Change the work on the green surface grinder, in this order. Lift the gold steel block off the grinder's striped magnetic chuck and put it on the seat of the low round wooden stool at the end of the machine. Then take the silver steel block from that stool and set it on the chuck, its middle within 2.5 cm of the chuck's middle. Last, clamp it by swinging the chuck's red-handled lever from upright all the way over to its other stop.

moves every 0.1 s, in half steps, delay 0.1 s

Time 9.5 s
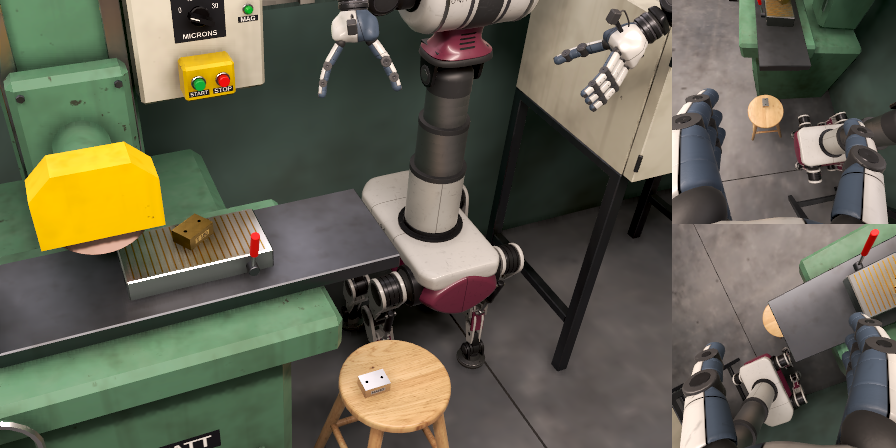C539 R518684592510591460401510499126t500425645i523574647m500574647r477574647e553586666 L630683603424564489480492598126t500576645i523426647m500426647r477426647e676604677

hold
R499502498
R494506484499502498500
R482514461497506497500e485504454
R468528438497512495500e477512422
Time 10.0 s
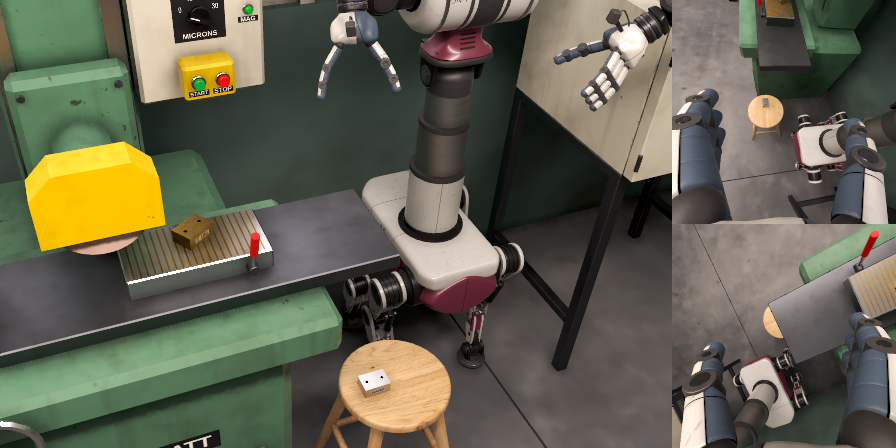C539 R517685589510591460401511500126t500425645i523574647m500574647r477574647e551586664 L630683603424564489480492598126t500576645i523426647m500426647r477426647e676604677

R451546420495516494500e464522397
R427564409495522496500e451536379
R400580407494530500500e442552368
R375598416494534505500e432570365
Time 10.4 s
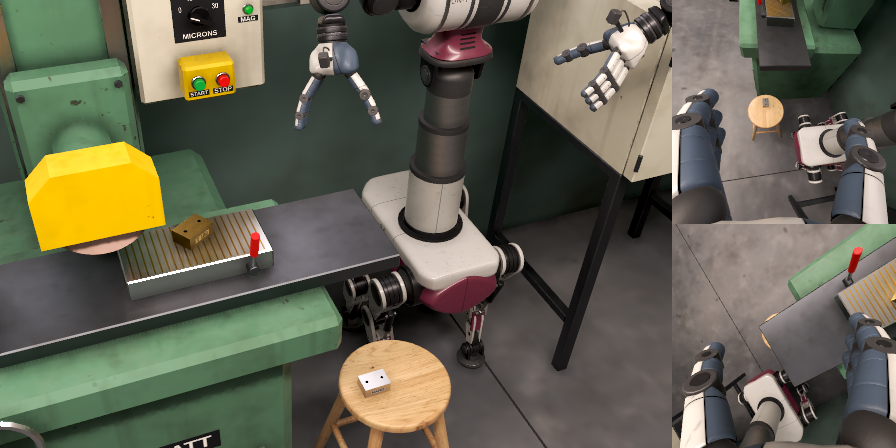C539 R504696573508590456402514512126t500425645i523574647m500574647r477574647e544590644 L630683603424564489480492598126t500576645i523426647m500426647r477426647e676604677

R351610434495538509500e426586369
R333614458496540513500e424600383
R327610484499538518500e425604402
R333598508500534521500e431600425
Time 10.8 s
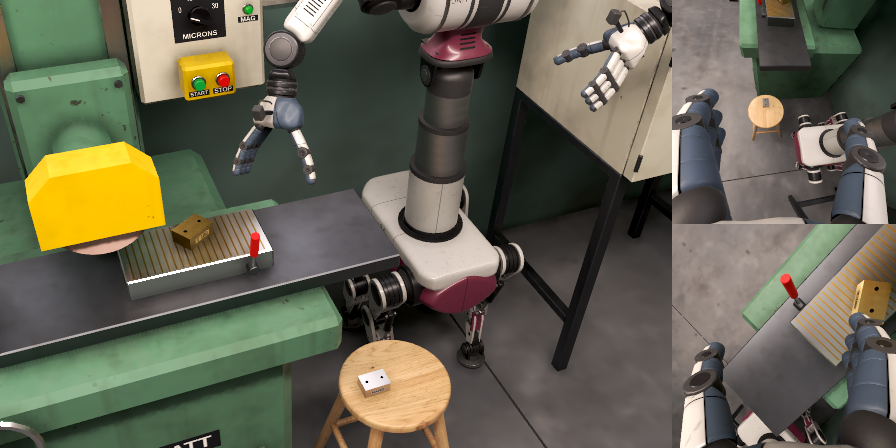C539 R473719561490589455408509537126t500425645i523574647m500574647r477574647e530608617 L630683603424564489480492598126t500576645i523426647m500426647r477426647e676604677

R351578522500530521500e439588444
R379558528501524519500e453570463
R418536523502518515500e469548478
R456518514e486526490
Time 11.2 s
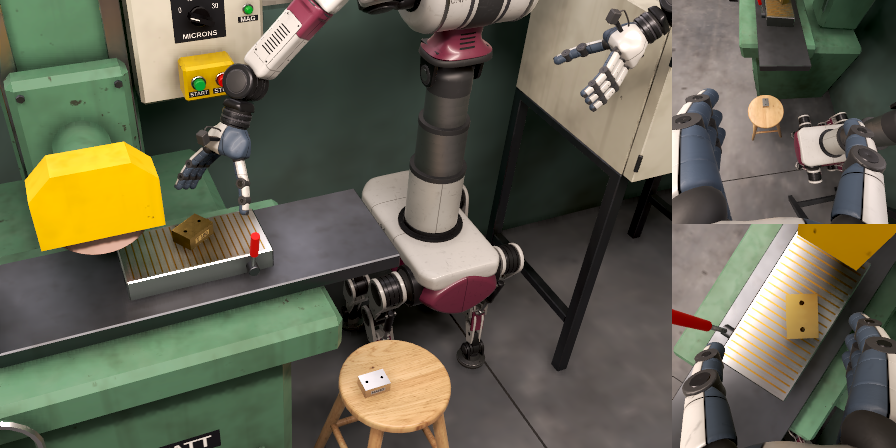C539 R444734565471587460416497554126t500425645i523574647m500574647r477574647e516626604 L630683603424564489480492598126t500576645i523426647m500426647r477426647e676603677

R486504506
hold
hold
hold
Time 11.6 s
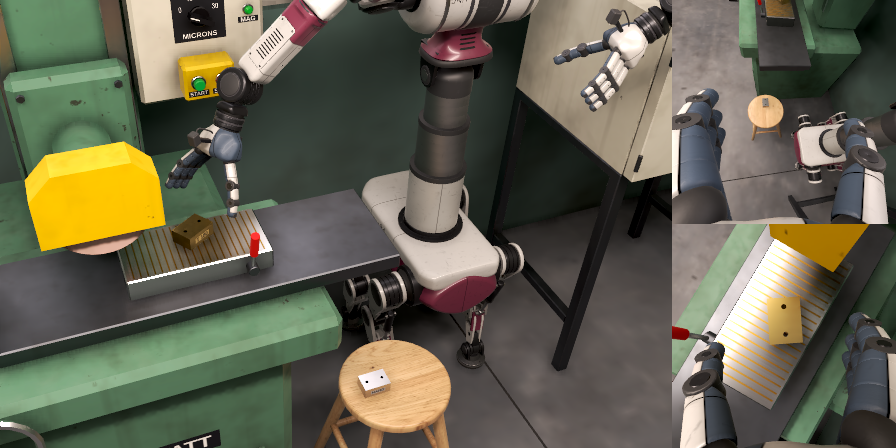C539 R440735566468586461418495556126t500425645i523574647m500574647r477574647e514629603 L630683603424564489480492598126t500576645i523426647m500426647r477426647e676604677

R492518491498500501500t500503500i500497500m500497500r500497500
R486536483t500511500i500489500m500489500r500489500
R482550478498500501500t500512500i500488500m500488500r500488500
R480554475t500510499i500489499m500489499r500489499
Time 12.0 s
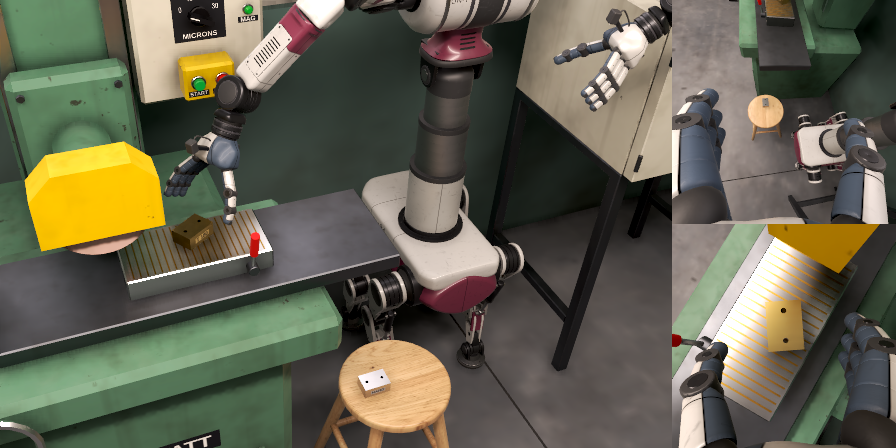C539 R438740564467586460418495556118t500431646i523567647m500567647r477567647e512633602 L630683603424564489480492598126t500576645i523426647m500426647r477426647e676604677

R483548480t500507499i500490499m500490499r500490499
R488534486499498502500t500506500i500489500m500489500r500489500
R492524491t500506500i500488500m500488500r500488500
R495516494t500507500i500487500m500487500r500487500
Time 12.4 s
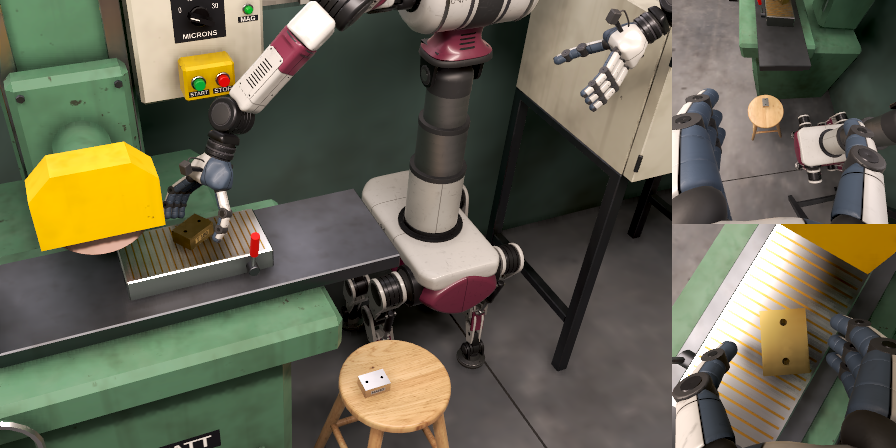C539 R435750560467585459417494556093t500441645i523552647m500552647r477552647e508643599 L630683603424564489480492598126t500576645i523426647m500426647r477426647e676604677

R499508498t500508500i500488500m500488500r500488500
Rt500509499i500488500m500488500r500488500
R500500500t500509499i500488500m500488500r500488500
Rt500510500i500488500m500488500r500488500
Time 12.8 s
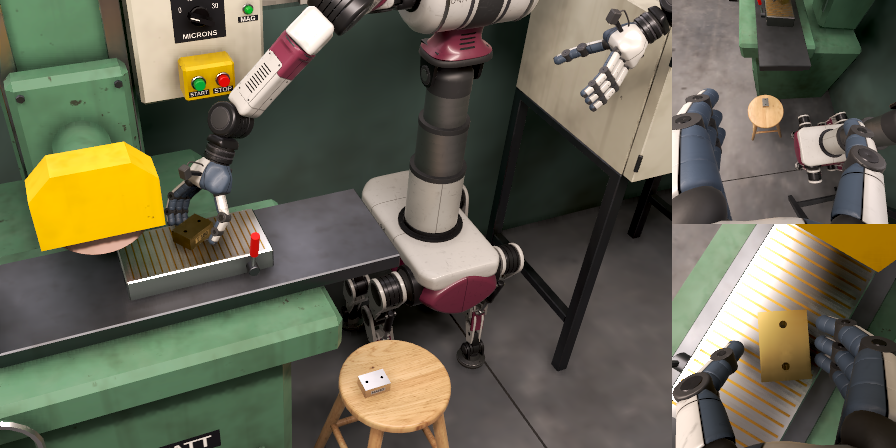C539 R435751560467585459417494556073t500448645i523539647m500539647r477540647e507644599 L630683603424564489480492598126t500576645i523426647m500426647r477426647e676604677

Rt500511500i500488500m500488500r500488500
Rt500511500i500489500m500489500r500488500
Rt500511500i500499500m500501500r500490500
Rt500512500i500502500r500495500
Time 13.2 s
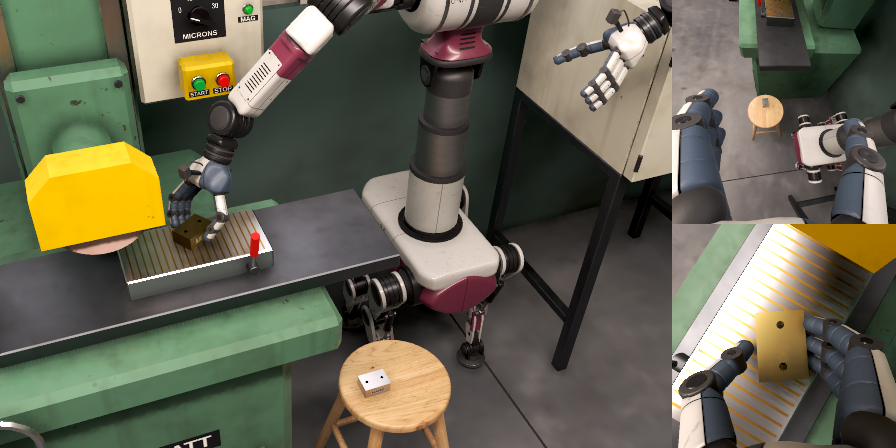C539 R434750560466585460417494556051t500459645i523528647m500528647r477529647e507644599 L630683603424564489480492598126t500576645i523426647m500426647r477426647e676604677

Rt500512500r500495500
Rt500503499i500497499m500496499r500497499
Rt500511497i500490498m500490498r500490497
Rt500520494i500485497m500485497r500484496
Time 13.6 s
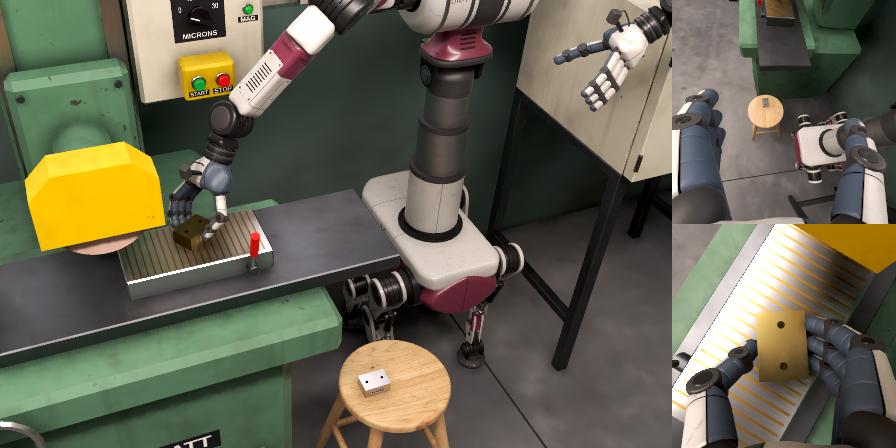C539 R435750560466585460417494556047t500465645i523529647m500530646r477529647e507644599 L630683603424564489480492598126t500576645i523426647m500426647r477426647e676604677

Rt500525493i500486497m500486497r500483496
Rt500526492i500486497m500486497r500483496
Ri500487497
Ri500488497
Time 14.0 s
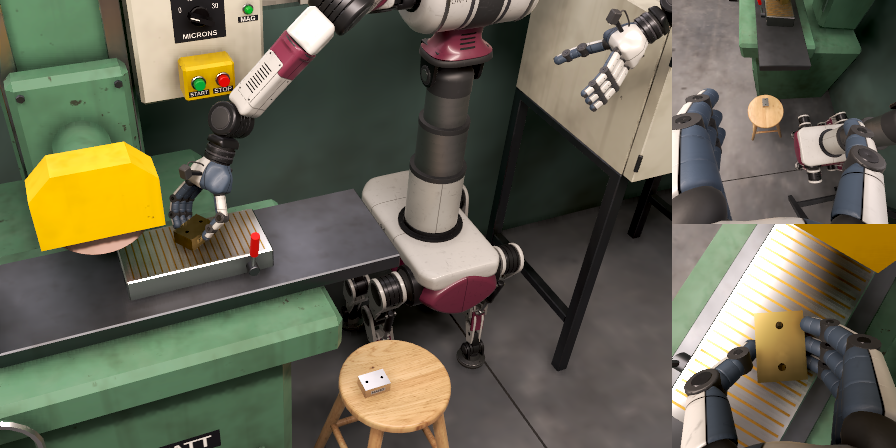C539 R435750560466585459417494556044t500465645i523525646m500527646r477526646e507644599 L630683603424564489480492598126t500576645i523426647m500426647r477426647e676604677

hold
R506492500
R523470501
R552456501e549458502
R585454502
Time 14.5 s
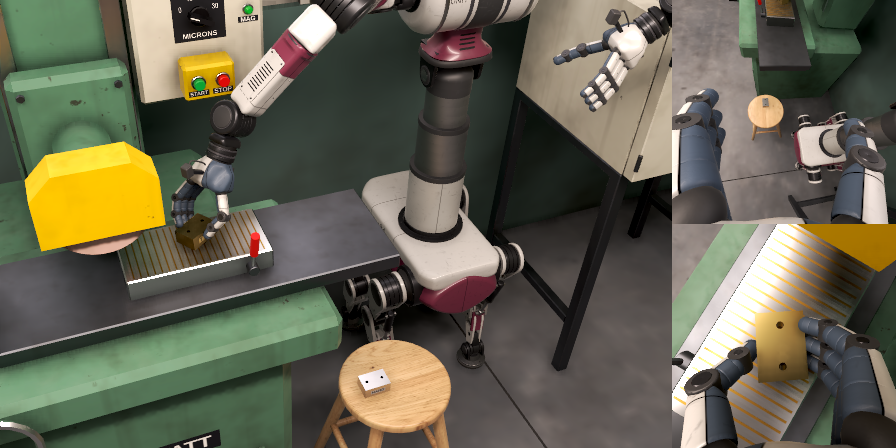C539 R436749560467585460417494556044t500466645i523523646m500528647r477527647e509642599 L629683603424564490480492598126t500576645i523426647m500426647r477426647e676604677

R610462504500502500500
R616480502
R613496492
R610506481i500491498m500485496r500483495
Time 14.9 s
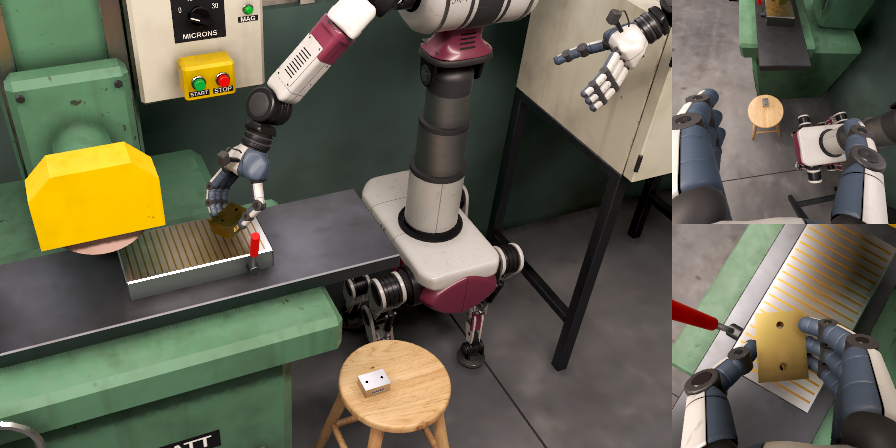C539 R457742560466585460418494557044t500466645i523523646m500528647r477527647e528634599 L630683603424564490480492598126t500576645i523426647m500426647r477426647e676604677

R610510466
R605516456
R598520444498502499500
R592522438
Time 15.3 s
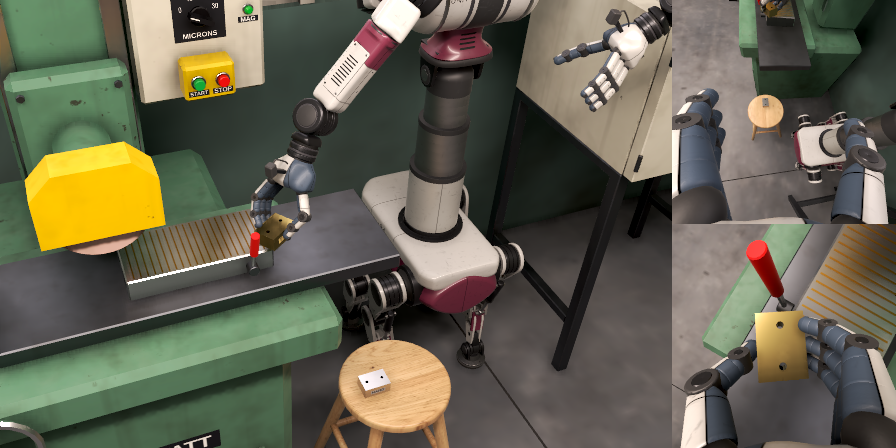C539 R479745553466585460418494557044t500466645i523523646m500528647r477527647e545635600 L630683603424564489480492598126t500576645i523426647m500426647r477426647e676604677

R589524435
R587528434498500499500
R586536436
R586544442498500499500
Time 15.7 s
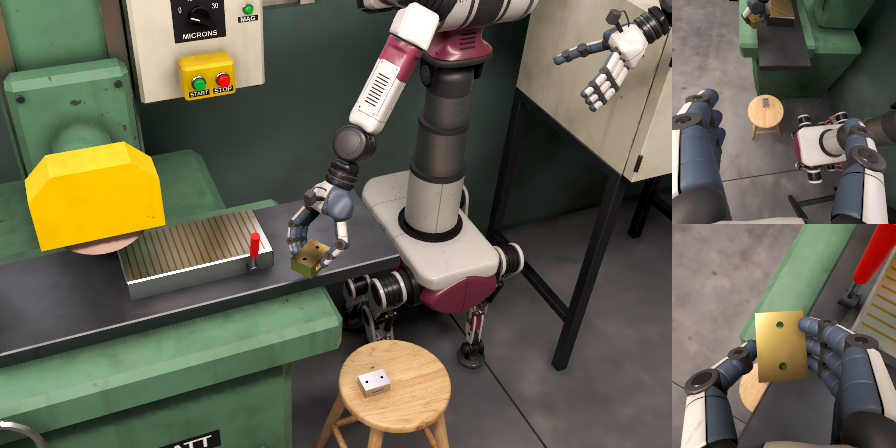C539 R498752540465585460419494558044t500466645i523523646m500528647r477527647e548638600 L630683603424564489480492598126t500576645i523426647m500426647r477426647e676604677

R585554454
R584562465498502501500
R582570477
R581576487e546580501
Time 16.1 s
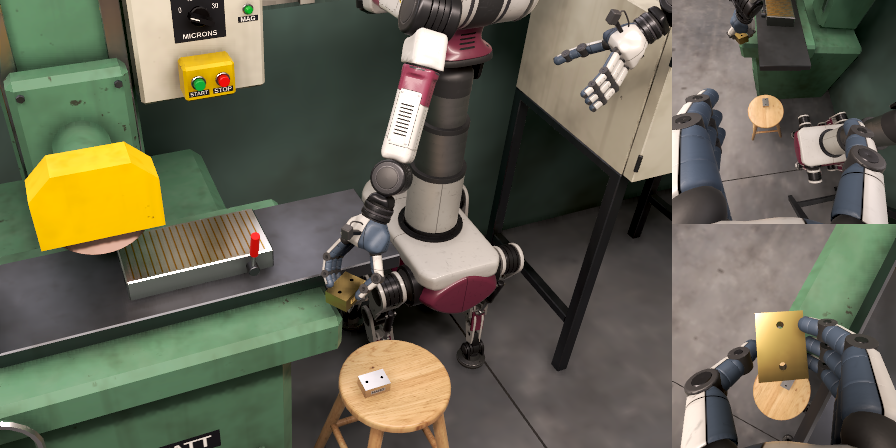C539 R515764529464584460419494559044t500466645i523523646m500528647r477527647e551650597 L630683603424564489480492598126t500576645i523426647m500426647r477426647e676604677

R574582497498500499500
R571586507
R566588516498502499500
R563586525
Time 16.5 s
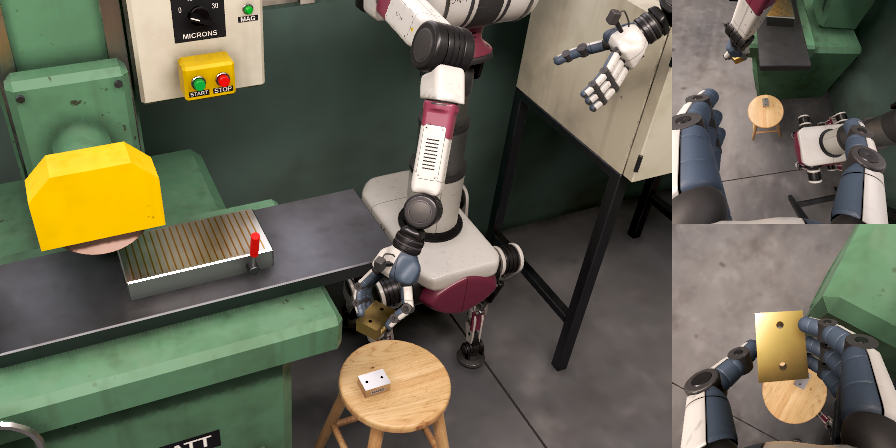C539 R531782527464584460420494560044t500466645i523523646m500528647r477527647e559668597 L630683603424564489480492598126t500576645i523426647m500426647r477426647e676603677

R560586537498502499500
R557584546498504499500
R555580554500504500500
R551576561501504498500
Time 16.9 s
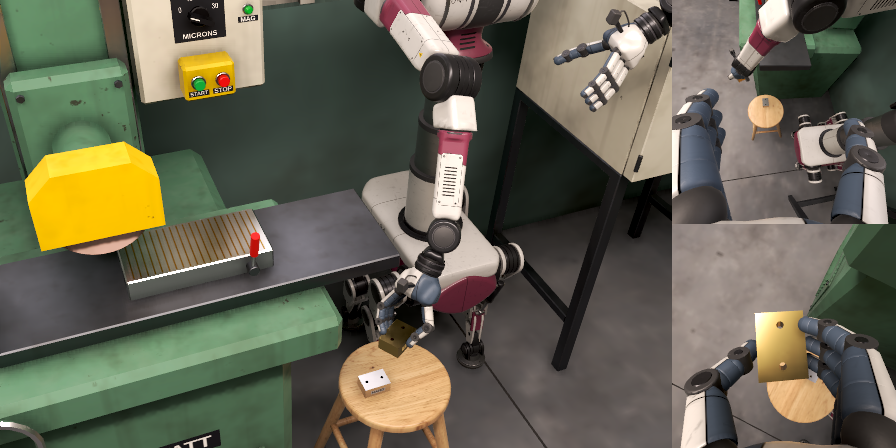C539 R544801534463584460421494562044t500466645i523523646m500528647r477527647e566686602 L630683603424564489480492598126t500576645i523426647m500426647r477426647e676603677

R548574569501506498500
R544570576501506498500
R540566581501506498500
R536562582501506498500e523546536
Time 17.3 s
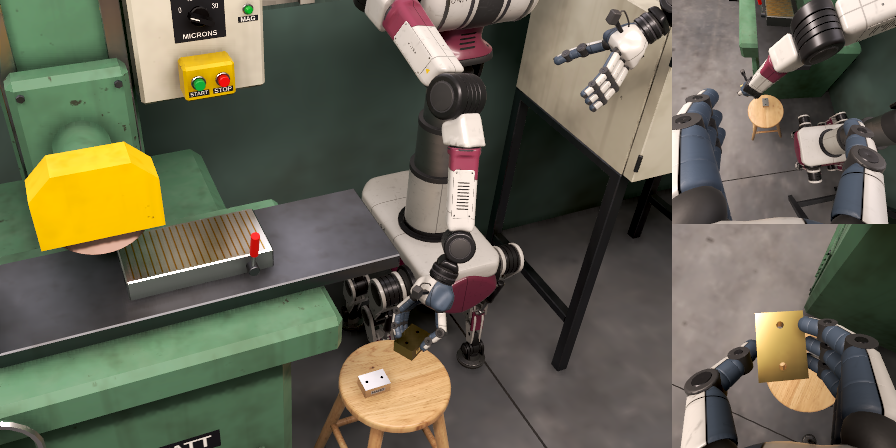C539 R554818548462584462424495565044t500466645i523523646m500528647r477527647e571700610 L630683603424564489480492598126t500576645i523426647m500426647r477426647e676604677

R531552576
R523538561500504500500
R515522542502504501500
R507508519
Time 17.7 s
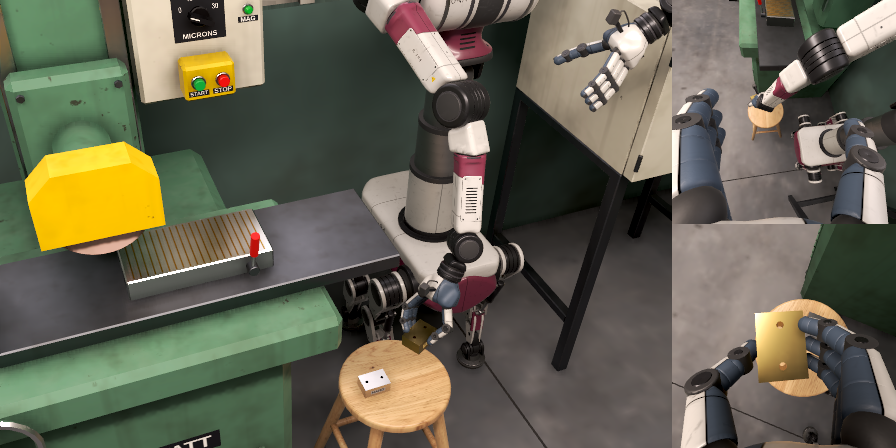C539 R561830564461585464426495567044t500466645i523523646m500528647r477527647e576708618 L630683603424564489480492598126t500576645i523426647m500426647r477426647e676603677

hold
hold
hold
hold
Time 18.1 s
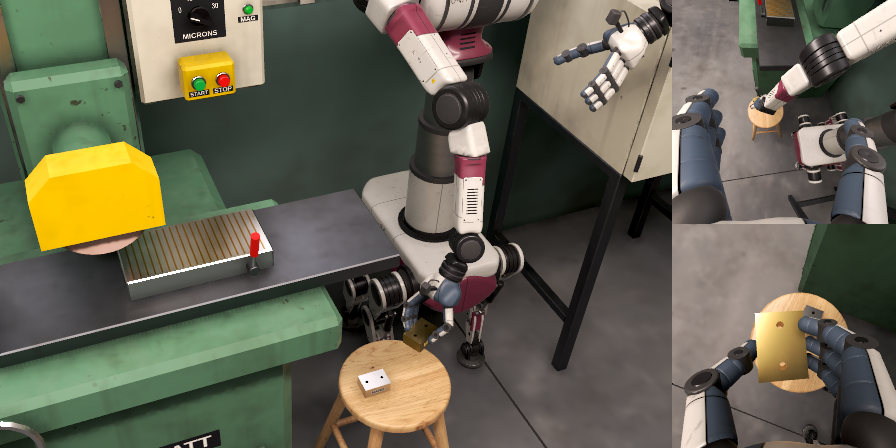C539 R561831566461585465427494568044t500466645i523523646m500528647r477527647e576709619 L630683603424564489480492598126t500576645i523426647m500426647r477426647e676603677

R500502500e495498488 L499506502e510512503
R500514500e487508481 L499518502e518526503
R502528501e483522480 L500532500e522542504
R504538499e484534485 L502542501e520550502
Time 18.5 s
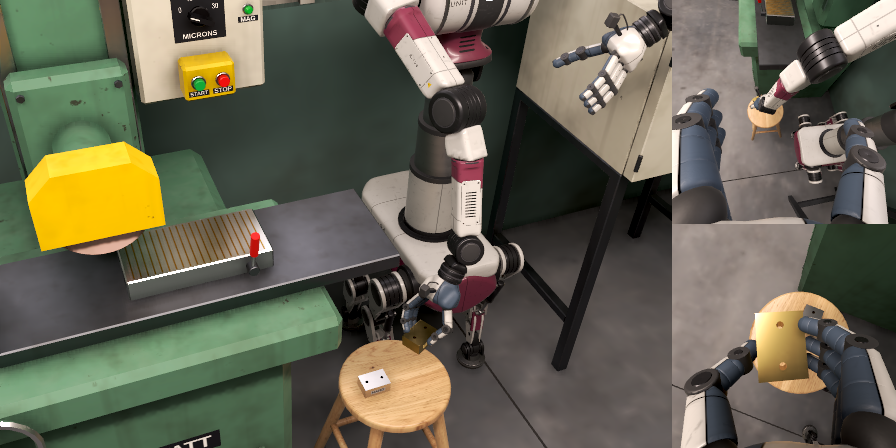C539 R561834566460585465427494568044t500466645i523523646m500528647r477527647e574711617 L629686603424564490480492598126t500576645i523426647m500426647r477426647e678606677

R502550501e481548488 L502552501e523558501
R499552502e480552490 L500556500e520558498
R499548502e487544488 L500552500e516554496
R502544501e493540488 L500548500e513550498
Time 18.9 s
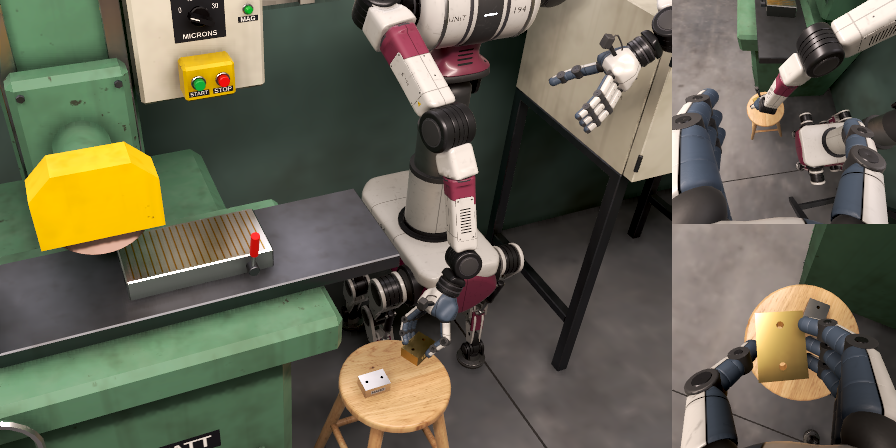C539 R561845566460585465427494568044t500466645i523523646m500528647r477527647e569721614 L630697603424564489480492598126t500576645i523426647m500426647r477426647e683618677

R501544502e496538486 L502546501e513550498
R499542502e498536485 L502544501502500501500e513548498
R499540502e501532484 L500542500e513546498
R501542504e501536484 L500546500e514546496
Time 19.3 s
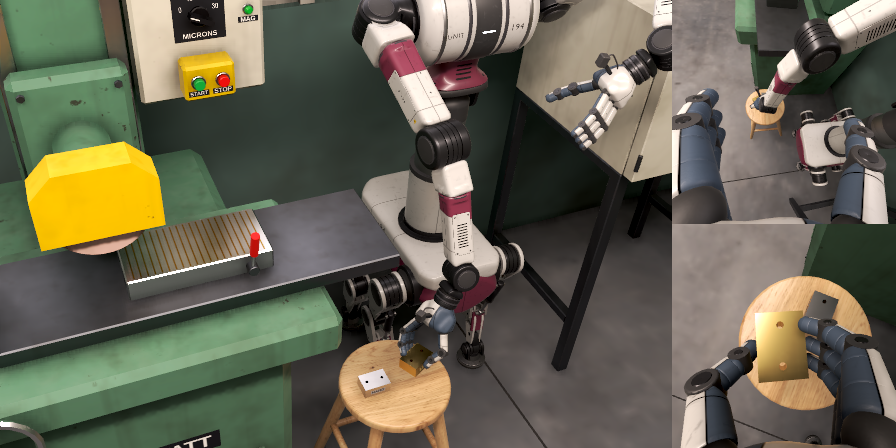C539 R561855567461585465427494568044t500466645i523523646m500528647r477527647e568731612 L630707603424564490480491598126t500576645i523426647m500426647r477426647e685628677

R501540502e502534480 L500544500e514544496
R502540501502500501500e501532477 L500544500e516546496
R500538500e502530473 L500542500e517544499
R502536501500500500500e500528471 L499540502e519544499
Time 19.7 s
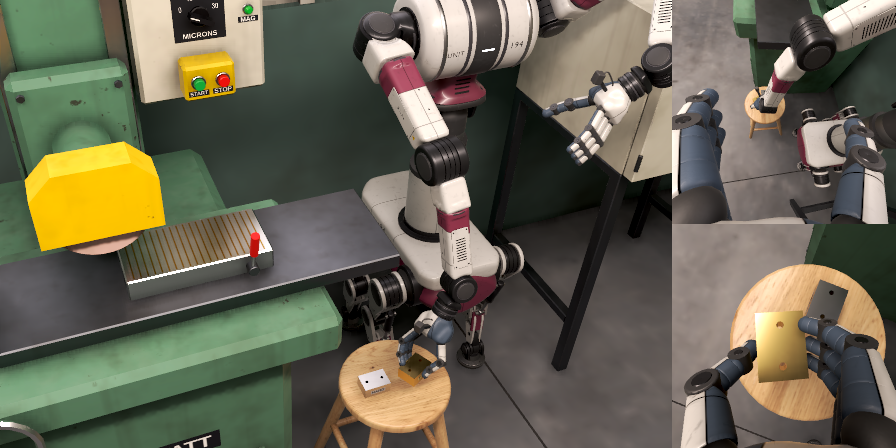C539 R561865567460585466427493568044t500466645i523523646m500528647r477527647e567739608 L630716603424564490480491598126t500576645i523426647m500426647r477426647e688638676

R502528499498500499500e502520465 L501532502e518540501
R503516497e500510465 L501518504498500499500e517530505
R504500495498500499500e492504477 L499504504e510514507
R503492497i500492498m500484495e492500491
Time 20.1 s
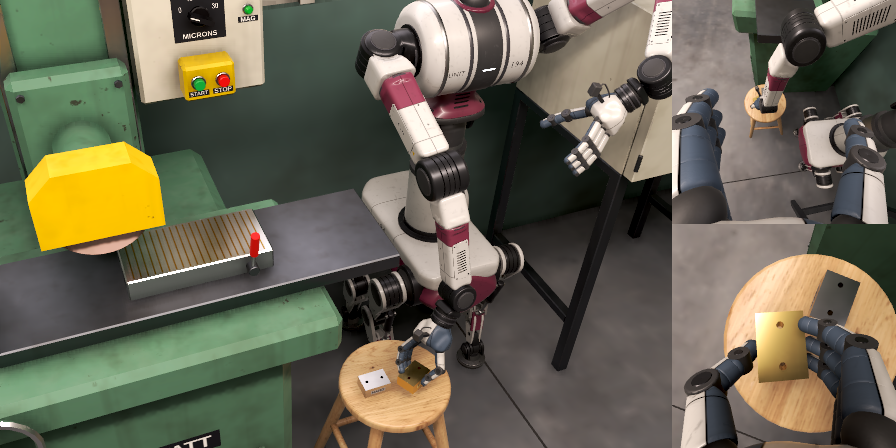C539 R561871566461585465427494568044t500466645i523523646m500528647r477527647e567744601 L630722603424564490480492598126t500576645i523426647m500426647r477426647e692646677

Re496500499
hold
hold
hold
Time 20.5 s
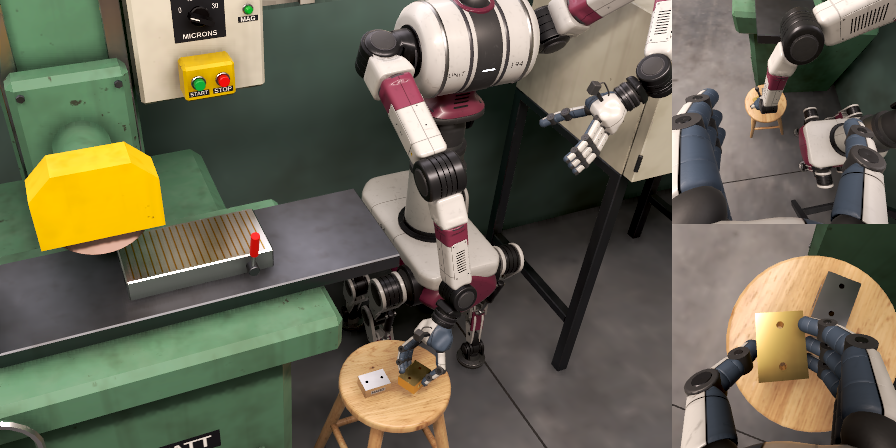C539 R561870566461585465427494568044t500466645i523523646m500528647r477527647e566744601 L630722603424564489480492598126t500576645i523426647m500426647r477426647e693646677

R511514514500498500500
R522532523
R524542526500498500500
R518536516
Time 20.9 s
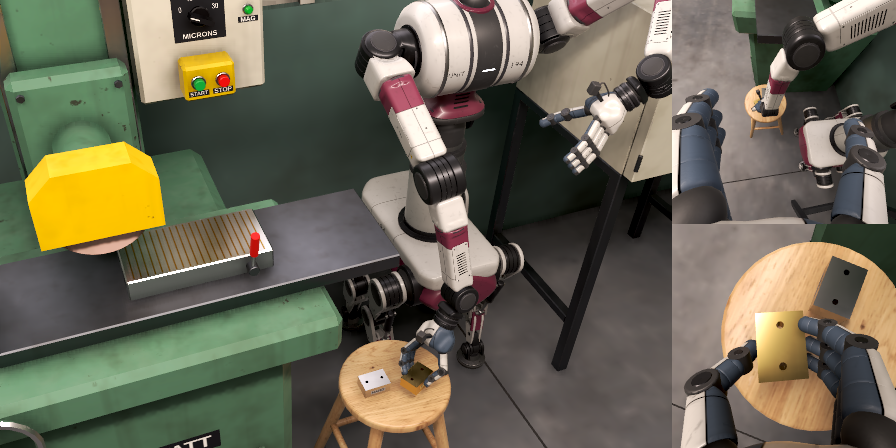C539 R564875569461585464426494567044t500466645i523523646m500528647r477527647e567748603 L630722603424564489480492598126t500576645i523426647m500426647r477426647e693646677

R511530512
R504520507501498498500
R501510502
hold
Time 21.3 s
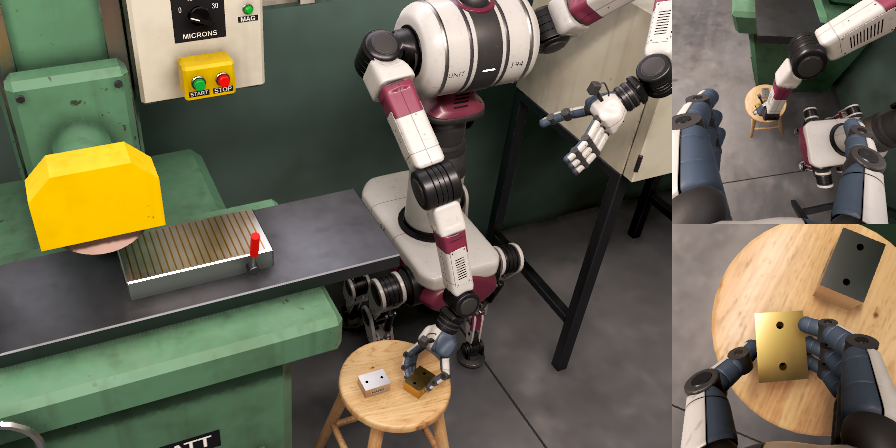C539 R566880571461585464426494567044t500466645i523523646m500528647r477527647e566756608 L630721603424564489480492598126t500576645i523426647m500426647r477426647e693646677

hold
hold
R500504500t500513498i500496500m500492498r500491498
Rt500501500i500500501m500500501r500499500
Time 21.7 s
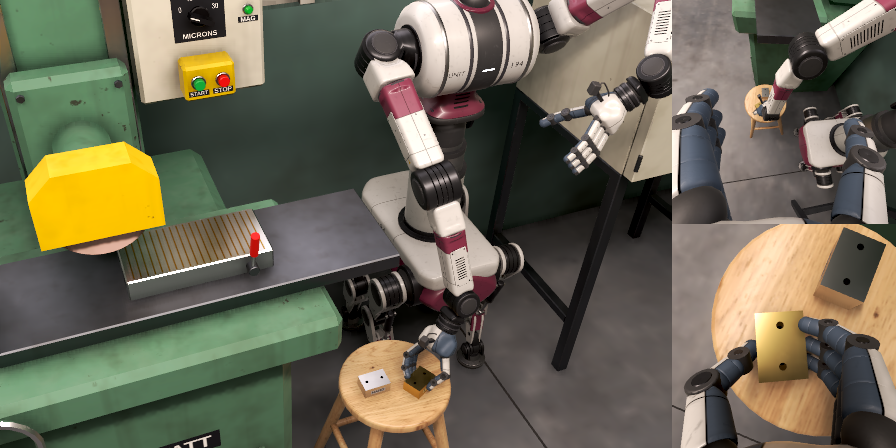C539 R566880571461585464426494567044t500466645i523524646m500528647r477527647e566756609 L630722603424564489480492598126t500576645i523426647m500426647r477426647e693646677

R500502500t500498500i500502500m500502500r500501500
R498498499t500498500i500503501m500503500r500503500
R492480498t500497499i500505500m500504499r500504499
R482460497498502499500t500493500i500515501m500510500r500511500
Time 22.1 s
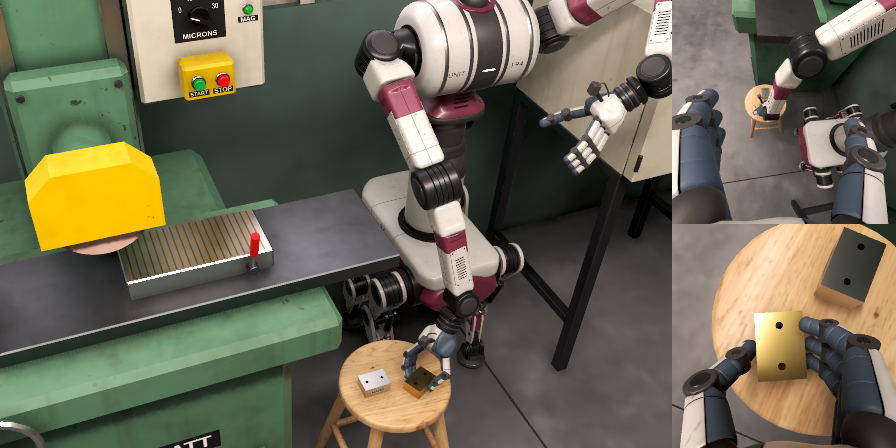C539 R566880571461585464425494566050t500462645i523525646m500530647r477529647e566756608 L630722603424564489480492598126t500576645i523426647m500426647r477426647e693647677

R461442497498504501500t500483500i500521501m500517500r500518500
R444436500499508502500t500476500i500527501m500523500r500524500e501422456
R432448498499518502500i500524500m500523499r500523499e488440463
R429468502499526504500
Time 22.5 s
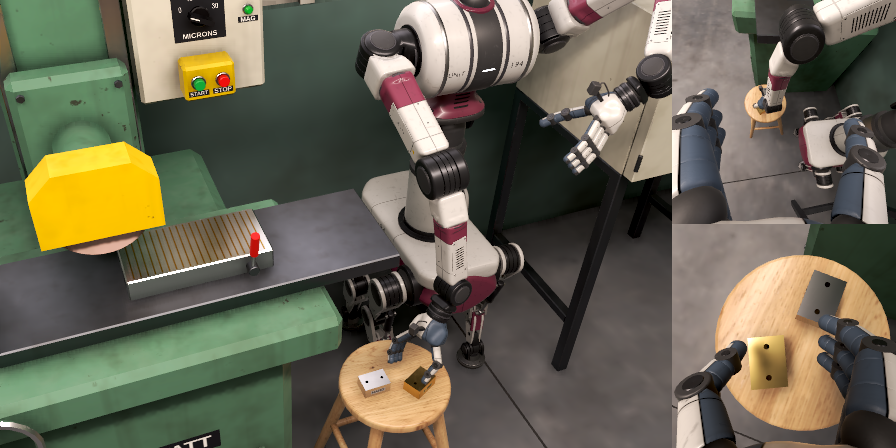C539 R557868570460584464428495569085t500446645i523548648m500549647r477549647e567743600 L630722603424564490480492598126t500576645i523426647m500426647r477426647e693647677

R443486504499532504500i500509499
R464494502499536502500t500498500r500503500
R479498500499536502500m500501500
R485500500499534502500
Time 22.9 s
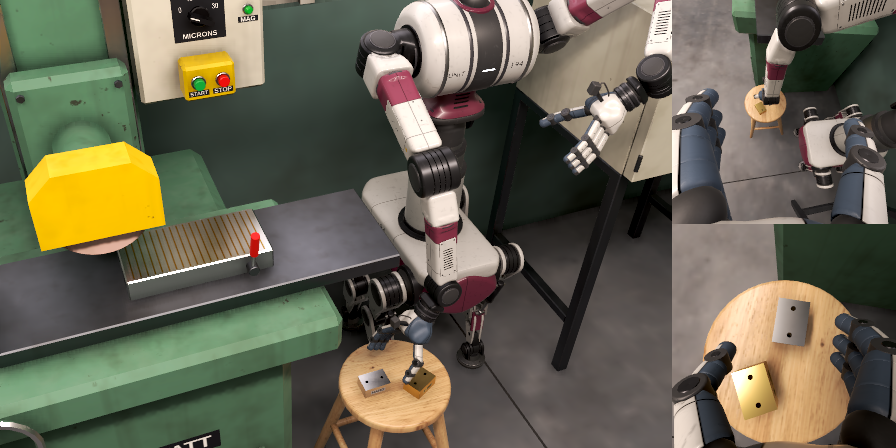C539 R546865571451583474447495584104t500438645i523560647m500560646r477560646e562739596 L630722603424564489480492598126t500576645i523426647m500426647r477426647e693647677

R492502500499526502500
R496502499500520500500
hold
R498500499
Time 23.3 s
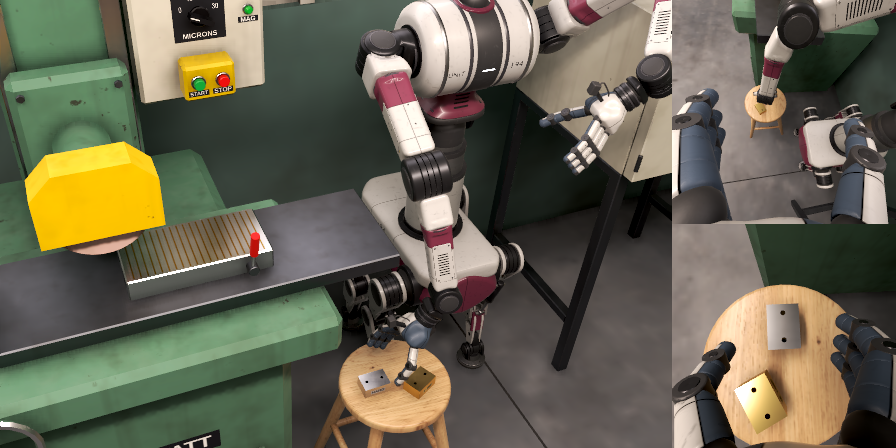C539 R545865571447583483463495593106t500437645i523560647m500561646r477560647e558741596 L630722603424564489480492598126t500576645i523426647m500426647r477426647e693647677

hold
hold
hold
R490516497t500510500i500492500m500491500r500492500
R479534494t500513500i500488500m500488500r500488500
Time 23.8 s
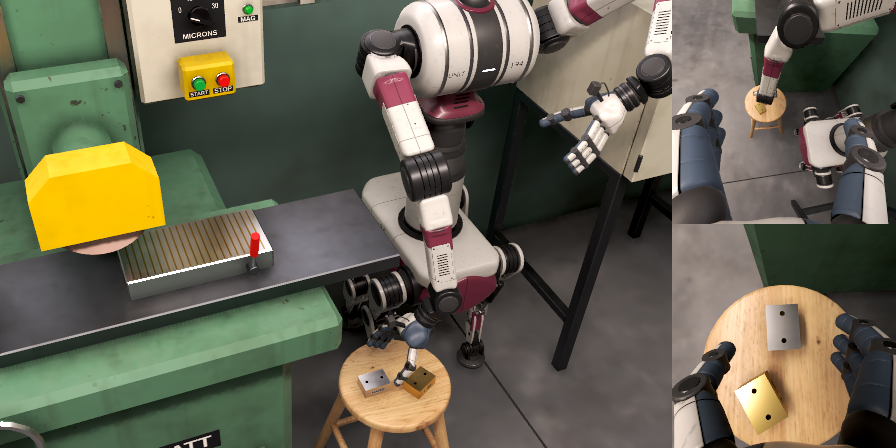C539 R544866571447583483463495593105t500437645i523560647m500561646r477560647e557741595 L630722603424564489480492598126t500576645i523426647m500426647r477426647e693646677

R473550494i500488500m500488500r500488500
R475554493t500507500i500488500m500488500r500488500
R481546494t500505500i500488500m500488500r500488500
R487534494t500504500i500488500m500488500r500488500
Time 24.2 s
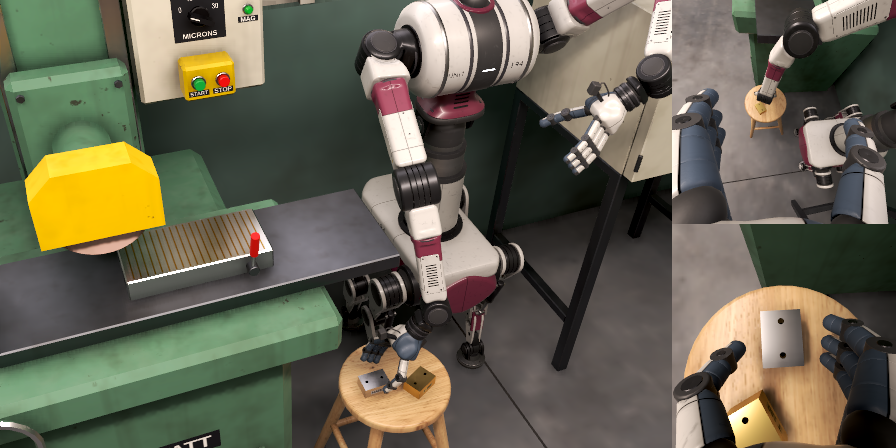C539 R539876570446583484463494593079t500449645i523546647m500546646r477546647e554751600 L630722603424564489480492598126t500576645i523426647m500426647r477426647e693647677

R491526495t500507500i500488500m500488500r500488500
R494518498t500509500i500488500m500488500r500488500
R496510499t500510500i500488500m500488500r500488500
Rt500510500i500489500m500489500r500489500
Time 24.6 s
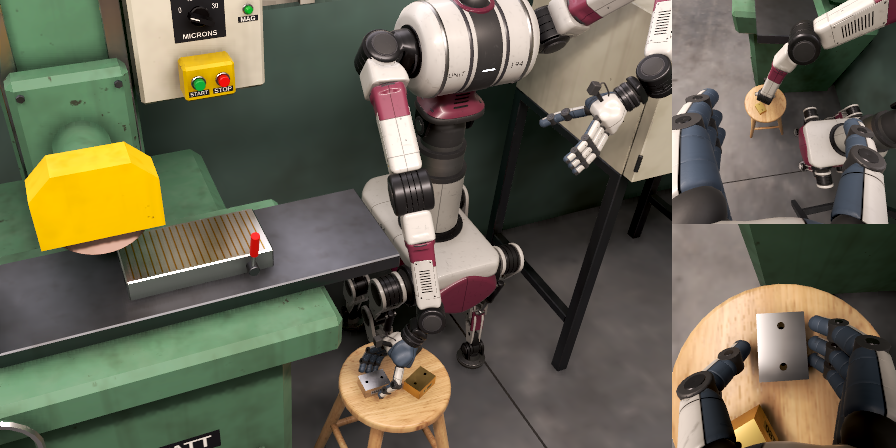C539 R537880569447583483463495593059t500456645i523532647m500532647r477532647e552759604 L630722603424564489480492598126t500576645i523426647m500426647r477426647e693646677

Rt500512500i500495500m500500501r500495500
Rt500512500i500496500m500502500r500494500
Rt500505500i500499500m500498500r500499500
Rt500508498i500494498m500490498r500493498
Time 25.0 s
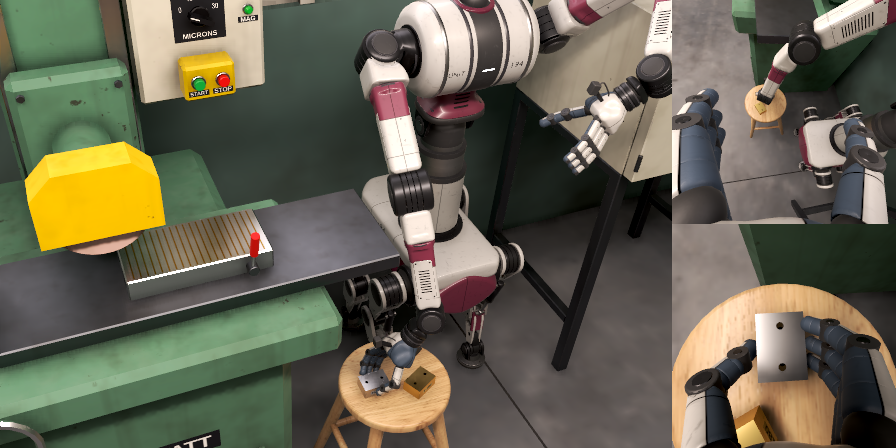C539 R537880569447583483463494593047t500465646i523526647m500530647r477528647e551759605 L630722603424564489480492598126t500576645i523426647m500426647r477426647e693646677

Rt500517495i500488497m500486497r500486496
Rt500525492i500484496m500484496r500482495
Ri500487497r500484496
R500502500500502500500t500527492m500485496r500484496
R499502502
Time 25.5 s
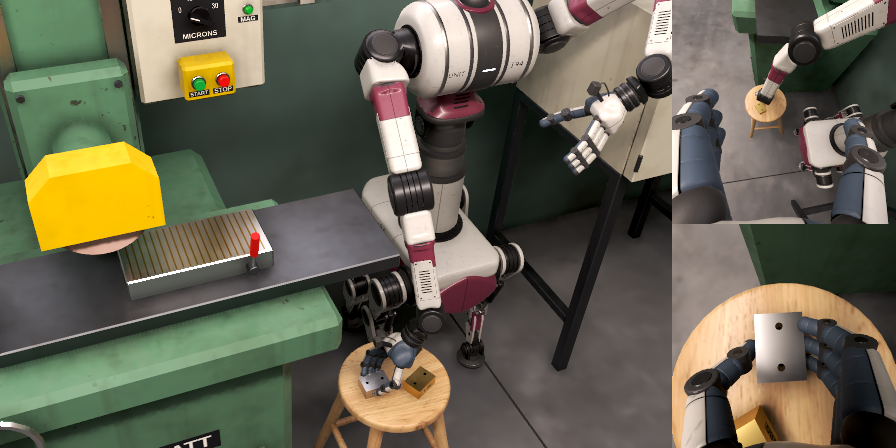C539 R537880569447583483463495593044t500464645i523522646m500526647r477526647e551759605 L630722603424564489480492598126t500576645i523426647m500426647r477426647e693647677

Rm500486496
R500488500498498499500
R500464494498494499500
R502432478498488501500
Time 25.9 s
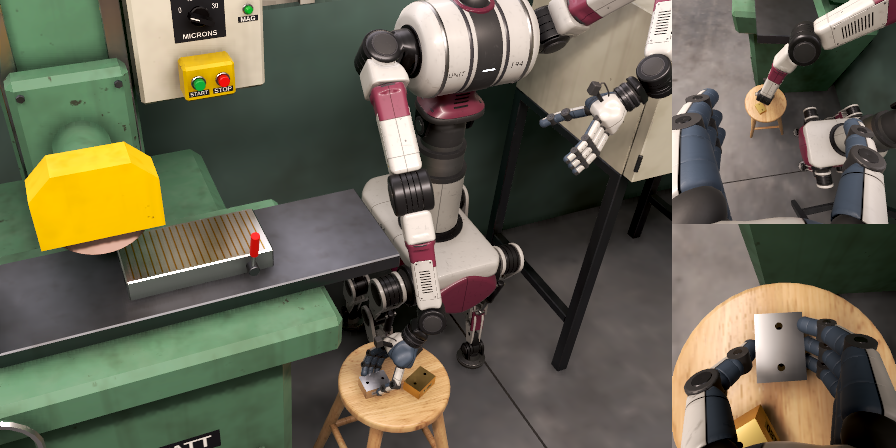C539 R537880569446583484463494593044t500465645i523522646m500526647r477526647e552758604 L630722603424564490480492598126t500576645i523426647m500426647r477426647e693647677

R511408464499480502500e522396446
R518394453499472502500e527392452
R521394446499470504500e523396465
R522398442499468504500e520404475
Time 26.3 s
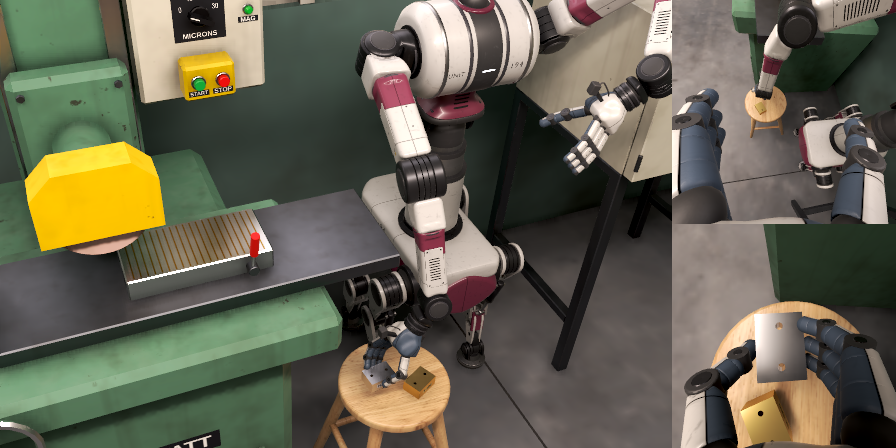C539 R540861560449582474448495585044t500465645i523522646m500527647r477526647e556734593 L630722603424564490480492598126t500576645i523426647m500426647r477426647e693646677

R523404444499468504500
R524406440497466503500
R525406439497466503500
R521406437497466503500
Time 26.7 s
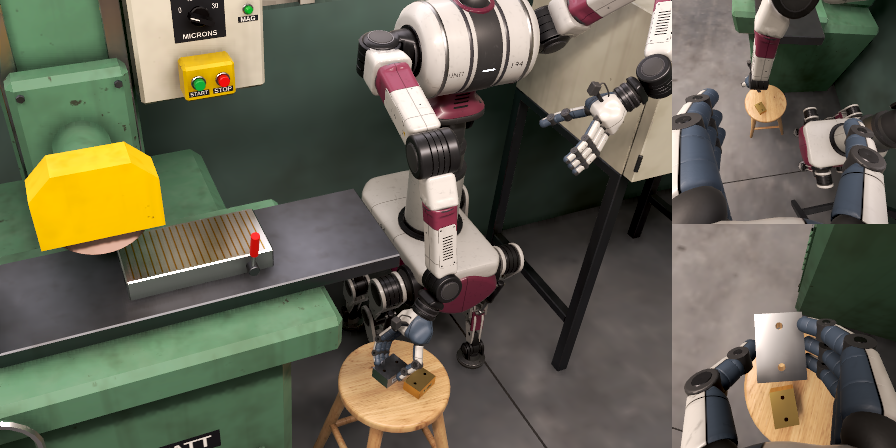C539 R544844549455581462431495572044t500465645i523522646m500527647r477526647e559720590 L630722603424564490480492598126t500576645i523426647m500426647r477426647e693647677

R518406439498466501500
R513404443498468501500
R508400446495468503500
R498396449495470503500
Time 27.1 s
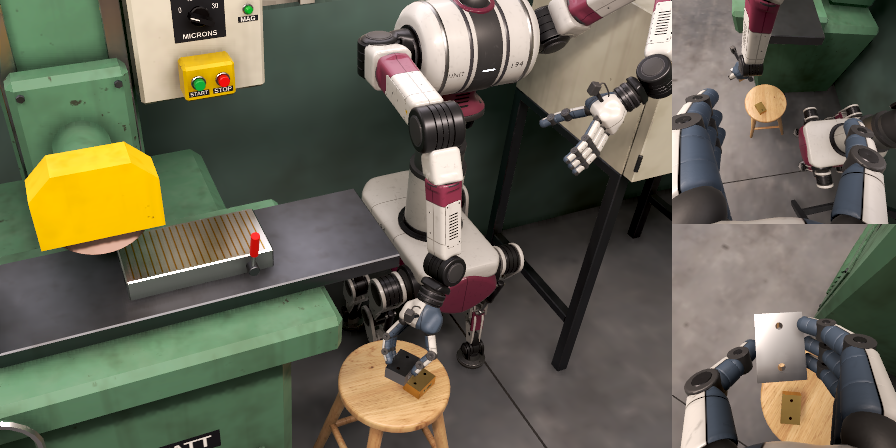C539 R548825536464579451415495553044t500465645i523522646m500527647r477526647e558703589 L630722603424564490480492598126t500576645i523426647m500426647r477426647e693647677

R489394455498472501500e475414507
R478394462498474501500e466412511
R467394471498476501500e450414512
R458396481498480501500e439414517
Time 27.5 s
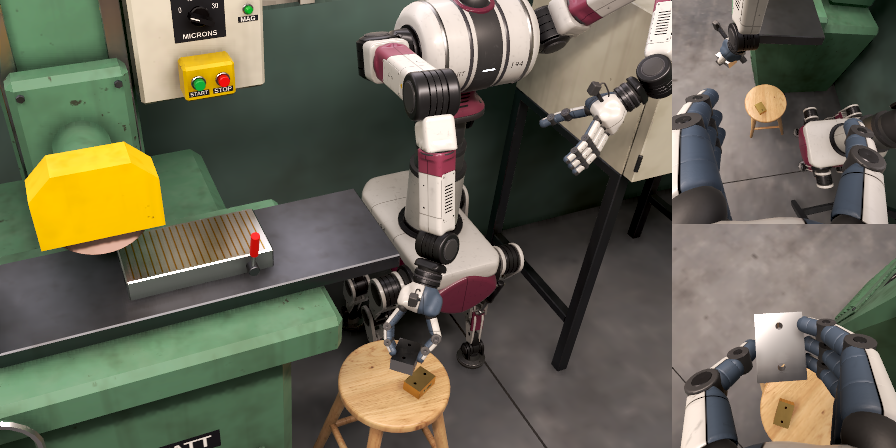C539 R546803526475578442406494534044t500465645i523522646m500527647r477526647e553685590 L630722603424564490480492598126t500576645i523426647m500426647r477426647e693646677

R447400490498484499500e430418523 Le500500500
R435406501498490499500e429426527
R428410510498494499500e429426535
R424414517
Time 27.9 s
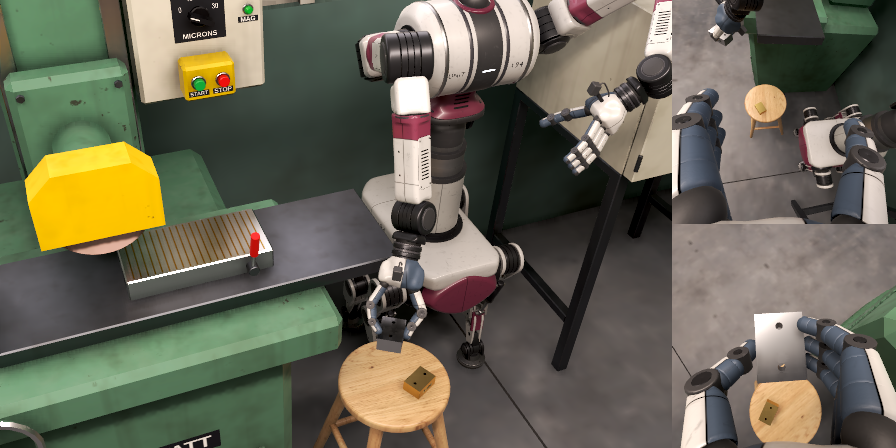C539 R535783523482577439403495522044t500465645i523522646m500527647r477526647e538667595 L630722603424564490480492598126t500576645i523426647m500426647r477426647e693647677

R422420523
R419422528502502501500
R417426532
R418428536504504499500
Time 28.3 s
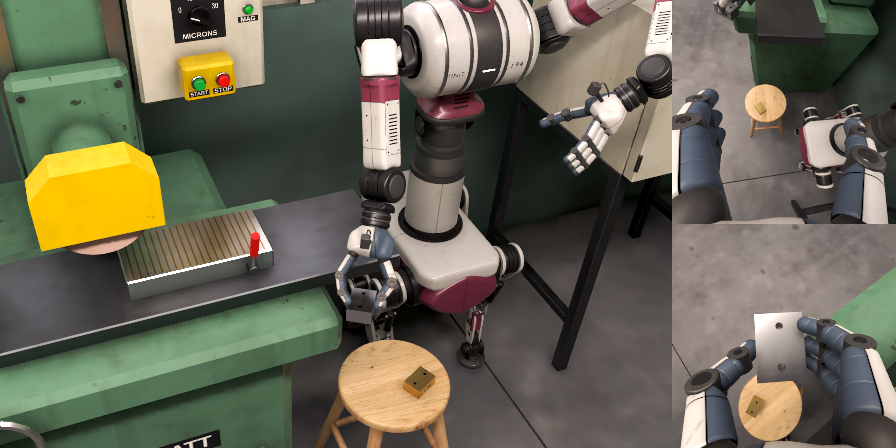C539 R518767528483577439402495521044t500465645i523522646m500527647r477526647e525653604 L630722603424564490480492598126t500576645i523426647m500426647r477426647e693647677

R418434542506508500500
R420438551509512498500
R420444557509514498500
R420450564511516497500
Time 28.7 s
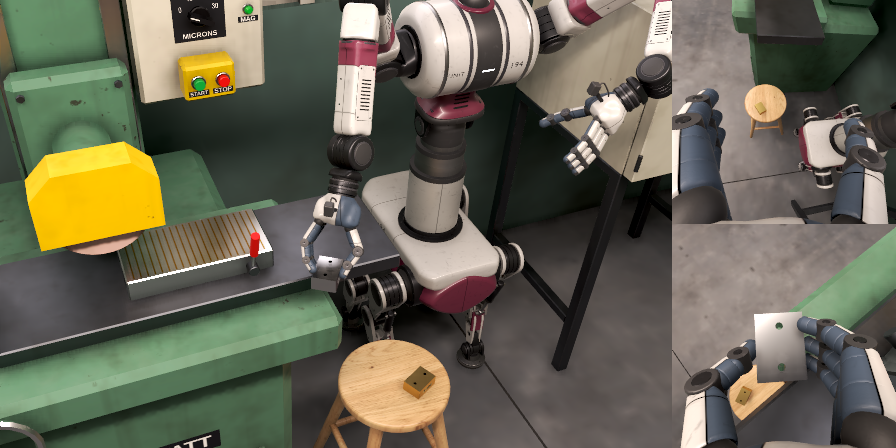C539 R501754537481580443403495525044t500465645i523522646m500527647r477526647e520642616 L630722603424564490480492598126t500576645i523426647m500426647r477426647e693647677

R419458568513520498500
R416464565511522497500
R410468557509522497500
R401472545507520498500
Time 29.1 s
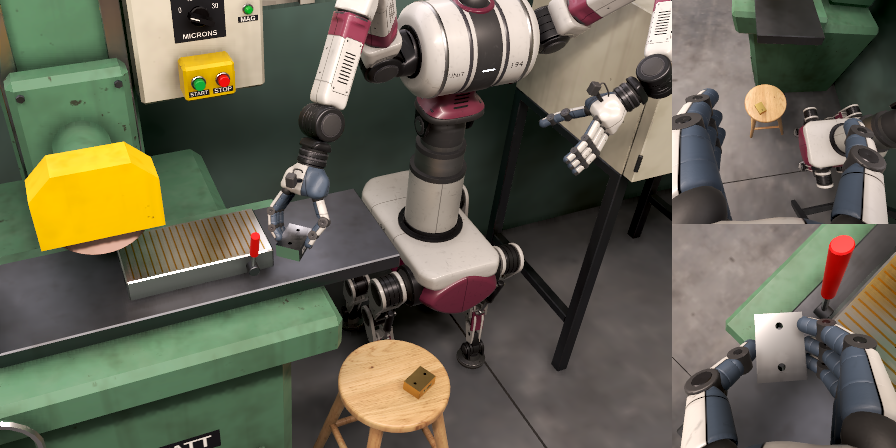C539 R484746551477585453407495537044t500465645i523522646m500527647r477526647e522636624 L630722603424564490480492598126t500576645i523426647m500426647r477426647e693647677

R395476529504518501500
R392482511499518504500
R390488496494516505500
R393498489492514506500
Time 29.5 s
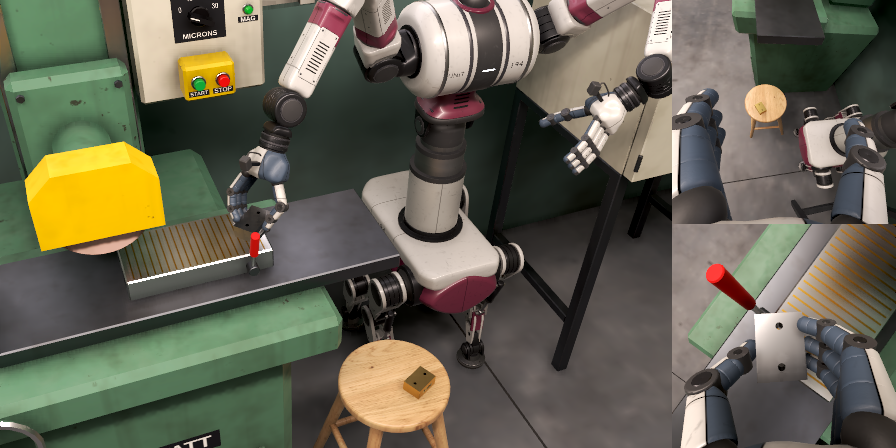C539 R462742558472587459413495549044t500465645i523522646m500527647r477526647e518636624 L630722603424564489480492598126t500576645i523426647m500426647r477426647e693647677

R397512488492512506500
R415522491494510505500
R441530495497508503500
R467528498497504503500
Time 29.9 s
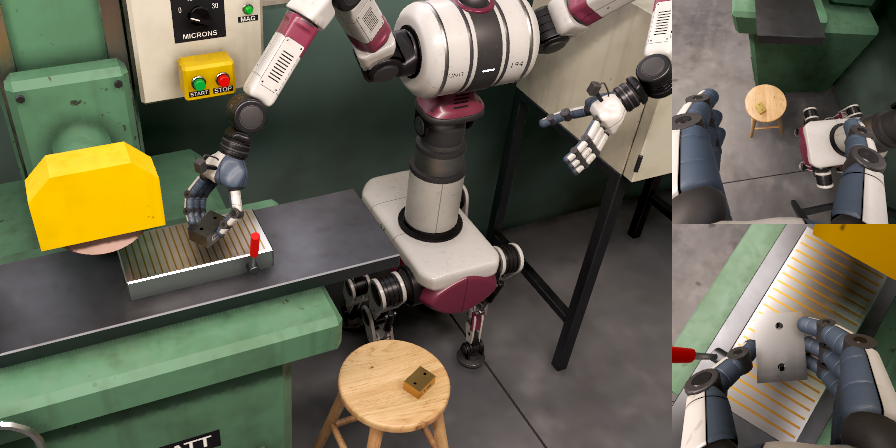C539 R441745556466584458418495557044t500465645i523522646m500527647r477526647e505643621 L630722603424564489480492598126t500576645i523426647m500426647r477426647e693647677

R485520502
R495510503
hold
hold
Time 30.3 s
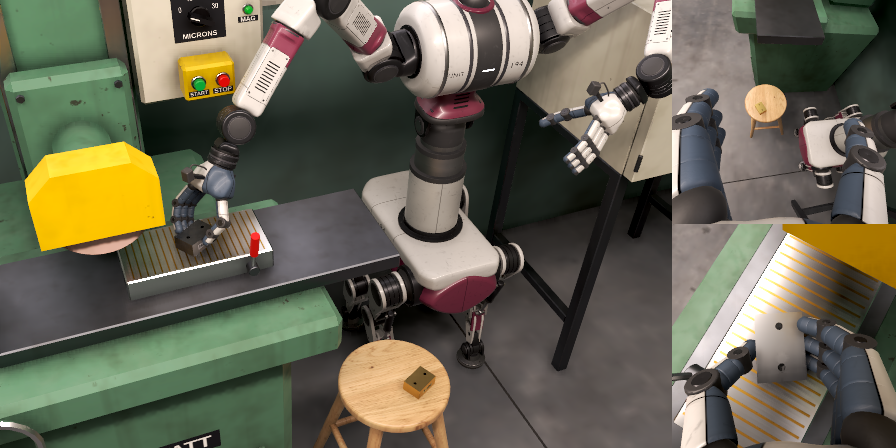C539 R436750555464583457419495558044t500465645i523522646m500527647r477526647e498647620 L630722603424564489480492598126t500576645i523426647m500426647r477426647e693647677

hold
R498502499
R496506499t500521495i500491498m500489497r500488497
Rt500507499i500497499m500496499r500496499
R498504499t500499500i500501500m500501500r500501500
R498502501t500498500i500503500m500502500r500502500
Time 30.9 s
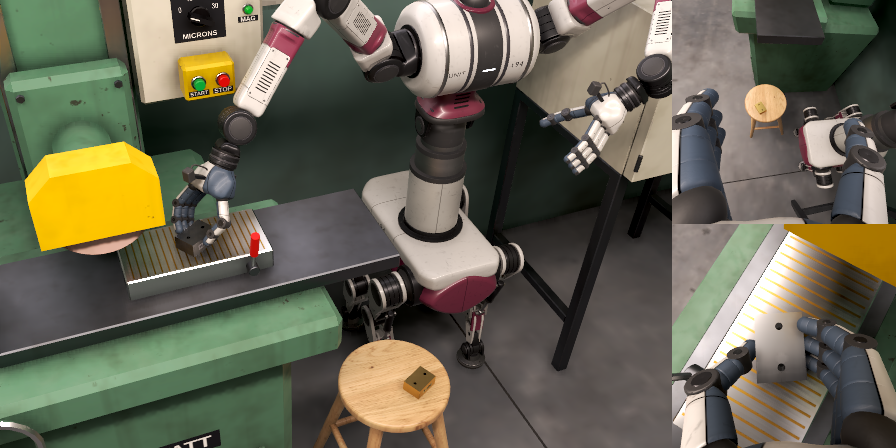C539 R436750555463582457419494558045t500464645i523522646m500527647r477526647e498647620 L630722603424564489480492598126t500576645i523426647m500426647r477426647e693647677

R499498502t500498500i500505501m500504500r500504500
R507480504t500497500i500506501m500505500r500505500
R518458503502498501500t500489500i500518501m500515500r500516500
R541446502508492507500t500483499i500522500m500519499r500519499
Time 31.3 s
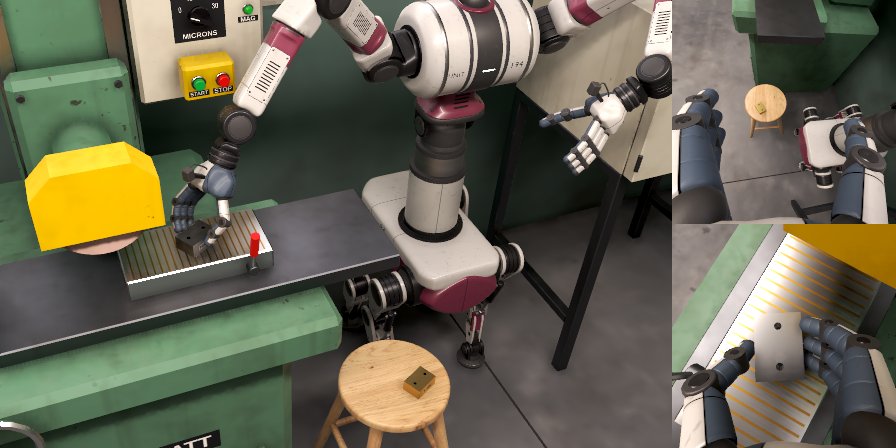C539 R436749556464583457419495558051t500460645i523526646m500530647r477529647e500646621 L630722603424564490480492598126t500576645i523426647m500426647r477426647e693647677

R561448498513486512500t500489500
R572468490518480518500t500496499m500509499
R574486484519478520500t500501500m500503500r500504500
R567496478520480523500t500502500i500502500
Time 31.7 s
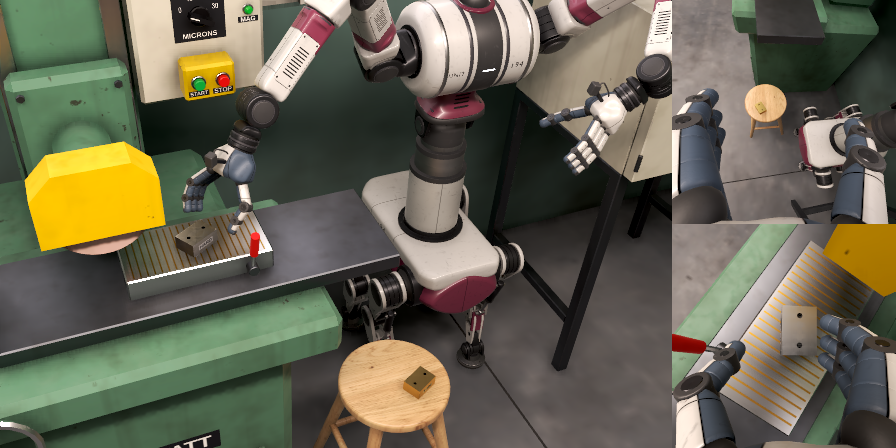C539 R447739555461583460415483549081t500448645i523546646m500547646r477546646e517640619 L630722603424564490480492598126t500576645i523426647m500426647r477426647e693647677

R561496472520482523500
R554496466520484525500
R547496462518486524500
R537496467515488521500
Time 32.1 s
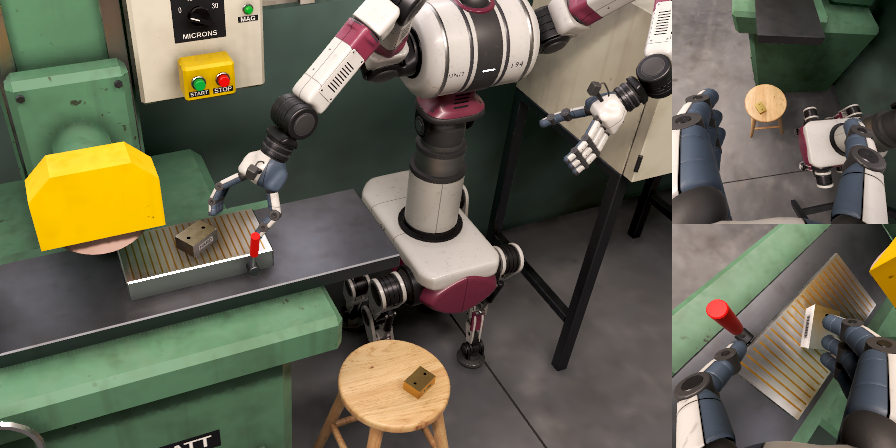C539 R460738550452581466414462534080t500450645i523548646m500548647r477548647e539646611 L630722603424564489480492598126t500576645i523426647m500426647r477426647e693647677

R524496476510492516500
R512496487506496508500
hold
hold
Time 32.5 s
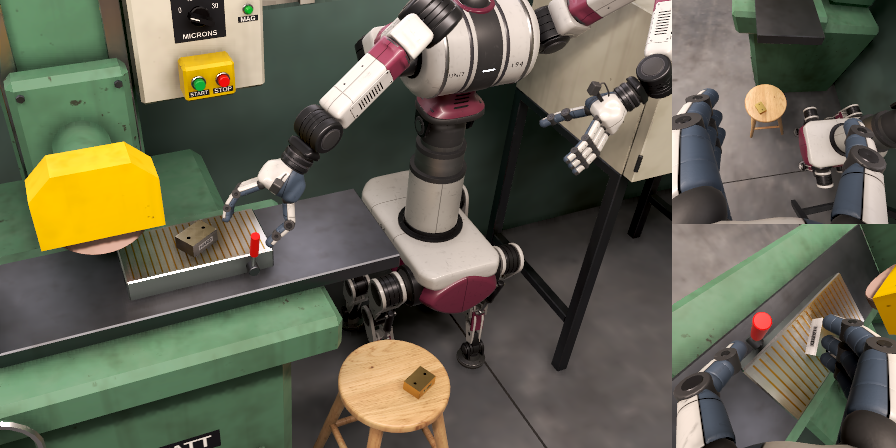C539 R466737544444577470417450525080t500450645i523548646m500548647r477548647e552653606 L630722603424564489480492598126t500576645i523426647m500426647r477426647e693647677

hold
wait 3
R498500501
hold
hold
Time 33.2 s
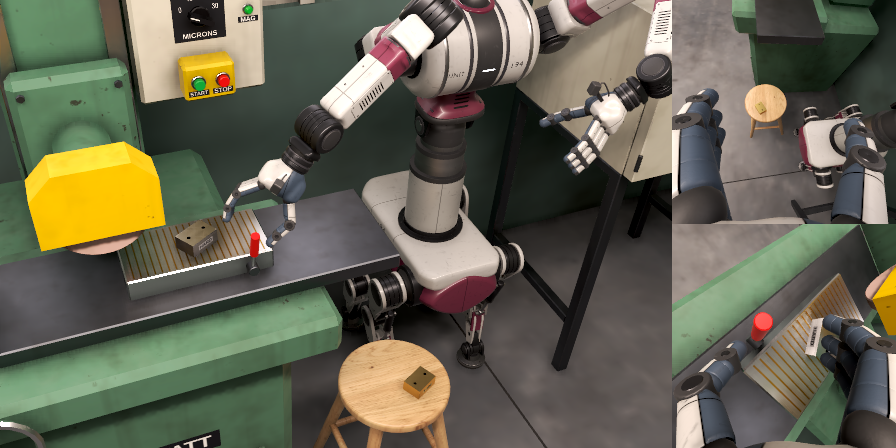C539 R466737544444577470417450524080t500450645i523548646m500548647r477548647e552653606 L630722603424564489480492598126t500576645i523426647m500426647r477426647e693647677

hold
R482494490
R460490482
R444496477
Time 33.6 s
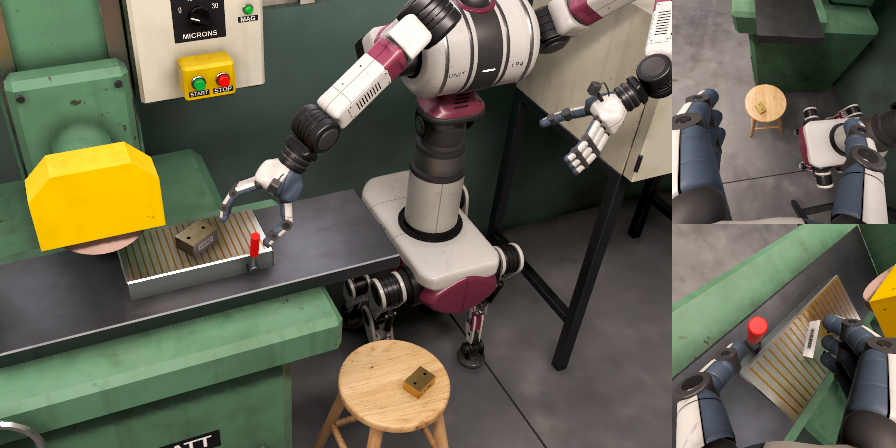C539 R463736543444577470417450525080t500450645i523548646m500548647r477548647e551653606 L630722603424564489480492598126t500576645i523426647m500426647r477426647e693647677

R439502475
R433514474t500503500
R433526472
R439538473497502503500t500506501
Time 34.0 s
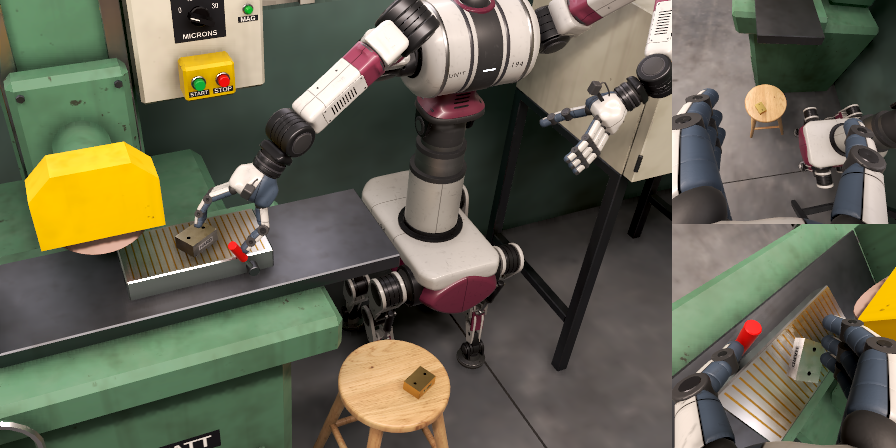C539 R451737539445578470416451524084t500446644i523548646m500548647r477548647e540656602 L630722603424564489480492598126t500576645i523426647m500426647r477426647e693647677

R446546478
R457550483t500508501
R466550490t500509501
R475542494t500510501
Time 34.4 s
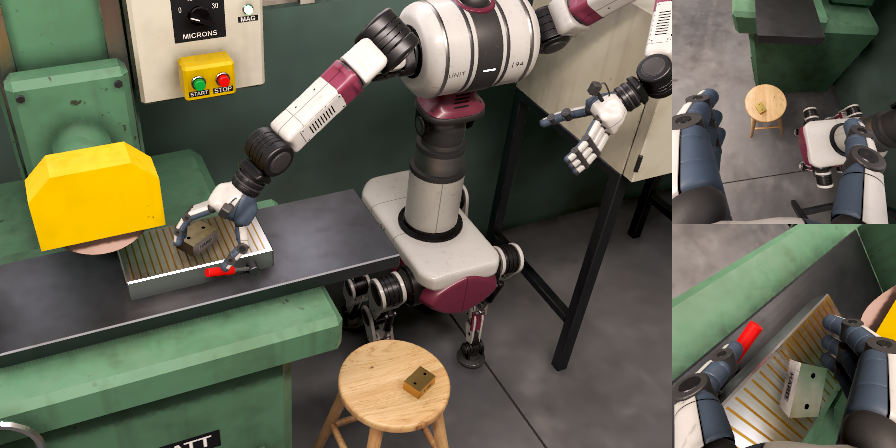C539 R442745534445578469416451525085t500446645i523548646m500548647r477548647e530663597 L630722603424564489480492598126t500576645i523426647m500426647r477426647e693647677

R482532499t500511501
R489522503t500512501
hold
Rt500512500
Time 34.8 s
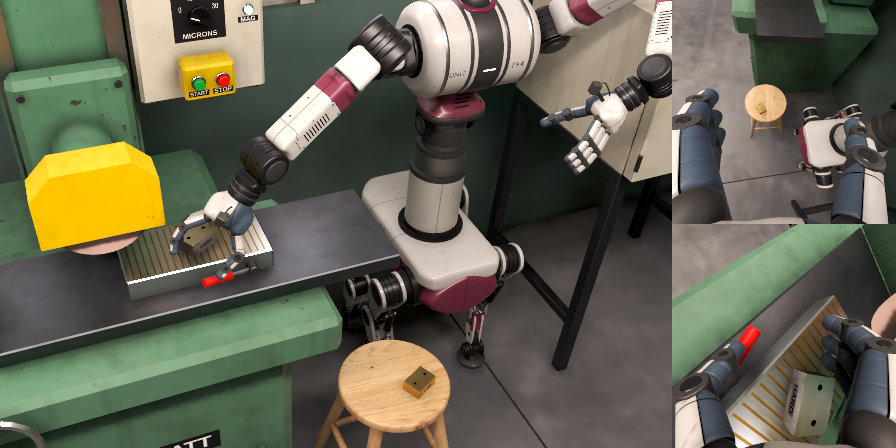C539 R441749533446578468416452526082t500448645i523548646m500548647r477548647e527666596 L630722603424564489480492598126t500576645i523426647m500426647r477426647e693647677

hold
hold
R488494507t500502501i500509500m500508500r500508500
R493470504t500492502i500517500m500515500r500515500
R511440499t500479501i500524500m500521500r500521500
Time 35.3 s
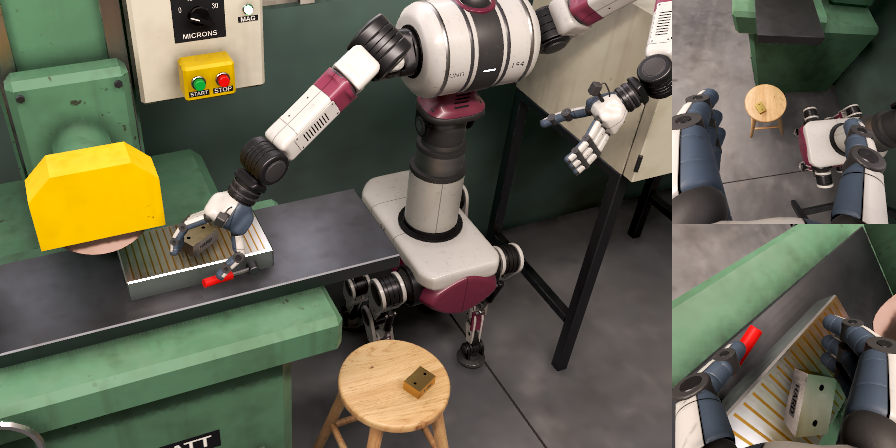C539 R441748533446578468416452526083t500449645i523549647m500549647r477550647e526665596 L630722603424564490480492598126t500576645i523426647m500426647r477426647e693647677

R534420491t500478500m500515500r500514500
R550420488t500482499
R553430484t500492499i500504500m500506500r500506500
R546448487t500495499i500501500
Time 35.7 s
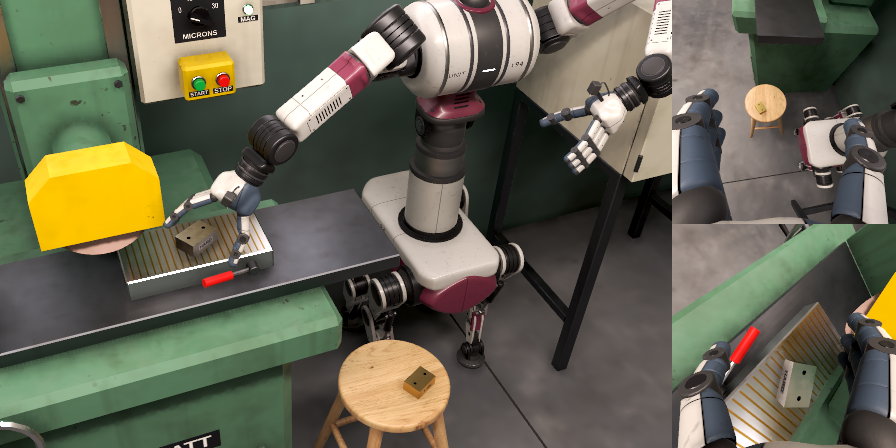C539 R446734532444577469417450525123t500429646i523573647m500569647r477569647e535661598 L630722603424564489480492598126t500576645i523426647m500426647r477426647e693647677

R536464490t500498499
R521482494m500501500r500501500
hold
hold
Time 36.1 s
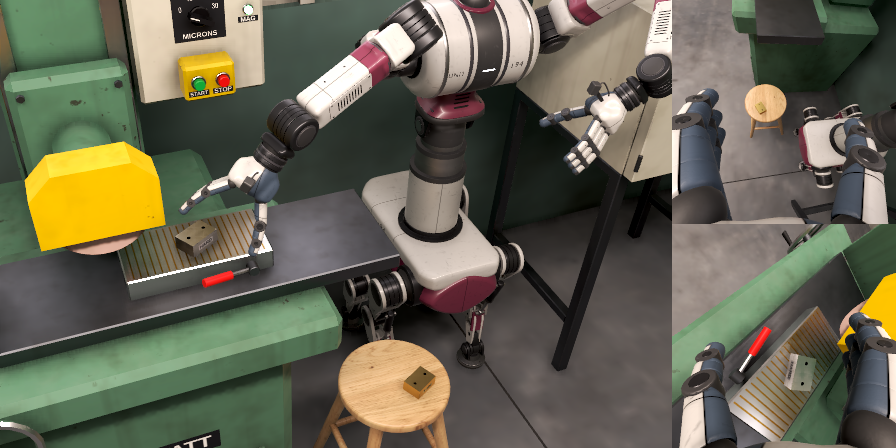C539 R454726530444577469417450525126t500425645i523574647m500574647r477574647e542659600 L630722603424564489480492598126t500576645i523426647m500426647r477426647e693647677

hold
hold
R500500500
hold
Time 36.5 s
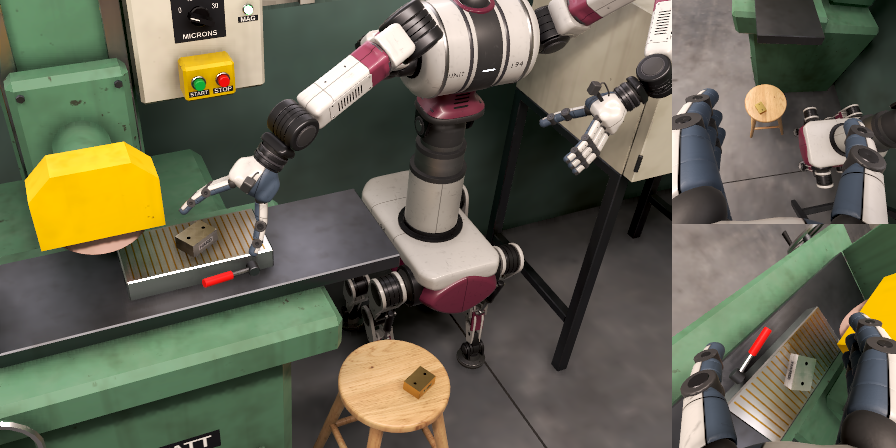C539 R454726530444577470417450525126t500425645i523574647m500574647r477574647e542659600 L630722603424564489480492598126t500576645i523426647m500426647r477426647e693647677

hold
hold
hold
hold
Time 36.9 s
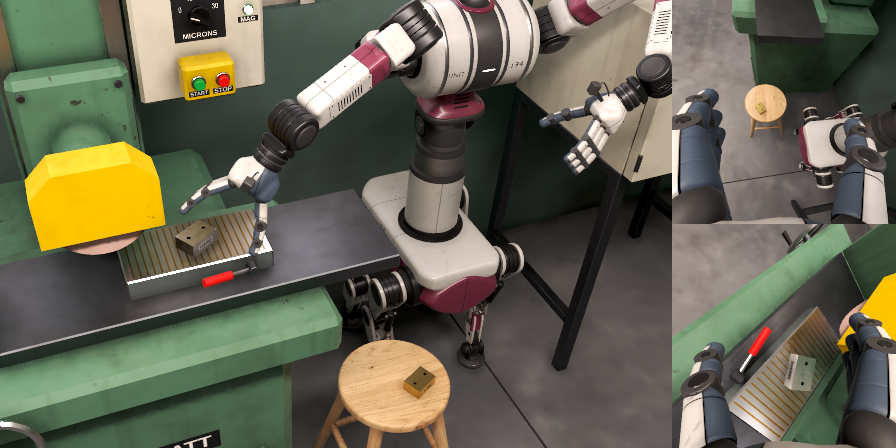C539 R454726530444577470417450525126t500425645i523574647m500574647r477574647e542659600 L630722603424564489480492598126t500576645i523426647m500426647r477426647e693647677

done
